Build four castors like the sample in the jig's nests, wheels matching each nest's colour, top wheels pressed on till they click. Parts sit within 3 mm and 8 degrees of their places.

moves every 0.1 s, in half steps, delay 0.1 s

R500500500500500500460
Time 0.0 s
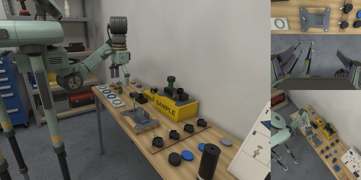C523 R482564418500600500550500414120e467531502

R502502512500500500460
R505502532500500500460
R510506561500500500460
R517512588500500500460
R519518604500500500465e437536571
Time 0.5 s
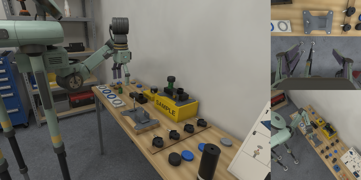C523 R484565427500600500550500414096e464534507

R518522607e416518569
R518522607e405508562
R520524608e401500551
R519524604e413506541
R517526605e418506532
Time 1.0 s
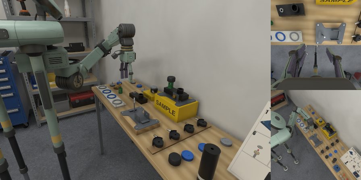C523 R489571455500600499550500414066e443540524

R518526607e423510527
R519526604e430504518
R519528602e438504514
R519530604e452516514
R519532604e455510509
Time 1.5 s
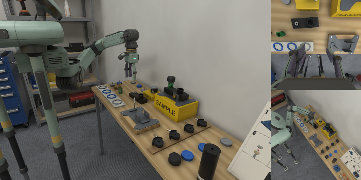C523 R494578483500600499550500414066e423543531

R519534604e458502505
R519532602e471510507
R519532600e483524509
R519536602e491530510
R519536604e495530509
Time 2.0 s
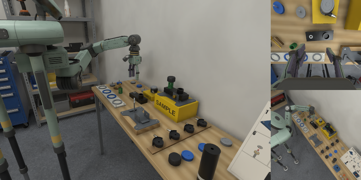C523 R498587511500600499550499414066e414547533

R521536602e501528508
R521538600e505524505
R521540600
R521540600
R520540598
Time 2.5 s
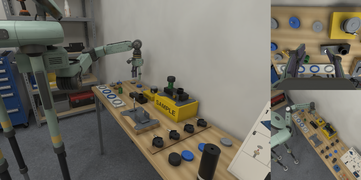C523 R503598538500600499550499414066e414555535

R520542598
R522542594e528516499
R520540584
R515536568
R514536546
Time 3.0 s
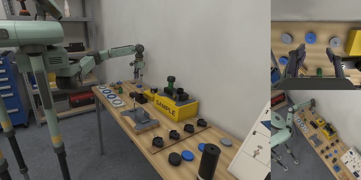C523 R507608563500600499550499414066e421561536

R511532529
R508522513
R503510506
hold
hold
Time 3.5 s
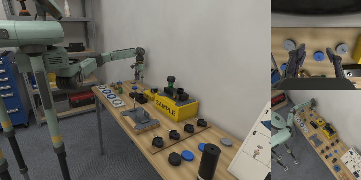C523 R508614569500600500550500414066e425564536

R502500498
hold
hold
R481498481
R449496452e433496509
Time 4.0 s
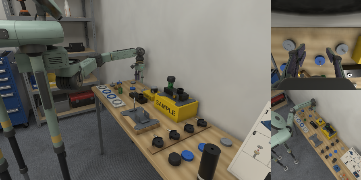C523 R508614568500600500550500414066e425564536

R440496445e420494507
R457500460
R480504477
R492504491
hold
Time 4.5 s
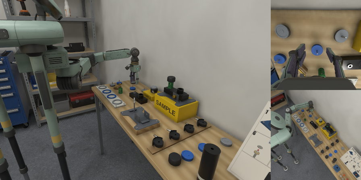C523 R498614558500600500550500414066e410564537

hold
hold
R488500488
R476498478
R479498481
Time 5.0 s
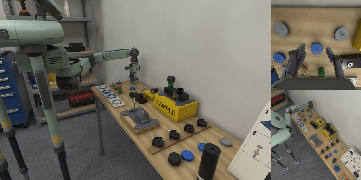C523 R496614557500600500550500414066e409564537

R488500488
R495502495
hold
hold
R500518498
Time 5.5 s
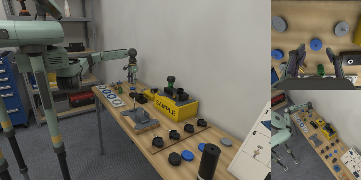C523 R494614554500600500550500414066e406565537

R499534496
R499542496e494518501
R500538498e496512501
R498530498
R498522500
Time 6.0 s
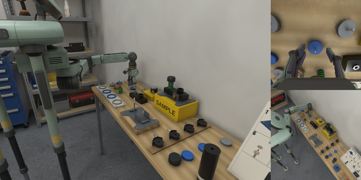C523 R494623554500600500550500414066e405568537

hold
hold
hold
hold
R500500500500500500460
R500500500500500500460
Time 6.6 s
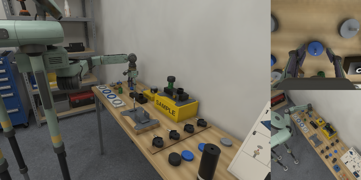C523 R493625554500600500550500414066e405570537

R500500500500500500460
R500500500500500500460
R500500500500500500460
R500500500500500500490
R500500500500500500490
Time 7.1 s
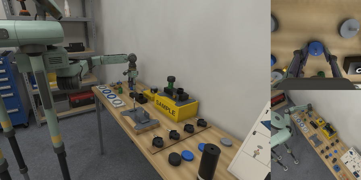C523 R493625554500600500550500414049e405570537

R500500500500500500490
hold
hold
hold
hold
R493482497
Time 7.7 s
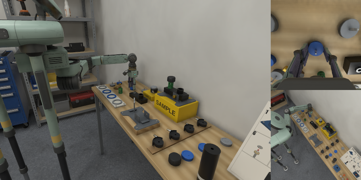C523 R493625554500600500550500414048e405570537

R483462493
R457444483
R433438473e438466490
R417440465e422468484
R411444462e416474479
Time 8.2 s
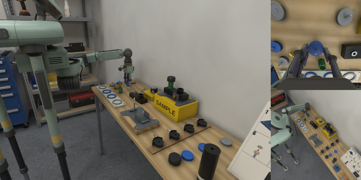C523 R483613549501600501550500414048e396565536

R406460461e411486474
R400476460e403474463
R400502460e403472455
R402520459e405494453
R413534464e416516455
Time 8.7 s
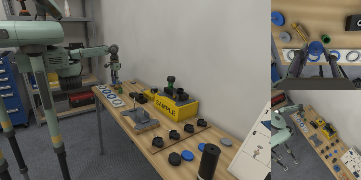C523 R457607539500600501550501414048e371558528

R424540468e426524457
R445540477
R465540485
R481532493
R491518497
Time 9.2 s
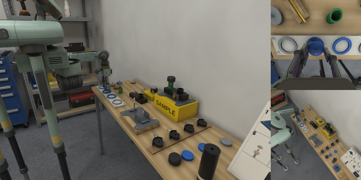C523 R442617532500600500550500414048e354564518

R496508499
hold
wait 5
R500502502
R501506504
R501508504
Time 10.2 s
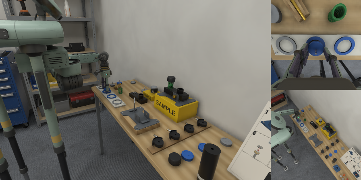C523 R441619532500600500550500414048e352566517

R500508502
R500508500
R500508500
R500508500
R500500500
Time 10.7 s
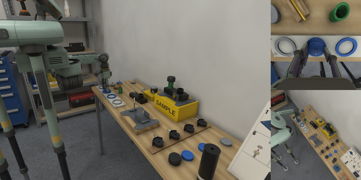C523 R441620533500600500550500414048e353567517

hold
hold
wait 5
R498498498
R498500498
R500504500
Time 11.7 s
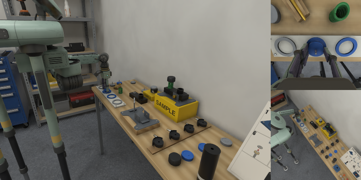C523 R441620532500600500550500414048e352567517

R500508500
R500508500
hold
hold
R500502500500500500518
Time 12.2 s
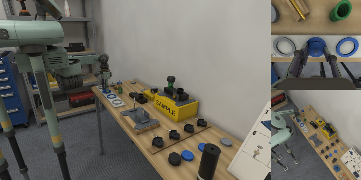C523 R441622532500600500550500414048e352568517

hold
hold
hold
hold
hold
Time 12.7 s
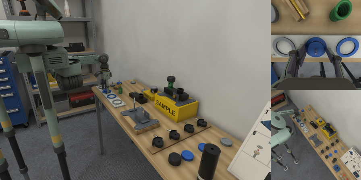C523 R441622532500600500550500414066e352568517

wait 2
R503482508
R507466519
R518460546500498500500
R528460572500496500500
R534466586500496500500e550474530
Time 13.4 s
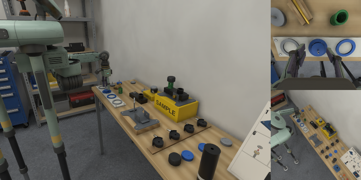C523 R443616537500600500551500414066e355565519

R535472590500496500500
R536480593500496500500
R536486595502496500500
R538494597502494500500
R537500591e565494528
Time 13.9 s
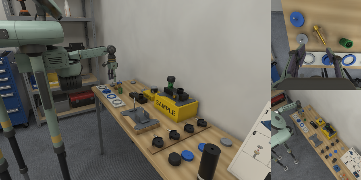C523 R452609561500600499554499416066e370562528

R534506586502496500500e560496522
R529510578504496499500e556500519
R522520559
R515524542502498502500
R510524523
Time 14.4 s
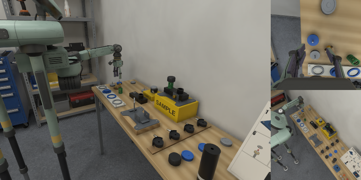C523 R460611582500600499557499418066e385562534

R506516509
R501508504
hold
hold
hold
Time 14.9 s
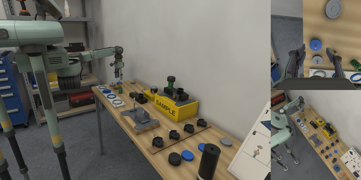C523 R462615586500600500558500418066e388564535

R500518502
R500534502
R500542502
R498538502
R498530500e491510497
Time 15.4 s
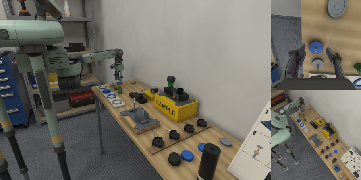C523 R462621586499600500558500418066e388567535

R500520500
R500510500
hold
R500500500
hold
R500500500500500498460
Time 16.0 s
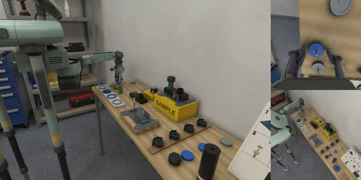C523 R462625586500600500558500418066e388569535

R500500500500500498460
R500500500500500500460
R500500500500500500460
R500500500500500500460
R500500500500500500490
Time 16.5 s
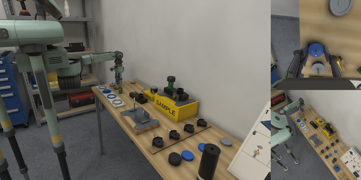C523 R462625586500600500558500418049e387569535

R500500500500500500490
R500500500500500500490
hold
hold
R499480496
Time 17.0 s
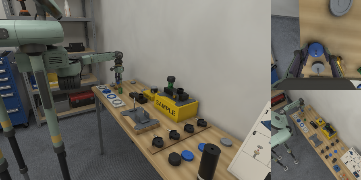C523 R462625586500600500558500418048e387569535

R498458488
R497436468
R497426444500502500500e474458488
R493436422500504502500e463462484
R491454406e459474482
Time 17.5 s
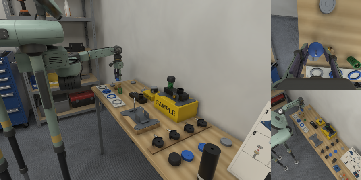C523 R461610575500600501556501417048e382561532

R491474396498504500500e457488483
R491486394e459492482
R490496392498504500500e465492483
R490500390496504501500e467498485
R492502392e476498488
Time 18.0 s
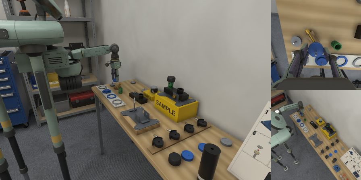C523 R459606550500600501554501416048e373559529

R492506390498504500500e474500488
R490514392498504500500e478500489
R491522394498504500500e483502493
R493528408
R495534420498502498500
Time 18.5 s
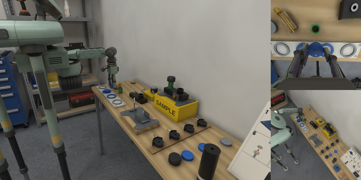C523 R456610522500600501551501414048e367558526

R496538442
R497538460498502500500
R499528480
R498520490
hold
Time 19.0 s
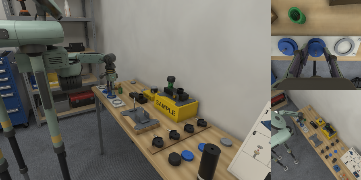C523 R455618511500600500550500414048e367562526

hold
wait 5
R500502500
R500506500
R500510498
R500510498
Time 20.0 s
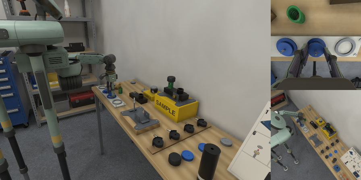C523 R455619510500600500550500414048e367563526

R500510500
R500512502
R500510500
hold
hold
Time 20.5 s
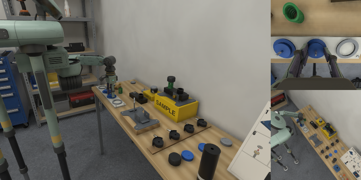C523 R455622510500600500550500414048e366564526

R500502500500500500518
hold
hold
hold
hold
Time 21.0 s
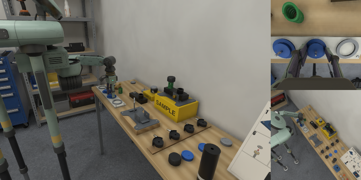C523 R455622510500600500550500414061e366565526

hold
hold
hold
R499482504
R498462512e497476494
R495442533e492472491
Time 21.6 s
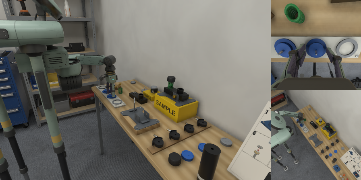C523 R455620511500600500550500414066e366564526

R495436556e488472490
R490446577
R488466589
R488484599
R488496599e498506500
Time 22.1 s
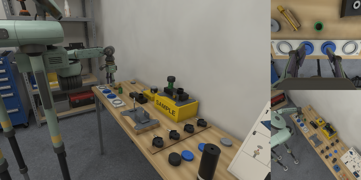C523 R453607529500600500550500414066e364559524

R489504603e505504503
R489506603e509506507
R488510601e516506510
R488510599
R489512591
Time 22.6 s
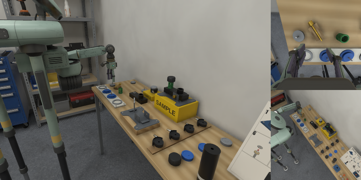C523 R450608556500600499550499414066e365561525

R491516581
R494524562
R497528541
R498524523e505508503
R500516510
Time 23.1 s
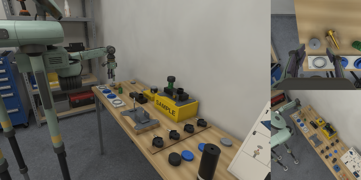C523 R447613573500600499550499414066e370565528

R501508504
hold
hold
hold
R500516500
R500534500
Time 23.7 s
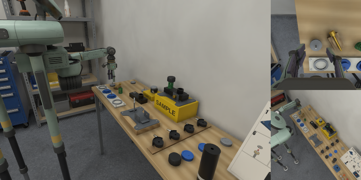C523 R447615574500600500550500414066e370565528

R500544500
R502540500e496514499
R500530500
R500520500
hold
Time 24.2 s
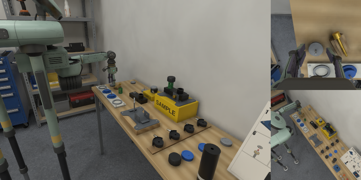C523 R448624574500600500550500414066e370570528

hold
hold
R500500500500500500460
R500500500500500500460
R500500500500500500460
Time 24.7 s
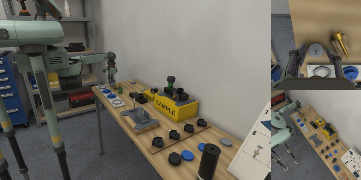C523 R448625574500600500550500414064e370570528

R500500500500500500460
R500500500500500500460
R500500500500500500490
R500500500500500500490
R500500500500500500490
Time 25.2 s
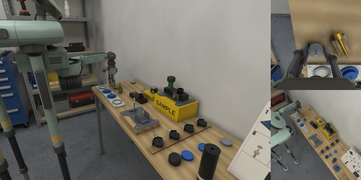C523 R448625574500600500550500414049e370570528

hold
hold
R495484495
R486466486
R462454466
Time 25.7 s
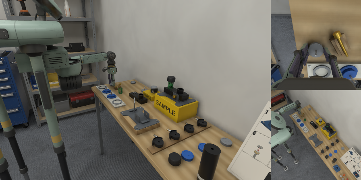C523 R447623573500600500550500414048e369570528

R443456447e439478463
R435470440e430486455
R440486441e438492455
R452506453
R466518467
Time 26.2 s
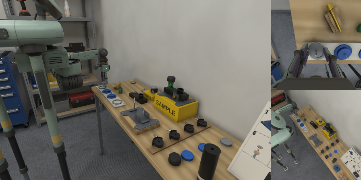C523 R433615559500600501550501414048e354566519

R481520483
R490516491
hold
R500502500
hold
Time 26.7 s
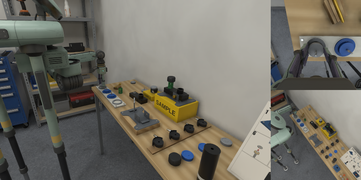C523 R429619556500600500550500414048e349568515

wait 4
R500502500
R500506498
R500510498
R500510500
R500510500
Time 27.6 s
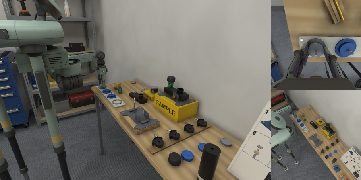C523 R429620556500600500550500414048e349569515

R500510500
R500508500
R500504500
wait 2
R500502500500500500518
hold
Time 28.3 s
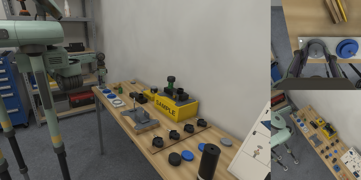C523 R429622556500600500550500414048e349570515

hold
hold
hold
hold
hold
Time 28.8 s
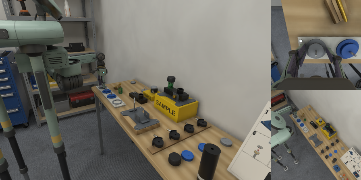C523 R429622556500600500550500414066e349570515

hold
R503480495
R511458490500498500500
R528438473500494500500e516460510
R545432454500490500500e525452514
R563446439500486500500e536460522
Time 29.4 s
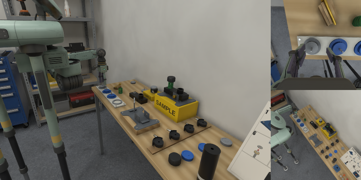C523 R433612552500600500553500415066e350566516

R571466429498484500500e543468527
R576480423498482500500e550472530
R576488421500482500500e554472530
R578492420500482498500e557472529
R578492420498482498500e568470529
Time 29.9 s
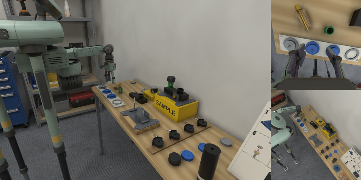C523 R452605532499600501565501424066e362556522

R578492418498482498500
R574492421500482500500
R576492419500482500500e585466523
R574492419500482498500e588464516
R573492415498482498500e591464511
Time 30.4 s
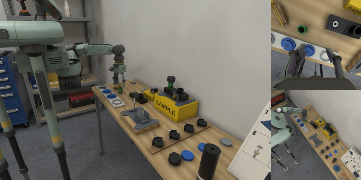C523 R473603510499600501577501436066e383548530

R571492415498482498500e600488514
R571492415500482498500e607504513
R569492416500482498500
R567490414500482498500e609498496
R567490412500482500500e612504492
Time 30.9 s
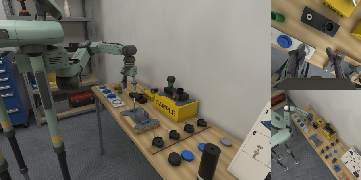C523 R494600485500600501588500452066e417543532

R565492412498482500500
R562494411498482498500e607500472
R562492409500482498500e608510468
R562492409500484498500
R560494409500484498500
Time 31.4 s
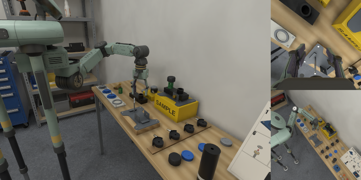C523 R509598463499600500594501465066e441543526

R558498407500482498500e594502444
R557504405500482498500e596518442
R558508407498482500500
R555512406500482500500
R553516404500482498500
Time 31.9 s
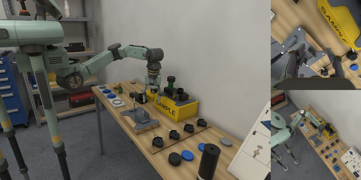C523 R525599438499600500598501481066e467544511

R555518404500482498500e566502420
R553518406500484498500e559502417
R551520404500484498500e555506414
R551522404498482498500e552514410
R549522415500484498500e541516418
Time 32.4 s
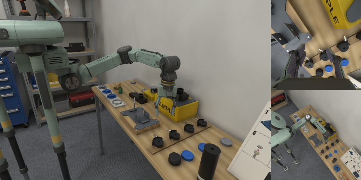C523 R539604412499600501600501497066e485545488

R542520424500486498500e532512424
R533522440500490498500e524514439
R524524460500494498500
R515522479500496498500
R507516491
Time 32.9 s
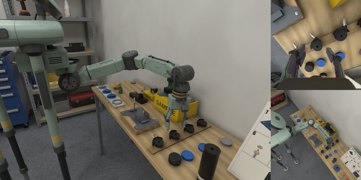C523 R548610396499600501600501508066e494550469

R504508497
hold
hold
hold
R500516500498498500500
R500534498
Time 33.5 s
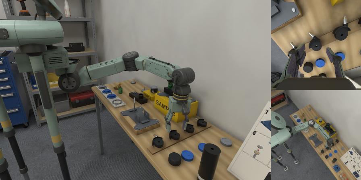C523 R548611395500600501600500508066e494551467

R500542498500498500500
R500538498
R498528500
R498520500
R500510500e500496498
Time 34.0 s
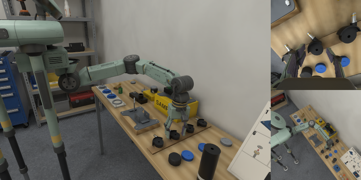C523 R548620395500600500600500510066e495556468

R502504500e499492496
Re500496498
hold
R498500500500500500460
R498500500500500500460
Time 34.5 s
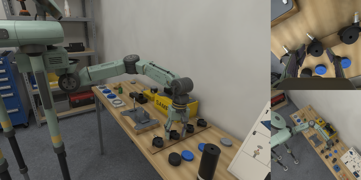C523 R548622395500600500600500510066e495555468

R500500500500500500460
R502500500500500500460
R500500500500500500460
R500500500500500500490
R500500500500500500490
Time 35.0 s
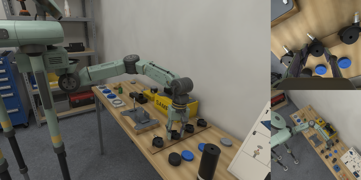C523 R548622395500600500600500510049e495556468

R500500500500500500490
hold
hold
hold
hold
R500480500
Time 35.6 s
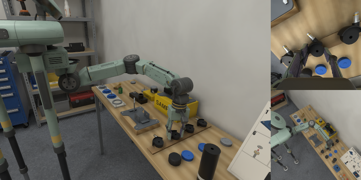C523 R548622395500600500600500510049e495556468

R497456505500502500500
R484436529500508500500
R471430557500516500500
R460440578500524500500e462464579
R452450591500528502500e454468589
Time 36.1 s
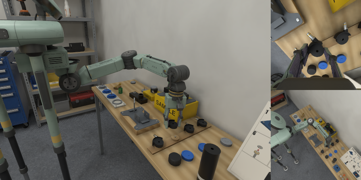C523 R544608403501600500600499501049e492550474

R449460596500530502500e448478592
R449464598500530502500e444484588
R448472600500532502500e439490587
R444480601502532502500e435498586
R442488603502532502500e429504585
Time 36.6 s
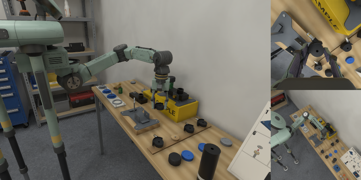C523 R530599428501600499597499474049e478544498

R442496601500532502500e424510579
R441500599500532502500
R441502599500532502500
R440502601500532502500
R437504600500532502500e405528562
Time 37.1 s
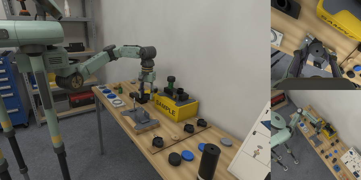C523 R515598455501600500585499447049e457548519

R437504596500532502500e403524552
R435504596502532502500e398522545
R434504594502532502500e386500535
R431504597500532502500e381502528
R432502592500532502500e381498518
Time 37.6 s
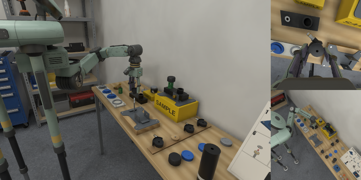C523 R497599480500600500566500425049e429553533

R432502590500532502500e384494507
R429502589500532502500e389502500
R429502587500532500500e387500492
R427502587502532500500e390504486
R425502585502530502500e395502479
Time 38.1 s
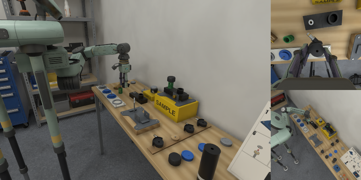C523 R479599504500600499541499409049e397554535

R423504588500532502500e398502472
R423502588500532502500e404504469
R423502584500532500500e411496462
R423502584502532500500e423500462
R422502582502532502500e431494461
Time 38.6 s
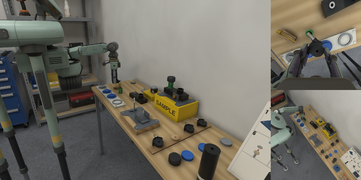C523 R458600527500600499513499401049e371555527

R424506579500532502500e439492461
R420508582500532500500e445506464
R422510580502530500500e455524473
R427518575502528502500e464528480
R437524563502526502500e473526484
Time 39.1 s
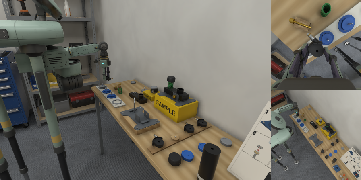C523 R437602548500600499485499401049e355557517

R458534541502518500500
R477540522502510500500
R493534509
R501520504
R502510500
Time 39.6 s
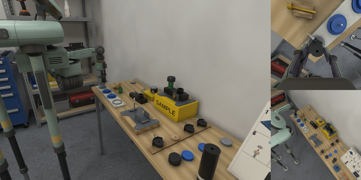C523 R429611557500600500474500403049e350564515

hold
hold
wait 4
R500502500
R500506500
R500508500500502500500
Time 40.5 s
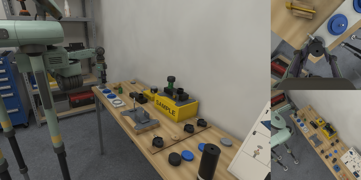C523 R429612557500600500474500403049e350565515

R500510500
R500510500
R500512500
R500512500
R500512500
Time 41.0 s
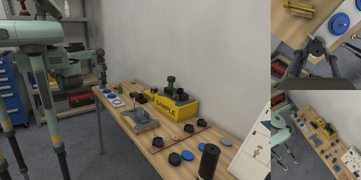C523 R429615557500600500473500404049e350566515

R500510500
R500510500
R500510500
R500510500e498498498
R500510500
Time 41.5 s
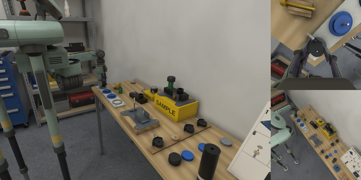C523 R429618557500600500473500404049e349568515

R500510500
R500510500
hold
hold
R500500500500500500517
hold
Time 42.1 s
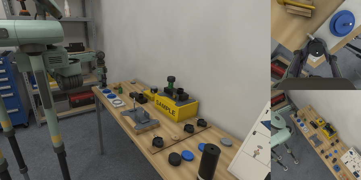C523 R429619557500600500473500404049e349568515

hold
hold
hold
hold
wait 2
R504480501
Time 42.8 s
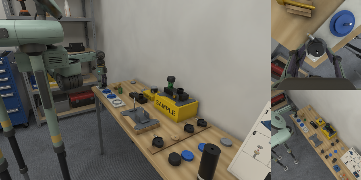C523 R429619557500600500473500404066e349568515

R513458506
R540446522500496500500
R569448537498494500500e569466547
R591464548498494500500e588466554
R598480553500494500500e596478553
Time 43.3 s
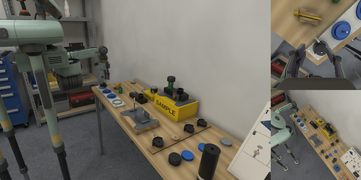C523 R437610561500600500475500403066e357563521

R602492554502492500500e603486550
R598498553502492500500e602492542
R598500553502492500500e607498537
R602502556502492500500e612500530
R600508554502492500500e613500522
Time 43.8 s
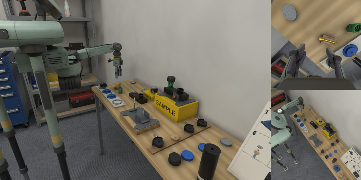C523 R463606575500600499482499402066e385559533

R600510554502492500500e620504515
R592514552504492499500e615504507
R580518546504494499500
R560524535
R542530523502496500500
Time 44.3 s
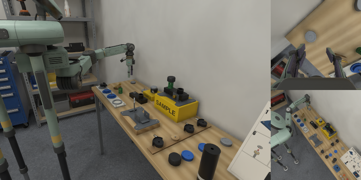C523 R488609588499600499489499401066e416560536

R523526515
R510520509
hold
hold
hold
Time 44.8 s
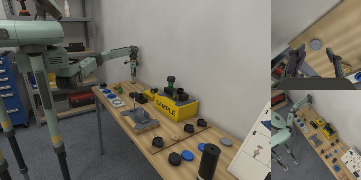C523 R494614592499600500490499400066e425563536

R500518500
R500534502
R500542502
R500540502
R500530500e492510499
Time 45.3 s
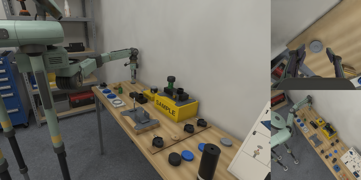C523 R494620592499600500490500400066e424567536

R500522500
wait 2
R500500500
hold
R500500500500500500460
R500500500500500500460
R500500500500500500460
hold
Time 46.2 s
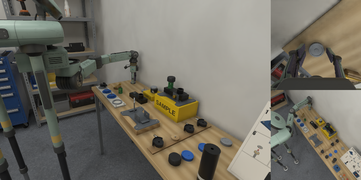C523 R494625592500600500490500400066e424568536

hold
R500500500500500500460
R500500500500500500460
R500500500500500500460
R500500500500500500490
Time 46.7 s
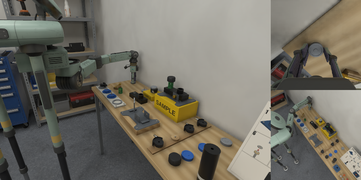C523 R494625592500600500490500400049e424568536

R500500500500500500490
R500500500500500500490
hold
hold
hold
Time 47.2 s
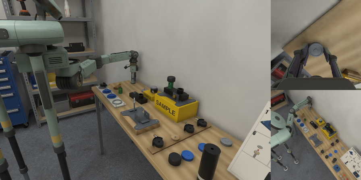C523 R494625592500600500490500400048e424568536

R491482495500498500500
R480464487500492500500
R453450473500482498500
R426450459500472498500e395472503
R409456450498466500500e382470495
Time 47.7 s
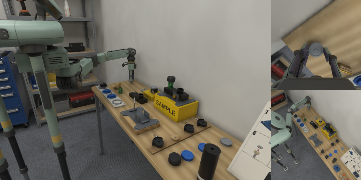C523 R488617588500600501499501400048e416566537

R404462447498464500500e385478489
R406468447496464501500e392484481
R404472447496462501500e399484476
R404476445498462500500e397484468
R402480445498462500500e398488462
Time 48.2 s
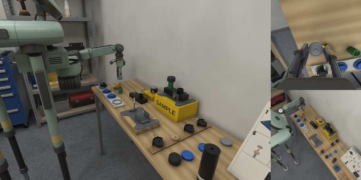C523 R462608574501600501533501406048e385560533

R402486445496464501500e404494457
R400492446496462501500e404492449
R410498448498464500500
R422504454498470502500
R438514466498476502500
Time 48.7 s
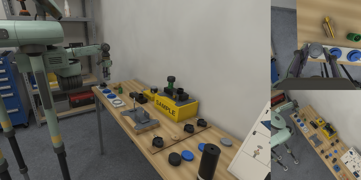C523 R437606560501600501562501421048e359557521

R456522477498484500500
R475522486498490500500e477506482
R489516494
R498508498
hold
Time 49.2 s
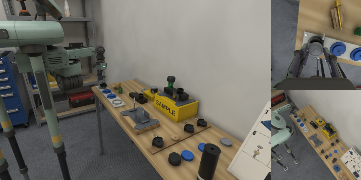C523 R429610555500600500570500428048e350559514

R500500500
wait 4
R500502500
R500506500
R500510500
R500510500
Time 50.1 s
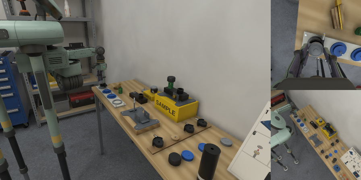C523 R429611555500600500570500428048e350560514

R500510502
R500512502
R500510500
hold
hold
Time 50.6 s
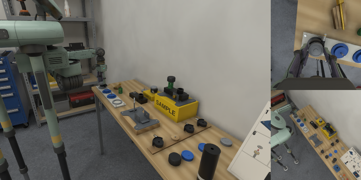C523 R429614556500600500570500428048e349562514

hold
R500500500500500500510
hold
hold
hold
hold
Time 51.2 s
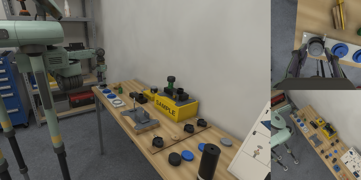C523 R429614556500600500570500428058e349562514

hold
R500498500
R500490500
R500486500
R500488500
R500492500
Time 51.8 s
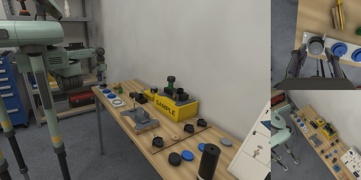C523 R429612555500600500570500428058e349561514

R500496500
hold
hold
R500500500500500500472
hold
hold
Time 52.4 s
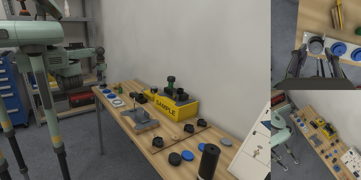C523 R429611555500600500570500428054e350560514

hold
hold
hold
R500504500
R500512500
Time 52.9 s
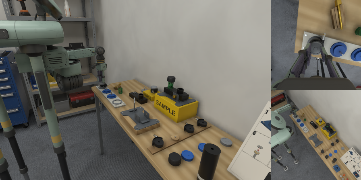C523 R429611555500600500570500428030e350560514

R500518500
R500520500
R500526500
R500532502e498510500
R500534500e500506500
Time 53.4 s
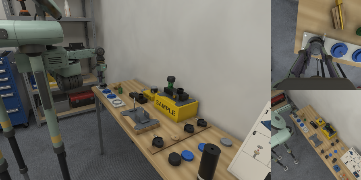C523 R429612555500600501570500428030e349562514

R500536500e498514500
R500534500e498514500
R500530500
R500520500
R500510500
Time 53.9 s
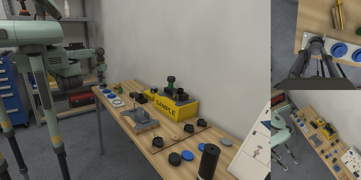C523 R429612555500600501570500428030e349561514

R500500500
R500492500
R500490500
R500492500
hold
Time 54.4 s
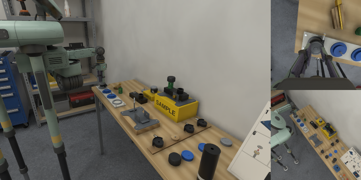C523 R429611555500600500570500428030e350560514

hold
hold
R507484503500498500500
R518468509500494500500
R542458523500486500500e541472528
R565462536500478500500e563466540
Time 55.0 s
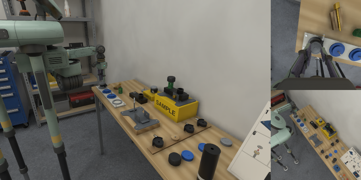C523 R431607556500600500571500430030e351558515

R576470540500474500500e572470543
R571482537500476500500e569484539
R556492531500480500500e556490529
R543498525502484500500
R529502516502490498500
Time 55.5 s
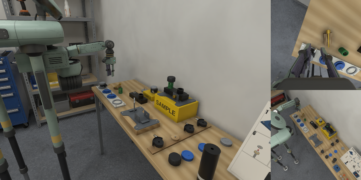C523 R448601566499600499584500446030e369552525

R518502509502494498500
hold
hold
hold
B500499500
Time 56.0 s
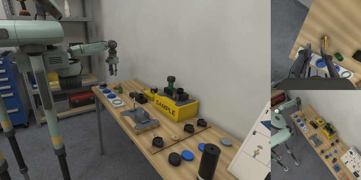C523 R452601568500600500587500450030e372552527

B501494500
B501488500
B502481500
B502475500
B503470500
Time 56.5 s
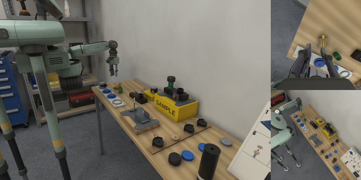C523 R455601565501600500587500450030e375552523

B503465500
B503462500
B504460500
B504459500
B504458501
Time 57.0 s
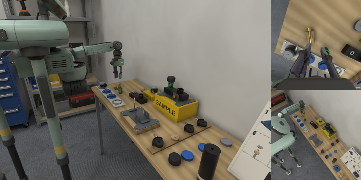C523 R465601549500600500587500450030e386552508

B504459501
B503461500
B503464500
B503469500
B503473500
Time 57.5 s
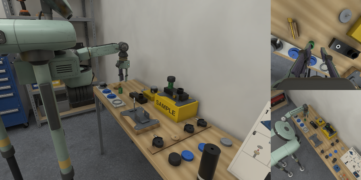C523 R478601532500600500587500450030e398552491

B502478500
B501484500
B501490500
hold
hold
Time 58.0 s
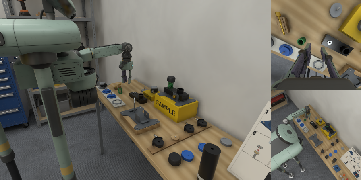C523 R484601523500600500587500450030e404552482

hold
hold
hold
R513486506500496500536
R529476516500490500500
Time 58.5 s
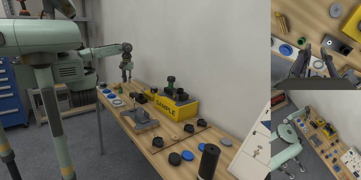C523 R484601523500600500587500450030e404552482

R558488533500478500500
R583512547500470500500e590498530
R598530553500466500500e606506531
R596536551500466500500e605514525
R585542547502468500500
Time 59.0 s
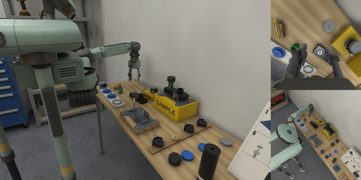C523 R500601532500600499595500469061e423551488

R574546541502472500500
R554546530502480500500
R534542521502488500500
R518532513502492500500
R509520507
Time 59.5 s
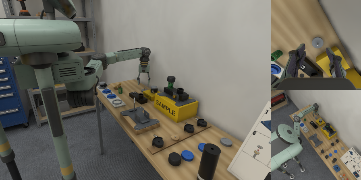C523 R517612542500600499599500490066e443558491

hold
hold
R500500500
hold
hold
R502518498
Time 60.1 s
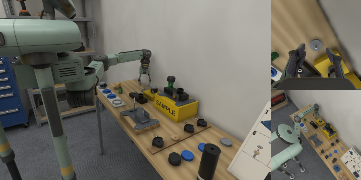C523 R518614543500600500600500492066e444560492

R502536498e496508501
R500544500e494516501
R500536500e494516501
R500530500
R500522500
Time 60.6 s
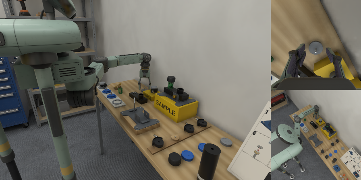C523 R518622542500600500600500492066e443563492

hold
R500502500
hold
hold
R500500500500500500460
R500500500500500500460
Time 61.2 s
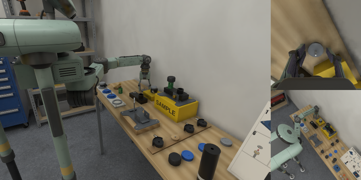C523 R519625542500600500600500492066e443564492

R500500500500500500460
R500500500500500500460
R500500500500500500460
R500500500500500500460
R500500500500500500490
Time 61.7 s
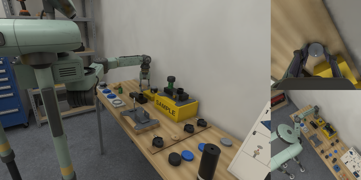C523 R519625542500600500600500492049e443564492

R500500500500500500490
R500500500500500500490
hold
hold
hold
R493482497
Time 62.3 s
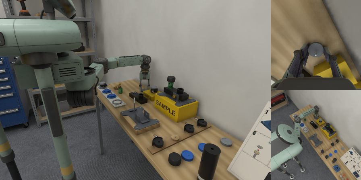C523 R519625542500600500600500492048e443564492

R482466491
R456452481
R432450469500502500500e419468491
R420452458500504500500e406466485
R417460451e401472478
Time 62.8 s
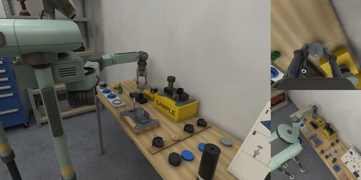C523 R510616538500600501600500491048e433559491

R418470447498504500500e404476473
R419480440
R424488433498504500500
R427494427e413496462
R434500422498504500500e422494460
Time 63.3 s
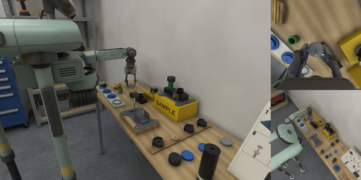C523 R489609523500600502599500488048e407554484

R441508414e426496457
R449516411496504501500e432502458
R453520410496504501500e441506459
R462520417e449508464
R469522424498502500500e458508468
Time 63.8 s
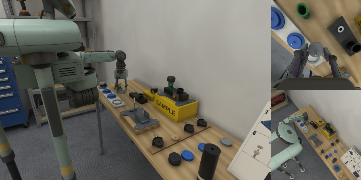C523 R474611501500600501599500485048e388554472

R478526443
R485530460498502500500
R492524479
R498516490
R500508498
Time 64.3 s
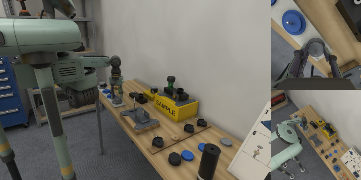C523 R468618488500600500599500483048e380556467

hold
R500500500
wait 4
R500502500
R500506500
R500508500
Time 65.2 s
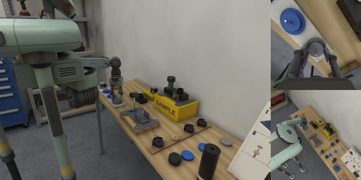C523 R468619487500600500599500483048e380557467

R500510500
R500512500
R500512500
R500508500
hold
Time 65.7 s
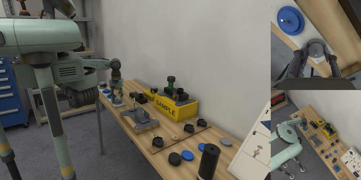C523 R468622487500600500599500483048e380559467

hold
R500502500500500500518
hold
hold
hold
hold
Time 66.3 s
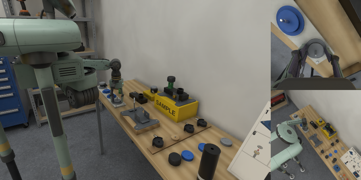C523 R468622487500600500599500483061e380559467

hold
hold
hold
R503480495
R511458490
R526438473e519460507
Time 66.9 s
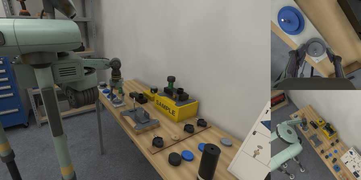C523 R469620487500600500599500483066e380558467

R542426457e533448513
R555428440e546448521
R562442431e557456527
R567450426500502500500e563454528
R566454422e570458529
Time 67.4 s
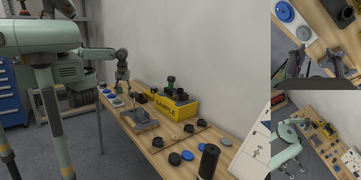C523 R482602473500600501599500483066e390546471

R566454420e579482540
R566456418498502498500e585484537
R560458419e589490534
R559460415e598486528
R558468411e608492527
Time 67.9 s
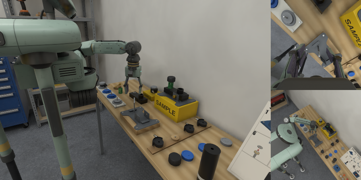C523 R499590451500600501598500482066e411539480

R556482408498502500500e613492520
R551500404e616502517
R547516403e619508511
R543530404e620516505
R541538402e623518496
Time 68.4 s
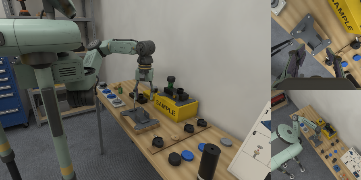C523 R513589426500600501598500481066e442537485

R537542405500502498500e622524488
R532544401e624526478
R530544400
R529540404
R525538409498502498500
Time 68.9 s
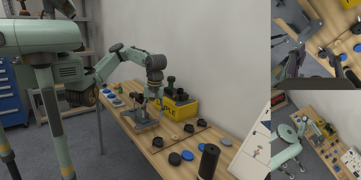C523 R522600400500600501598500480066e474541480

R523536419
R516534439
R511534458
R506526477
R505516491500500500500
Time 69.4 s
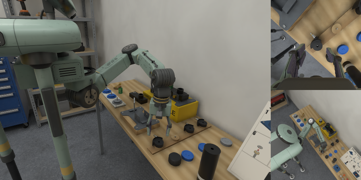C523 R526610383500600500598500479066e494541468

R502508498
hold
hold
hold
R500516500
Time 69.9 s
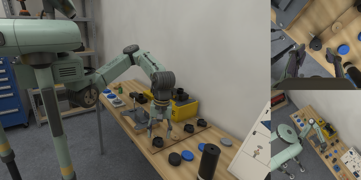C523 R526611383500600500598500479066e496542467

R500534500500498500500
R500542500
R500538500e506508499
R500530500
R500520500
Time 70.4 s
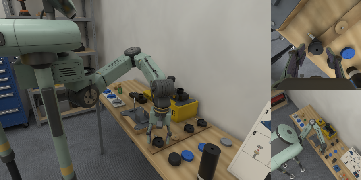C523 R527620383500600500598500480066e498545467

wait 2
R500500500
hold
R500500500500500500460
R500500500500500500460
R500500500500500500460
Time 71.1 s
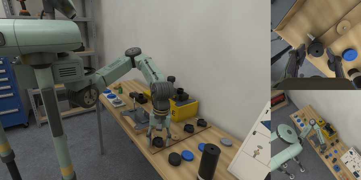C523 R526622383500600500598500480066e498545467

R500500500500500500460
R500500500500500500460
R500500500500500500490
R500500500500500500490
R500500500500500500490
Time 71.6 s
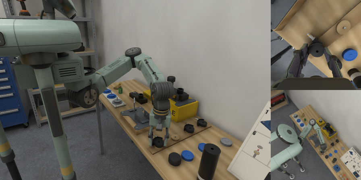C523 R526622383500600500598500480049e498545467

hold
hold
hold
hold
R500480500
R499456506500502500500
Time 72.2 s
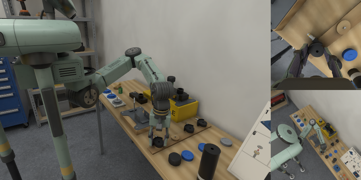C523 R526622383500600500598500480049e498545467

R493436530500512500500
R487428555500522500500
R480432578500530500500
R475442591500534502500
R472448598500538502500e402518557
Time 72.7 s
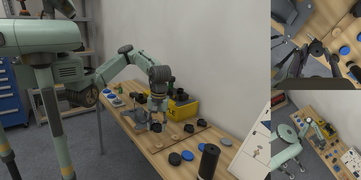C523 R524606393501600500594499467049e486543475

R472450598500538502500
R469450594502538502500
R469452594502538502500e406512530
R465452595502538500500e396494519
R462452591502538502500e392480510
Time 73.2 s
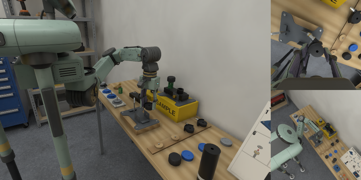C523 R516592418501600499577499436049e460549487

R460454590502540502500e389478502
R458462588500538502500e396486495
R455474586500538502500e395486489
R451486587500538500500e394488481
R449502581502538500500e397496478
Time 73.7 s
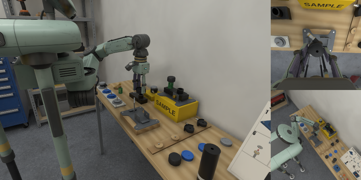C523 R505582442500600499550499414049e431545487

R447516582502538500500e398500472
R444532580502538502500e406508471
R442542578502538502500e410514468
R441548575500538500500e413516464
R439550575500538500500e421524464
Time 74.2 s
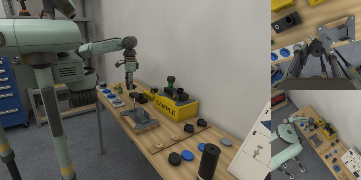C523 R490587464500600500518500402049e404547480

R435554575502538500500e425528462
R437552571502536500500e435524462
R440550565502534502500e446534470
R448548555502530502500e462542480
R466550538500520500500e476542488
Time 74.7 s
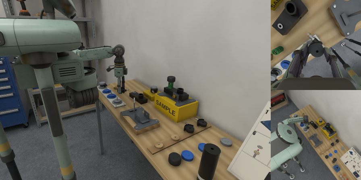C523 R474601483500600500484500401049e385555471

R483548521500512500500e485534494
R493534509e491520497
R498520502
R500508500
hold
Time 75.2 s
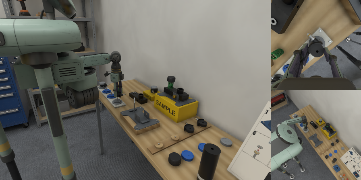C523 R469611488500600500474500403049e381562469

hold
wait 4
R500502500
R500506500
R500510500
R500510500
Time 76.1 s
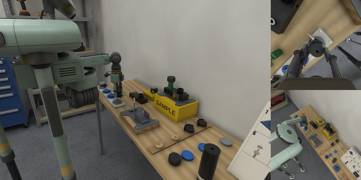C523 R469612488500600500474500403049e381563469

R500510500
R500510500
R500512500
R500512500
R500510500
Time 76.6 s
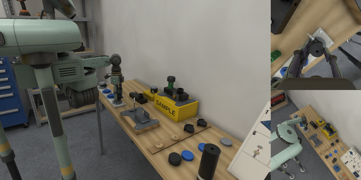C523 R469615488500600500474500403049e381564469

R500510500
R500510500
R500510500
R500510500
R500512500
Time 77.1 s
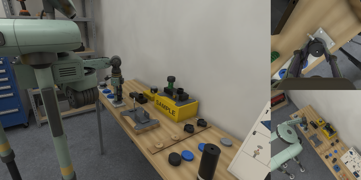C523 R469618488500600500474500403049e381566469

R500508500
hold
hold
R500500500500500500517
hold
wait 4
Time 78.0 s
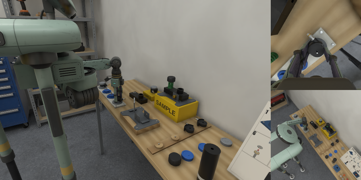C523 R469619488500600500474500403049e381567469

hold
hold
hold
hold
R505482495500498500500
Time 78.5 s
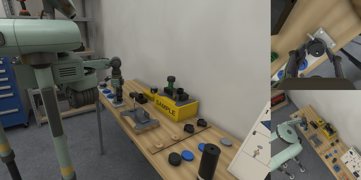C523 R469619488500600500474500403066e381567469

R516462487500494500500e513470508
R540450469500484500500e530456519
R561450451500476500500e552452532
R573454441500470500500e567450538
R577460439500468500500e573450537
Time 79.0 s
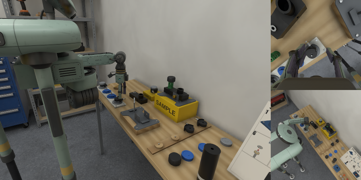C523 R478609481500600500487500401066e387559473

R581464436500466500500e581448535
R581468436500466500500e584444529
R582476434498466498500e589448524
R584484431498466498500e597458523
R586494433500464498500e606488529
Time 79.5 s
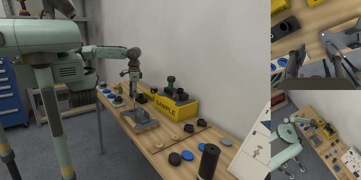C523 R500600464500600500518500402066e409544482

R586502433500464498500e612502526
R584508433500466498500e615516524
R584508431500464498500e617506511
R584510431500464498500e615496499
R584510433500464498500e617508495
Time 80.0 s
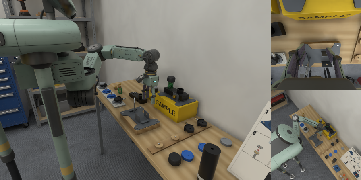C523 R523601445500600500549501413066e440543487

R584510433500466498500e613510487
R586512433498466498500e610500476
R582510434500466498500e605508471
R582508434500464498500e606522468
R584512431500464498500
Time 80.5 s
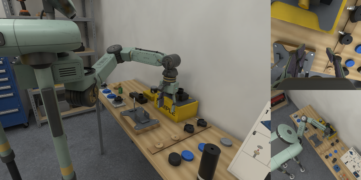C523 R545604427500600500574500432066e470544483

R585512435500466498500
R575510441500468498500
R570510446500470498500e571500450
R554518459500478498500e552500459
R538522471500484498500
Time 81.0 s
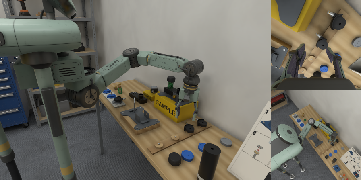C523 R565607411499600500590501457066e495546470

R522520486
R509514494500496498500
R502506500
R500502500
R500500500500500500500
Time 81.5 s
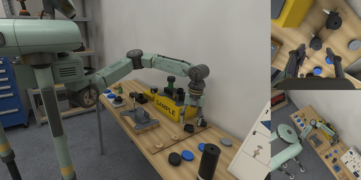C523 R569611408500600500593500462066e500548466

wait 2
R500518502
R500534502
R500542502
R500538500
R500530500
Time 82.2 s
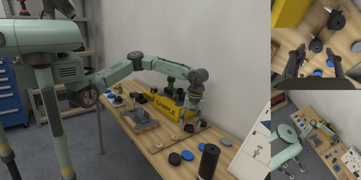C523 R569617408500600500593500462066e500551467

R500520500e502504500
R500510500
hold
hold
hold
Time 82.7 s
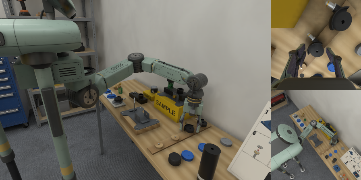C523 R569622408500600500593500462066e501553467

R500500500500500500460
R500500500500500500460
R500500500500500500460
R500500500500500500460
R500500500500500500460
R500500500500500500490
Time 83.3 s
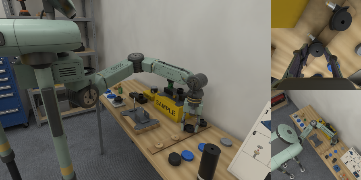C523 R569622408500600500593500462050e501553467

R500500500500500500490
R500500500500500500490
hold
hold
hold
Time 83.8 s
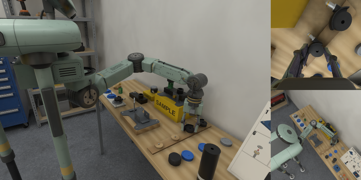C523 R569622408500600500593500462049e501553467

hold
R500480500
R498454502
R489424510500504500500e482462503
R479404520500508500500e471452507
R466394530500512500500e458452515
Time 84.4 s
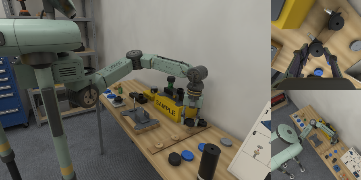C523 R568610410500600500592500460049e499549467

R458402537500514502500e451458520
R444424552500520502500e436470533
R430446564500526502500e422486543
R419472574500530502500e411502551
R417492574500530502500e409518551
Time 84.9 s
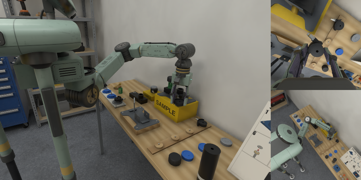C523 R554589423501600500583499445049e483539475

R415504577500530502500e403528550
R415508577500530502500e400528543
R414512579500532502500
R415514577500532502500
R415516577500530502500e389522518
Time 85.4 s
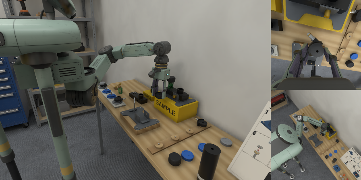C523 R531591443501600500564499423049e457546487

R417514574500530502500e383504505
R415514575500530502500e386512498
R415514577500530502500e385506489
R416514579500530502500e388508482
R415514577500532500500e388498470
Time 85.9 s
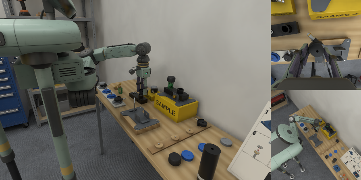C523 R506595466500600500538500408049e420551487

R417514574500532500500e396510469
R415512577502530502500e405506463
R417512576502530502500e412504460
R416514579500530502500e418508459
R417514574500530500500e432500456
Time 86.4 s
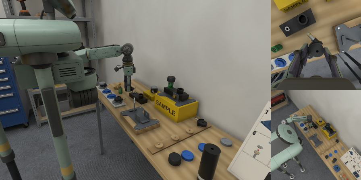C523 R486598484500600500513500401049e399553479

R417514576502532500500e438504457
R417512574502532502500e448520466
R417516574500530502500e457530473
R426520567500526502500e463512472
R437526559502524500500e471496472
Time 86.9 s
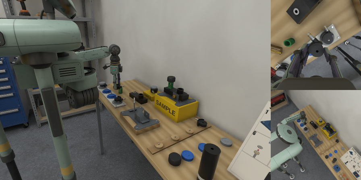C523 R463602504500600499486499401049e383557469

R458534539502516500500e481504483
R477542522502510500500e489514492
R491534510e496516499
R496520503
R500508500500500500500
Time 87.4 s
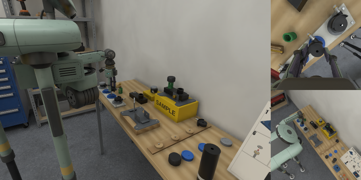C523 R455611511500600500475500403049e378559465

hold
hold
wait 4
R500502500
R502506500
R502510500500498500500
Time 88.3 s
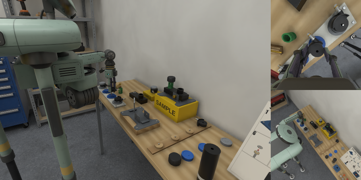C523 R455612511500600500475500403049e378560465

R502510500
R500510498
R500510498
R500510500
R500512500
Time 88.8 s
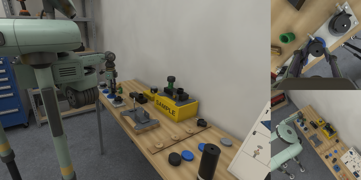C523 R455614511500600500476500403049e378562465

R500512500
R500510500
R500510500
R500510500
R500510500
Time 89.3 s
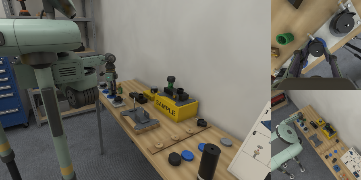C523 R455617511500600500476500403049e378563466

R500510500
R500508500
R500504500
hold
hold
R500500500500500500517
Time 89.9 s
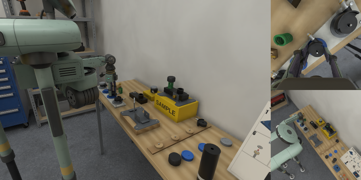C523 R455619511500600500476500403049e377565466

hold
hold
hold
hold
hold
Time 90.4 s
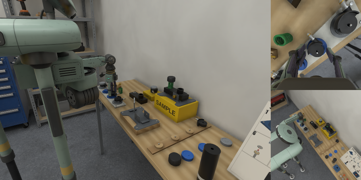C523 R455619511500600500476500403066e377565466

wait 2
R504480497e504484501
R512458488500496500500e509470503
R535444466500484500500e515462508
R558442444500474500500e525458514
R572452431500470500500e536456520
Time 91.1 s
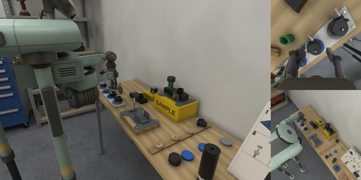C523 R461611506500600500483500401066e380557467

R577468427498468500500e540458524
R580476422498466500500e549460528
R582480422500466500500e556460529
R586480421500464500500e566456530
R585482425498464498500e571456527
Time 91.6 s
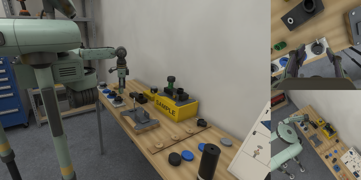C523 R480603488500600501510501401066e391548473

R586482429498466498500e579474534
R587480427500464498500e589486538
R590480428500464498500e598500541
R590482430498464498500e605502535
R591482434498466498500e610502528
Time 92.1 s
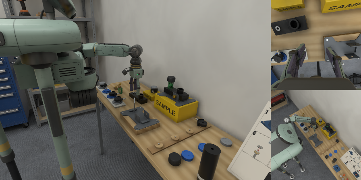C523 R503598469500600501542501409066e414541482

R593480436500464500500e615498520
R597480437500464498500e622502512
R595482440500464498500e618502503
R598482441500464498500
R598482443500466500500e614492481
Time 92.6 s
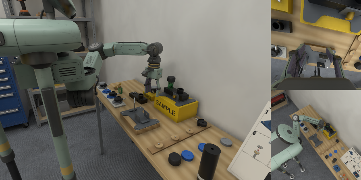C523 R528592452500600500569500428066e445541487

R598480445500466498500e612502478
R599482449500464498500
R601486449500464498500
R601492451502466498500
R602506453502466498500
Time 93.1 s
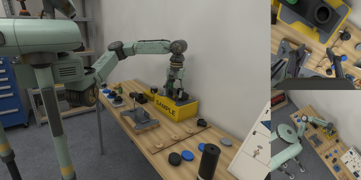C523 R554588437499600500589501454066e475538478

R600522457500466498500e586504445
R597544460500468498500e581518448
R589560463500470498500e573526451
R574568470502476498500
R559568478502480498500
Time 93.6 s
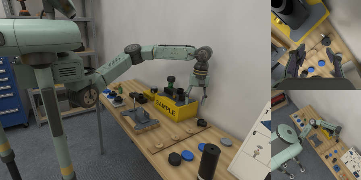C523 R580596425499600500598501482066e499541464

R542560485499486496500
R529552491499490496500
R516536497
R506522501
R502510502500500500500
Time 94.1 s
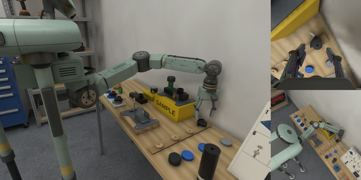C523 R591610421500600500600500494066e508550458

hold
hold
hold
R500516500500498500500
R500532500500496500500e500508502
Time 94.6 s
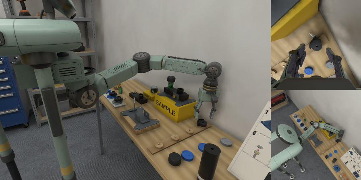C523 R591611421500600500600500494066e509550458

R502542502
R500538502
R500532500
R500522500
R500510500
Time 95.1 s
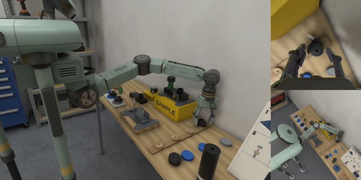C523 R591621421500600500600500496066e509554459

hold
hold
R500500500500500500460
R500500500500500500460
R500500500500500500460
R500500500500500500460
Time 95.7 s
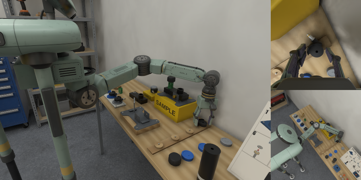C523 R591622421500600500600500496060e509555459

R500500500500500500460
R500500500500500500490
R500500500500500500490
R500500500500500500490
hold
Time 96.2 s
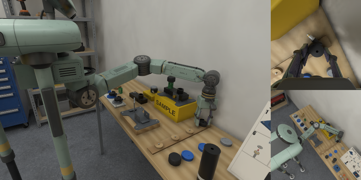C523 R591622421500600500600500496049e509555459

hold
hold
hold
R500480500
R496456503
R487424508500504500500e481458505
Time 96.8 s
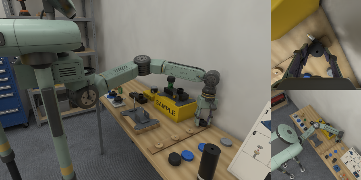C523 R591620421500600500600500496049e509554459

R476404512500508500500e473446508
R466396518500510500500e466446514
R461400521500512500500e462452516
R454406526500514502500e456452517
R444412529500518502500
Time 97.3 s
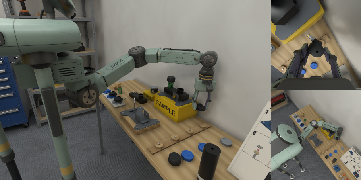C523 R584597425501600500599499489049e502542462

R433422535500520502500e445480535
R426436541500524502500e443500546
R415454548500526502500e430504552
R409474551498528502500e419502552
R404494554498530502500e409510553
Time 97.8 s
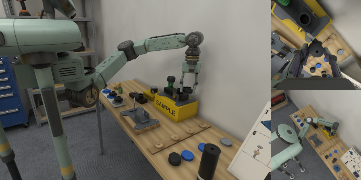C523 R566578434501600500595499469049e486537472

R406510556500530502500e411520549
R408520556500530502500e404516542
R406522558500530502500e401516537
R408522558498530502500e400528535
R408524560498530502500e402538530
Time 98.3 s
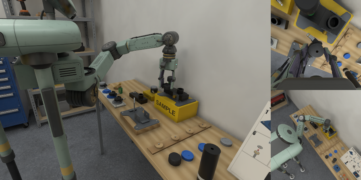C523 R541579449501600500583500445049e461540484

R410524559500530502500e400528519
R411524561500530502500e390510506
R411522561500530502500e388502496
R413522563500530502500e395514493
R415522565500530500500e396508483
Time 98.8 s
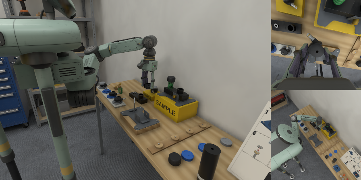C523 R517585465500600500565500424049e432546488

R416522567500530500500e401506476
R416520567500530502500e406498469
R418522568500530502500e416512471
R420522570500528502500e424508468
R422522570500528500500e429506465
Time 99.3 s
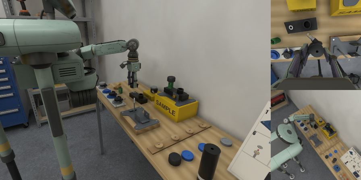C523 R494591483500600500541500409049e405549481

R423520572502530500500e436518468
R421522574502530500500e445528473
R421522574500530502500e452506469
R421522576500530502500e459502470
R424520577502530500500e466514477
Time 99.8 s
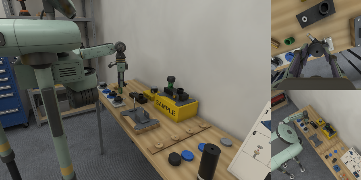C523 R473598502500600499515499401049e389553473

R424522577502530500500e471530484
R424524579502530502500e478524487
R426524577502530502500
R434520570502528500500
R441522562500524500500
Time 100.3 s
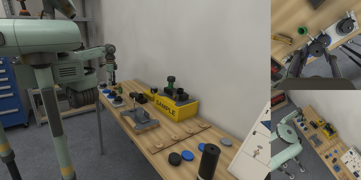C523 R453603522500600500488500401049e382558469

R457526548500518502500e498512500
R473530533502514502500
R486524516
R495516507
R498508502
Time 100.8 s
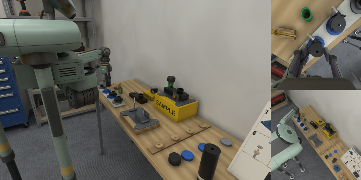C523 R442610534500600500473500404049e381563469

hold
hold
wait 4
R502502500500502500500
R502506500
R502508500
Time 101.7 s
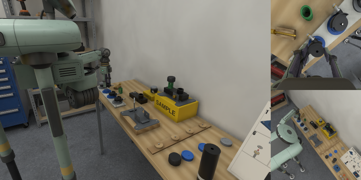C523 R442611534500600500473500404049e381564469

R502510500
R500512500
R500512500
R500510500
R500510500
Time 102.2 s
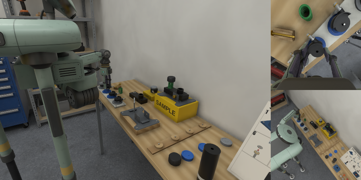C523 R442614534500600500472500404049e381566469

R500510500
R500510500
R500512500
R500512500
R500510500
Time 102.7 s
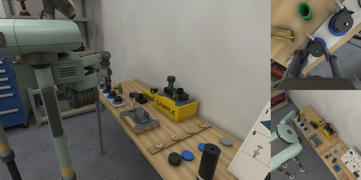C523 R442617534500600500472500404049e380567469

R500510500
R500508500
hold
hold
R500502500500500500517
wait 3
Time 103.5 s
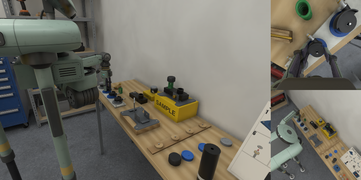C523 R442619534500600500472500404049e380569469

hold
R500500500
hold
hold
hold
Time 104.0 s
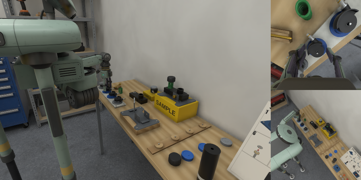C523 R442620534500600500472500404066e380569469

hold
R504480497e500482498
R511460490
R531444468500498500500
R554444445
R567454428500496500500e511470504
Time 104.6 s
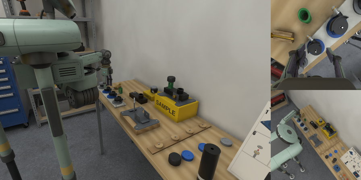C523 R445613531500600500473500404066e381565469

R571468424498496500500e513470506
R576472419498496500500
R574476421498496500500
R574478421498496498500e525480516
R575478417500496498500e534474519
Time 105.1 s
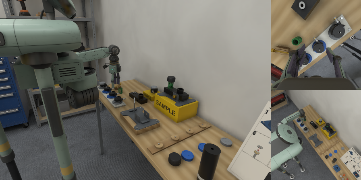C523 R464603511499600500476500403066e385558471

R573478417500496500500e538470520
R572476417498496500500e544472523
R571476415498496498500e548470522
R571476415498496498500e554466521
R571476413498496498500e560464521
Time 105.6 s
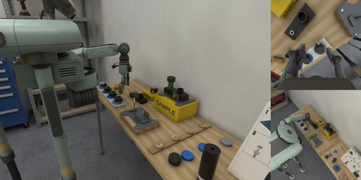C523 R483597489499600501480500402066e395550476

R569478414498496498500e566464520
R569478414500496498500e570462517
R567480414500496500500e575460514
R564486410498496500500e584482521
R564494410498496498500e591502525
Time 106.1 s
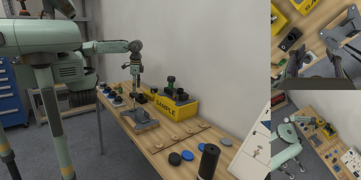C523 R502591465499600501484501401066e414539481

R564506408498496498500e600516528
R562516409500496498500e607516521
R558522409500496500500e603508511
R558524407498496500500e614518505
R556524408498496498500e611514496
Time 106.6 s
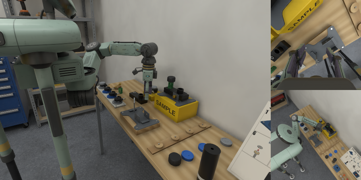C523 R518593441499600500487500401066e441540486

R555526406500496498500
R553524406500496498500e612508476
R555524404500496498500e617522471
R551524406500496498500
R551524402500496498500
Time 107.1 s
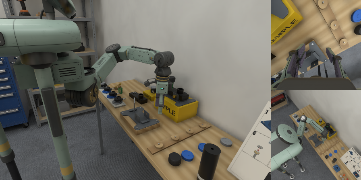C523 R533599416500600500491500400066e472543482

R549522405498496500500
R549524405498496498500e589498439
R549524405500496498500e584496431
R547522405500496498500e578502430
R546522409498496498500e571508429
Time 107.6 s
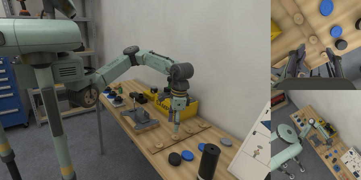C523 R546606390499600500495500400066e498543466

R540522422498496498500e557508438
R529524441
R521526458500498498500
R513522478
R507514491
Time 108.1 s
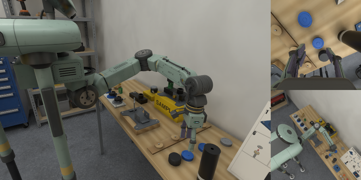C523 R556612371500600500498500400066e513546450

R504506497
hold
hold
hold
hold
R498518500
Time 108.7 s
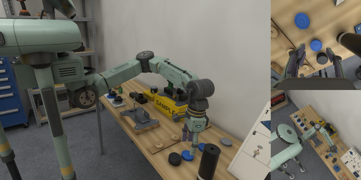C523 R557614370500600500498500400066e514547449

R498534498
R498542498
R500538500e504516501
R500532500e504508497
R500520500
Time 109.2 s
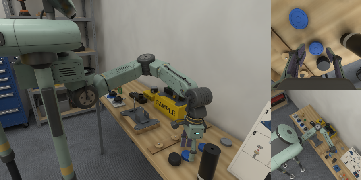C523 R556623370500600500498500400066e515551450

R500510500
hold
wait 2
R500500500500500500460
R500500500500500500460
R500500500500500500460
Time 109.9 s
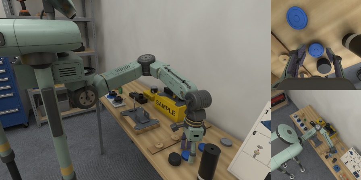C523 R556625370500600500498500400066e515552449

R500500500500500500460
R500500500500500500460
R500500500500500500490
R500500500500500500490
R500500500500500500490
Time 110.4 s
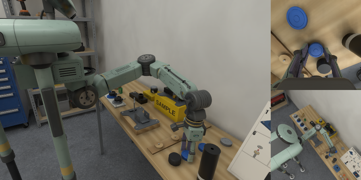C523 R556625370500600500498500400049e515552449

hold
hold
hold
hold
R495482509
R490464524
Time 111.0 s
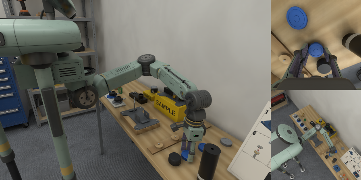C523 R556625370500600500498500400048e515552449

R477454555500498500500
R463452581500496502500e438472567
R453456597e422472578
R451462599500498502500e415478575
R451468599500496502500e408486572
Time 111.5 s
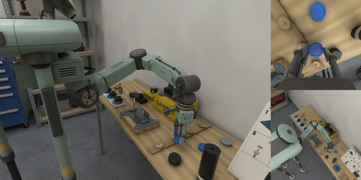C523 R549614385501600500500500400048e503546463

R449470600500496502500e404490567
R448468602e399494561
R446468602502496502500e394498556
R447472598e394502548
R445474598500496502500e389504541
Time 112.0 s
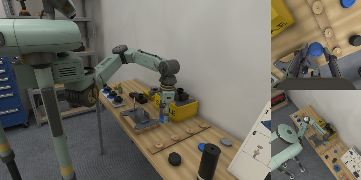C523 R535605412501600500503500400048e476544480

R443478597e388508533
R439484597500496502500
R439488595
R437492596502496502500e389524512
R433494596e387520502
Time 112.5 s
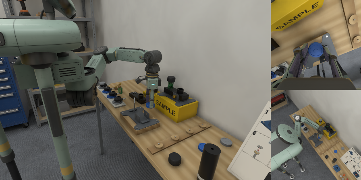C523 R520600437500600499506499400048e446548489

R432494592500496500500e390522494
R430498593
R430502591500496502500e397514478
R429506589e399492466
R427508589502496502500e405498463
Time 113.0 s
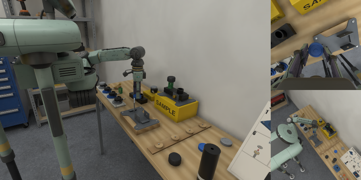C523 R501599462500600499509499400048e416554487

R425512587e411522466
R423514586500496500500e418508459
R423514584e425492453
R422512582502496502500e436500458
R422512580e445516464
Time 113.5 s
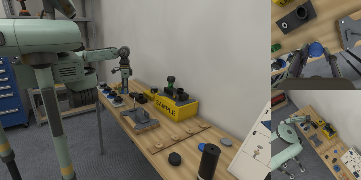C523 R481602485500600499512499401048e392555476

R420514580502496500500e454522467
R425514575e461518470
R434514568500498500500
R452518551500498502500
R465524534
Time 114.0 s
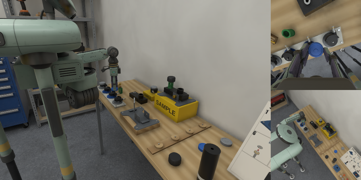C523 R461606505501600499515499401048e380560467

R481522519
R491516508
R498508502
hold
hold
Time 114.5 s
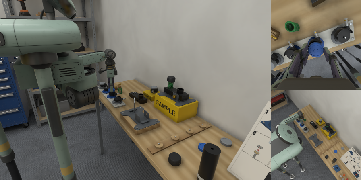C523 R456610510500600500515500401048e378563466

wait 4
R500502500
R500506500
R500510500
R500510500
R500510500
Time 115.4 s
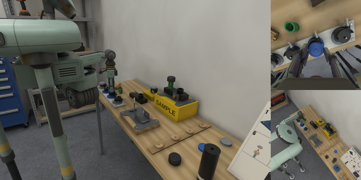C523 R456612510500600500515500401048e378564466

R500512500
R500514500
hold
hold
hold
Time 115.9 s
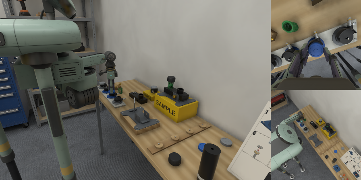C523 R456614510500600500515500401048e378565466

R500500500500500500510
hold
hold
hold
R502498500
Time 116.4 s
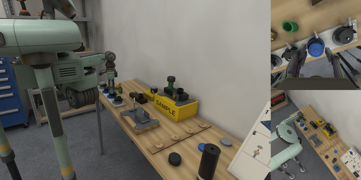C523 R456614510500600500515500401058e378565466

R502492500
R500486500e500486498
R498486500
R498488500
hold
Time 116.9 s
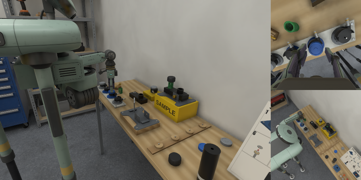C523 R456611510500600500515500401058e378563466

hold
hold
R500500500500500500472
hold
hold
hold
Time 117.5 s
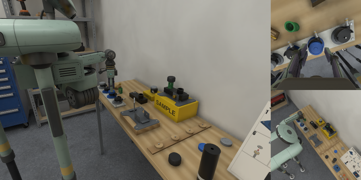C523 R456611510500600500515500401051e378563466

hold
hold
hold
hold
R500504500
R500512500
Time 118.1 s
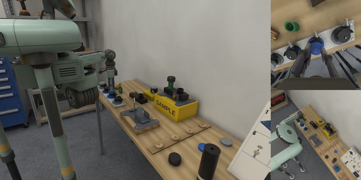C523 R456611510500600500515500401030e378563466

R502518500
R500520500
R500526500
R500530500
R502532500
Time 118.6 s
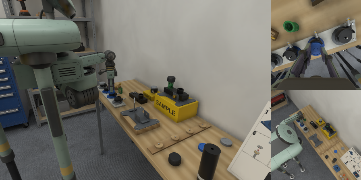C523 R456612510500600500515500401030e378564466

R502534500
hold
R502530502
R502524502
R502512500
R502502500
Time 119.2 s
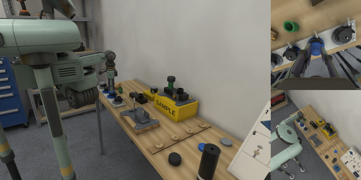C523 R456612510500600500515500401030e378565466

R502494500
R500490500e500490498
Re497488496
hold
hold
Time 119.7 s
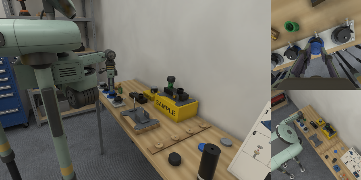C523 R456611510500600500515500401030e378563466

hold
R509484492500500500536
R521470478
R543470454
R564478431e525476518
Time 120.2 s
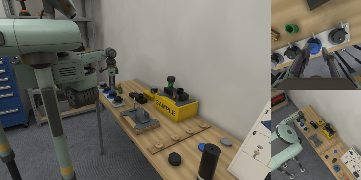C523 R459607507500600500516500401042e379562467

R574484421e532474523
R576486419e539476528
R578486418e548476533
R580488418e556474535
R580488418e567472536
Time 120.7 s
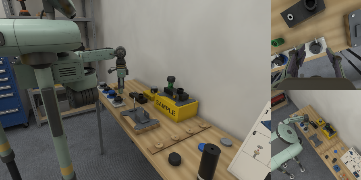C523 R479603486500600500515500401066e388555473

R578488422e573470535
R580486422e580468533
R581488424e588468530
R581490424e593468525
R581492426e599470520
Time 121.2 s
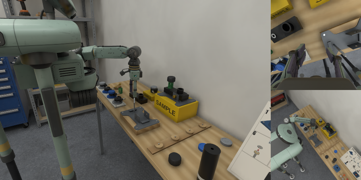C523 R500599465499600500515500401066e409546482

R585492425e608476517
R586492429e619502519
R588492429e622508514
R586492431e615494499
R588492431e618502493
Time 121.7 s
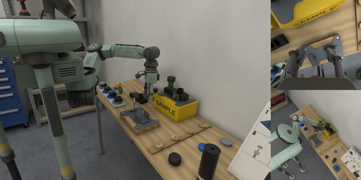C523 R523597446499600500515500401066e440542487

R588492433e620518488
R589494435
R589494437
R593496434
R593498436e597492452
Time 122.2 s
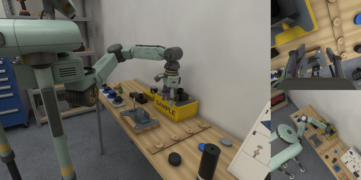C523 R546595428499600500515500401066e471543482

R593506440e592494446
R596512442e590504443
R594522444e586514441
R594528444e583520436
R592532446e578524432
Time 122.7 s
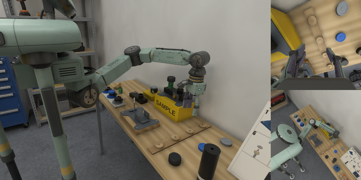C523 R572598412499600500515500401066e497543467

R593532448e571526429
R595534448e570528422
R595534450e565530414
R588532455
R577528461
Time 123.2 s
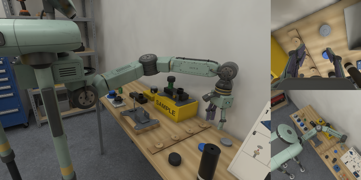C523 R596607397499600500515500401066e517551446

R560530470
R541530481
R525524492
R514516498
R504508501
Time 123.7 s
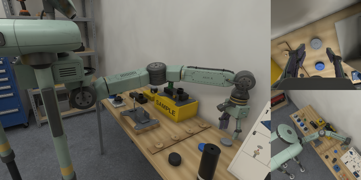C523 R608614391499600500515500401066e526558429

hold
hold
hold
R502518500
R502534500
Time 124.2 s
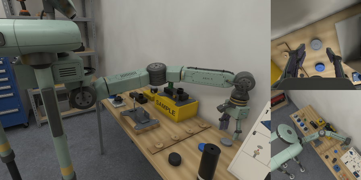C523 R608615391500600500515500401066e526558429

R502542500e502514502
R502538500
R500530500
R500522500
hold
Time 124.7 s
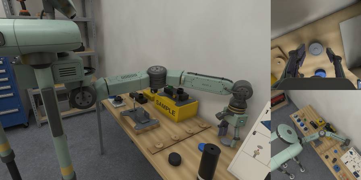C523 R609624391500600500515500401066e527562429

R500502500
hold
hold
R500500500500500500460
R500500500500500500460
R500500500500500500460
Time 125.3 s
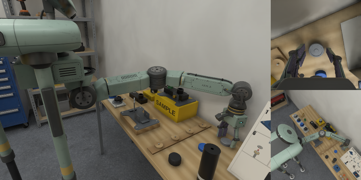C523 R609625391500600500515500401065e527563430

R500500500500500500460
R500500500500500500460
R500500500500500500460
R500500500500500500490
R500500500500500500490
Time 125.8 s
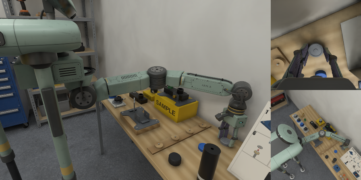C523 R609625391500600500515500401048e527563430

R500500500500500500490
hold
hold
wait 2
R493482505
R480462515
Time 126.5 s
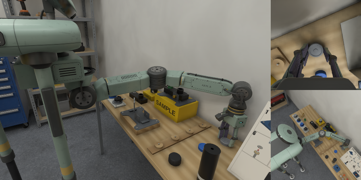C523 R609625391500600500515500401048e527563430

R455448534
R431444550e453454587
R418444558e442450593
R414444559e437458587
R414446559e434462580
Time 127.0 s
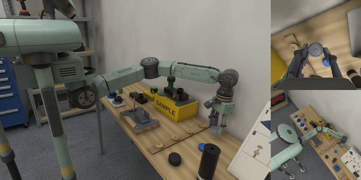C523 R596612400501600500515500401048e517553447

R416446558e430460570
R414444559
R414448559
R411454561
R409464564e412474555
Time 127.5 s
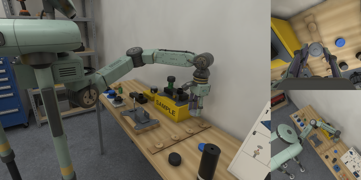C523 R573598416501600500515500401048e498544466

R407476566
R407490564
R407502566
R406508566e394508544
R405512564e392510536
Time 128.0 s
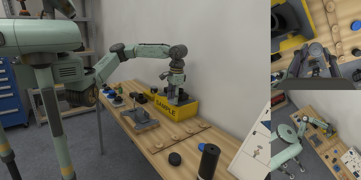C523 R548593433501600500515500401048e472542481

R405514564e389516530
R407516566e388522524
R407516566e385526517
R406516566e384530509
R405516564e385532501
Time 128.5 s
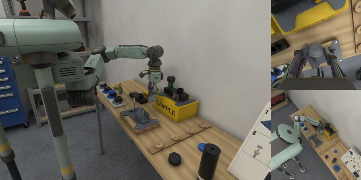C523 R523597450501600500515500401048e442547489

R406518566e383530491
R407518566
R406516566
R407514564e390512461
R407516566e392494449
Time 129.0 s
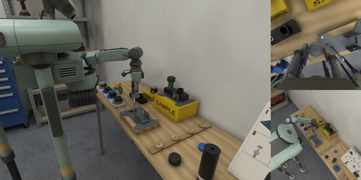C523 R498601467501600500515499401048e411556486

R407516564e402504447
R416516558e420524454
R424516553e432528458
R442520540e454524469
R458524529e468518477
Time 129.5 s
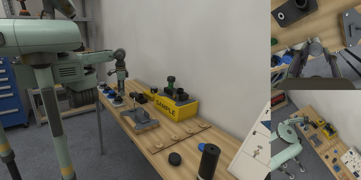C523 R475605483501600499515499401048e386560473

R479522518e480514487
R491516508
hold
R500502500
hold
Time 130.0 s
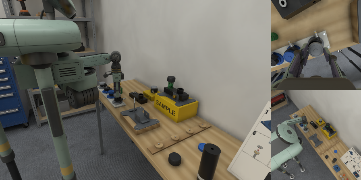C523 R469610488500600500515500401048e382564469

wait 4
R500502500
R500506500
R500508500
R500508500
R500508500
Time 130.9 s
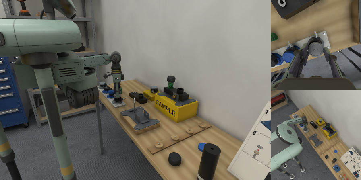C523 R469611488500600500515500401048e382564469

R500508500
R500508500
R500510500
R500508500
hold
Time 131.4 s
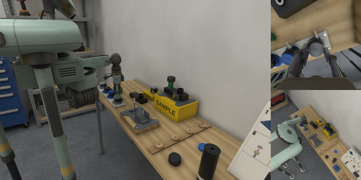C523 R469614488500600500515500401048e381565470

hold
R500500500500500500510
hold
hold
hold
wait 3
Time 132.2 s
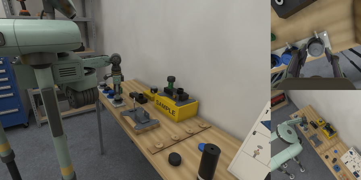C523 R469614488500600500515500401058e381566469

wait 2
R500494500
R500486500
R500486500
R500490500
R500494500
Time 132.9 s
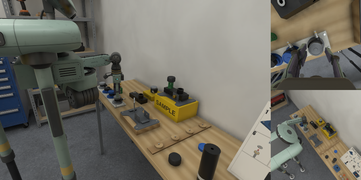C523 R469612487500600500515500401058e381565469

hold
hold
hold
R500500500500500500472
hold
hold
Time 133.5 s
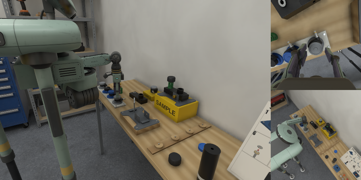C523 R469611487500600500515500401057e382564470

hold
hold
hold
hold
hold
R500504500
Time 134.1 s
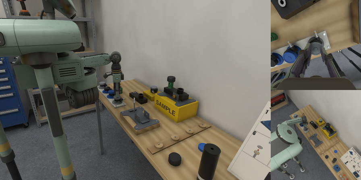C523 R469611487500600500515500401030e382564470

R500512500
R500518500
R500520500
R500526500
R500532500
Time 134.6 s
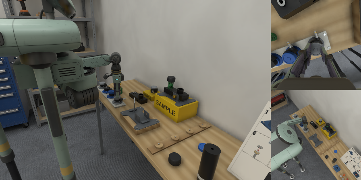C523 R469612487500600500515500401030e382565470

R500532500
R500534500
hold
R500530500
R500520500
R500510500e498498498
R500500500e495492497
R500492500
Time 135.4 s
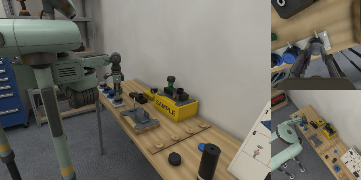C523 R469612488500600500515500401030e382565470

R500490500
hold
R500498500
hold
hold
R509484494500500500536
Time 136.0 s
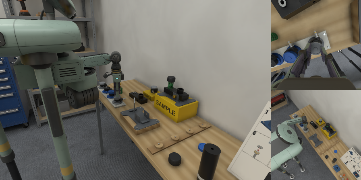C523 R469611488500600500515500401030e382564469

R524470486
R551470467
R577480451e564466542
R588486443e578464546
R589490439e586468545
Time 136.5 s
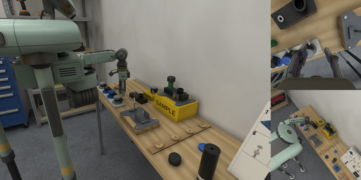C523 R481605480500600500515500401059e390559475

R591492436e592472542
R589492437e597472537
R587492437e600474530
R587492435500500498500e603476524
R586492433e606474515
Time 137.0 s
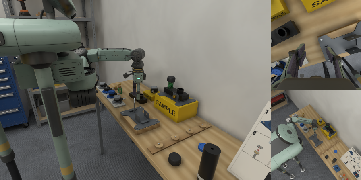C523 R505602463499600500515500401066e416550486

R584492433e607474507
R582490432e606476501
R583490427e609478494
R579492426e605478487
R579492424e611500486
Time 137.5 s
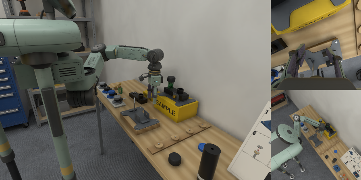C523 R530600442499600500515500401066e451542486

R576492423e611518484
R574494421
R572494419
R570496420
R568504418e589492451
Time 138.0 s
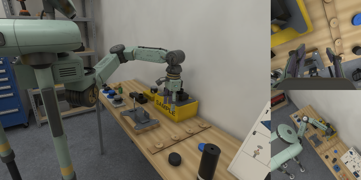C523 R548598423499600500516500401066e475543481

R565512416e586496445
R563520417e582504444
R563528417e581512440
R562532419e575518439
R559534417e572520433
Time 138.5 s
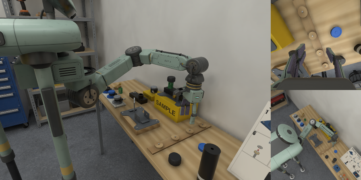C523 R565603401499600500516500401066e499544465

R554534422e562518435
R547532431e551516441
R536532449
R525530466
R515524481
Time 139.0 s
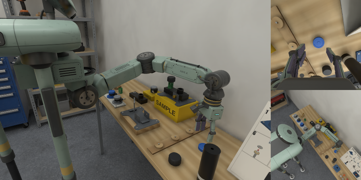C523 R577612383499600500515500401066e515549449

R507516493
R502508498
hold
hold
hold
R500516500
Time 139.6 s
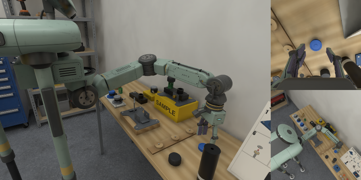C523 R579615381500600500515500401066e517551447

R500534498
R500542498
R498538498
R498530500e502506500
R500522502e502506500
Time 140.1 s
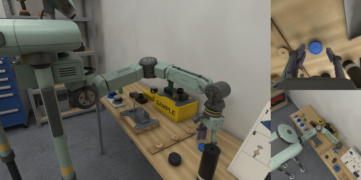C523 R579622381500600500515500401066e518555447

R500510500e502506500
Re500500500
hold
hold
R500500500500500500460
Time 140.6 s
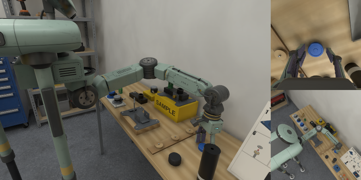C523 R578625381500600500515500401066e518555447

R500500500500500500460
R500500500500500500460
R500500500500500500460
R500500500500500500460
R500500500500500500490
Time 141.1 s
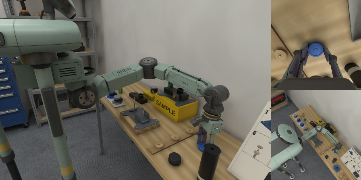C523 R578625381500600500515500401049e518555447

R500500500500500500490
R500500500500500500490
hold
hold
hold
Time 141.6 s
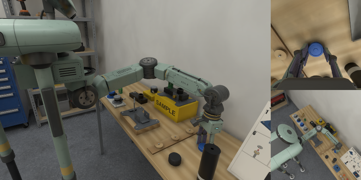C523 R578625381500600500515500401048e518555447

hold
R493482507
R483466521
R461460545
R440464567
R430470578e429474576
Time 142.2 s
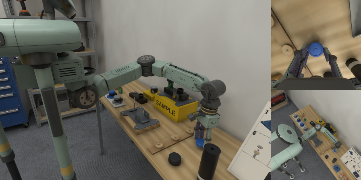C523 R574619385501600500515500401048e514553453

R428476581e423474573
R428478581e420480568
R427480583e414486567
R426482581e411492561
R427484583e404492556
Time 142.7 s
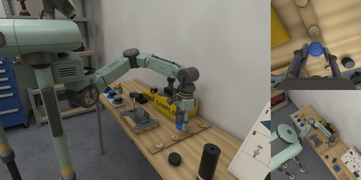C523 R555613406501600500515500401048e493547472

R427484583e399494551
R425484585e394498546
R425484583e393500538
R427486583e390504532
R427488583e387506525
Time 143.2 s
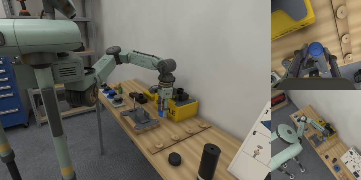C523 R534608430501600500515500401048e459546487

R427490583e387510517
R427490583e386514511
R427490583e389520504
R428494581e394518495
R427496583e395520489
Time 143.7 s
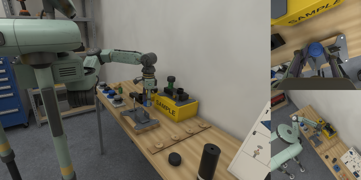C523 R516605450501600500515500401048e434550489

R427496583e398520482
R426498581e407520477
R427498583e413522474
R428498583e418520471
R427498583
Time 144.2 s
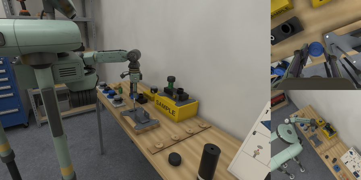C523 R496604472501600500515499401048e407556484

R427498583e434514466
R427496583e439484459
R428498581e447478460
R428498581e454498467
R428500583e461514474
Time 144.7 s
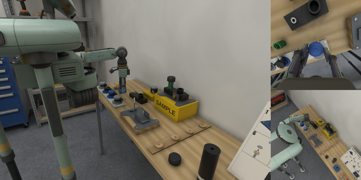C523 R477604494500600499515499401048e389556474

R425500585e470512479
R426502581e477508482
R428502581e481506485
R428504583e489510492
R434506578e493512497
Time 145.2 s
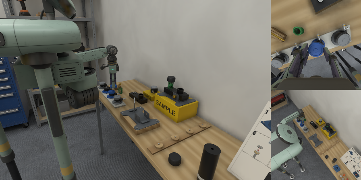C523 R457604516500600499515499401048e382560469

R442514566e498510500
R456522550e498512500
R469526533e498512500
R483522519
R495516509
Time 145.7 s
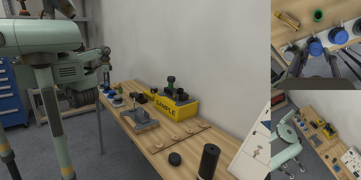C523 R443608532500600500515499401048e380563468

R500508502
hold
hold
hold
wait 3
R500502500
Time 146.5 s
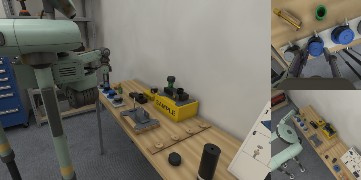C523 R442610533500600500515500401048e380564468

R500506500
R500510500
R500512500
R500512500
R500512500
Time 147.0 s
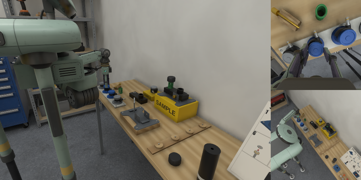C523 R442612533500600500516500401048e380565468

R500514500
hold
R500500500
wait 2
R500500500500500500510
hold
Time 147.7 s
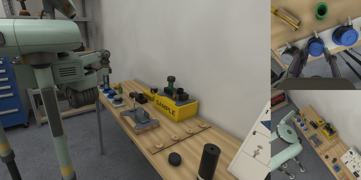C523 R442614533500600500515500401048e380566468

hold
hold
R500496500
R500490500
R500486500
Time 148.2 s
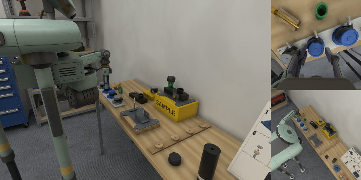C523 R442613533500600500516500401058e380566468

R500486500
R500490500
hold
hold
hold
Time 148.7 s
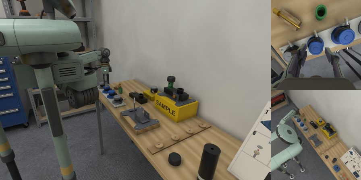C523 R442611533500600500515500401058e380565468

R500500500500500500472
hold
hold
hold
hold
hold
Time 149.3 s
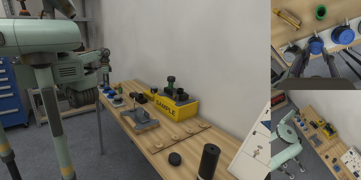C523 R442611533500600500515500401033e380565468

hold
hold
R500504500
R500512500
R500520500e498504498
R500520500
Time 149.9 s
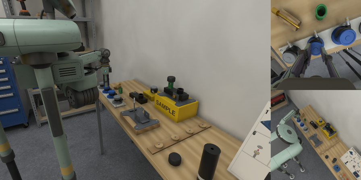C523 R442612533500600500515500401030e380565468

R500526500
R500532502
R500536502
hold
hold
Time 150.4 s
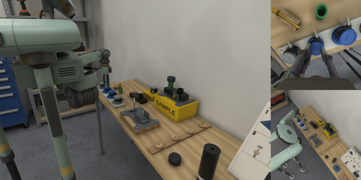C523 R442612533500600501515501401030e380565468

R500530500
R500520500
R500510500
R500500500
R500494500
R500490500
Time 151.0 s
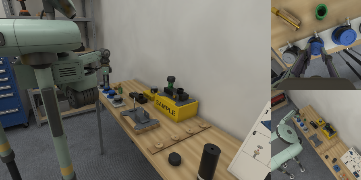C523 R442612533500600500515500401030e380565468

hold
hold
hold
R500478500500500500540
R500452500500500500540e506470501
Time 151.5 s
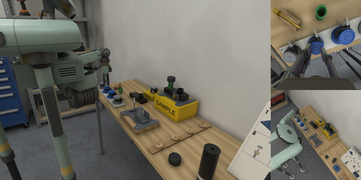C523 R442611533500600500515500401030e380565468

R501428494500500500540e505436491
R500418486500500500540e503424483
R499412468500500500540e496434476
R500416453500500500537e492454475
R500430449e488464474
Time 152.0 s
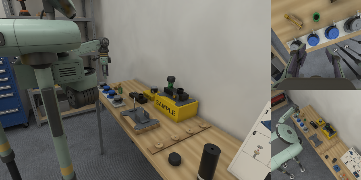C523 R442590528500600500515500401066e381550465

R498444452e488472476
R500460462e491480481
R500476474
R500490486
R499498496
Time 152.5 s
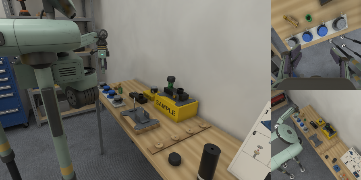C523 R442578518500600501515501401090e378544459

hold
hold
hold
hold
hold
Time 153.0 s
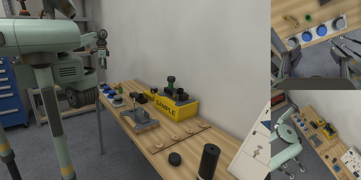C523 R442578518500600500515500401090e378543459

hold
hold
hold
hold
hold
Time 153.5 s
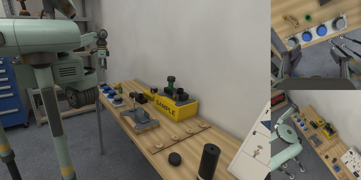C523 R442578518500600500515500401090e378544459

done
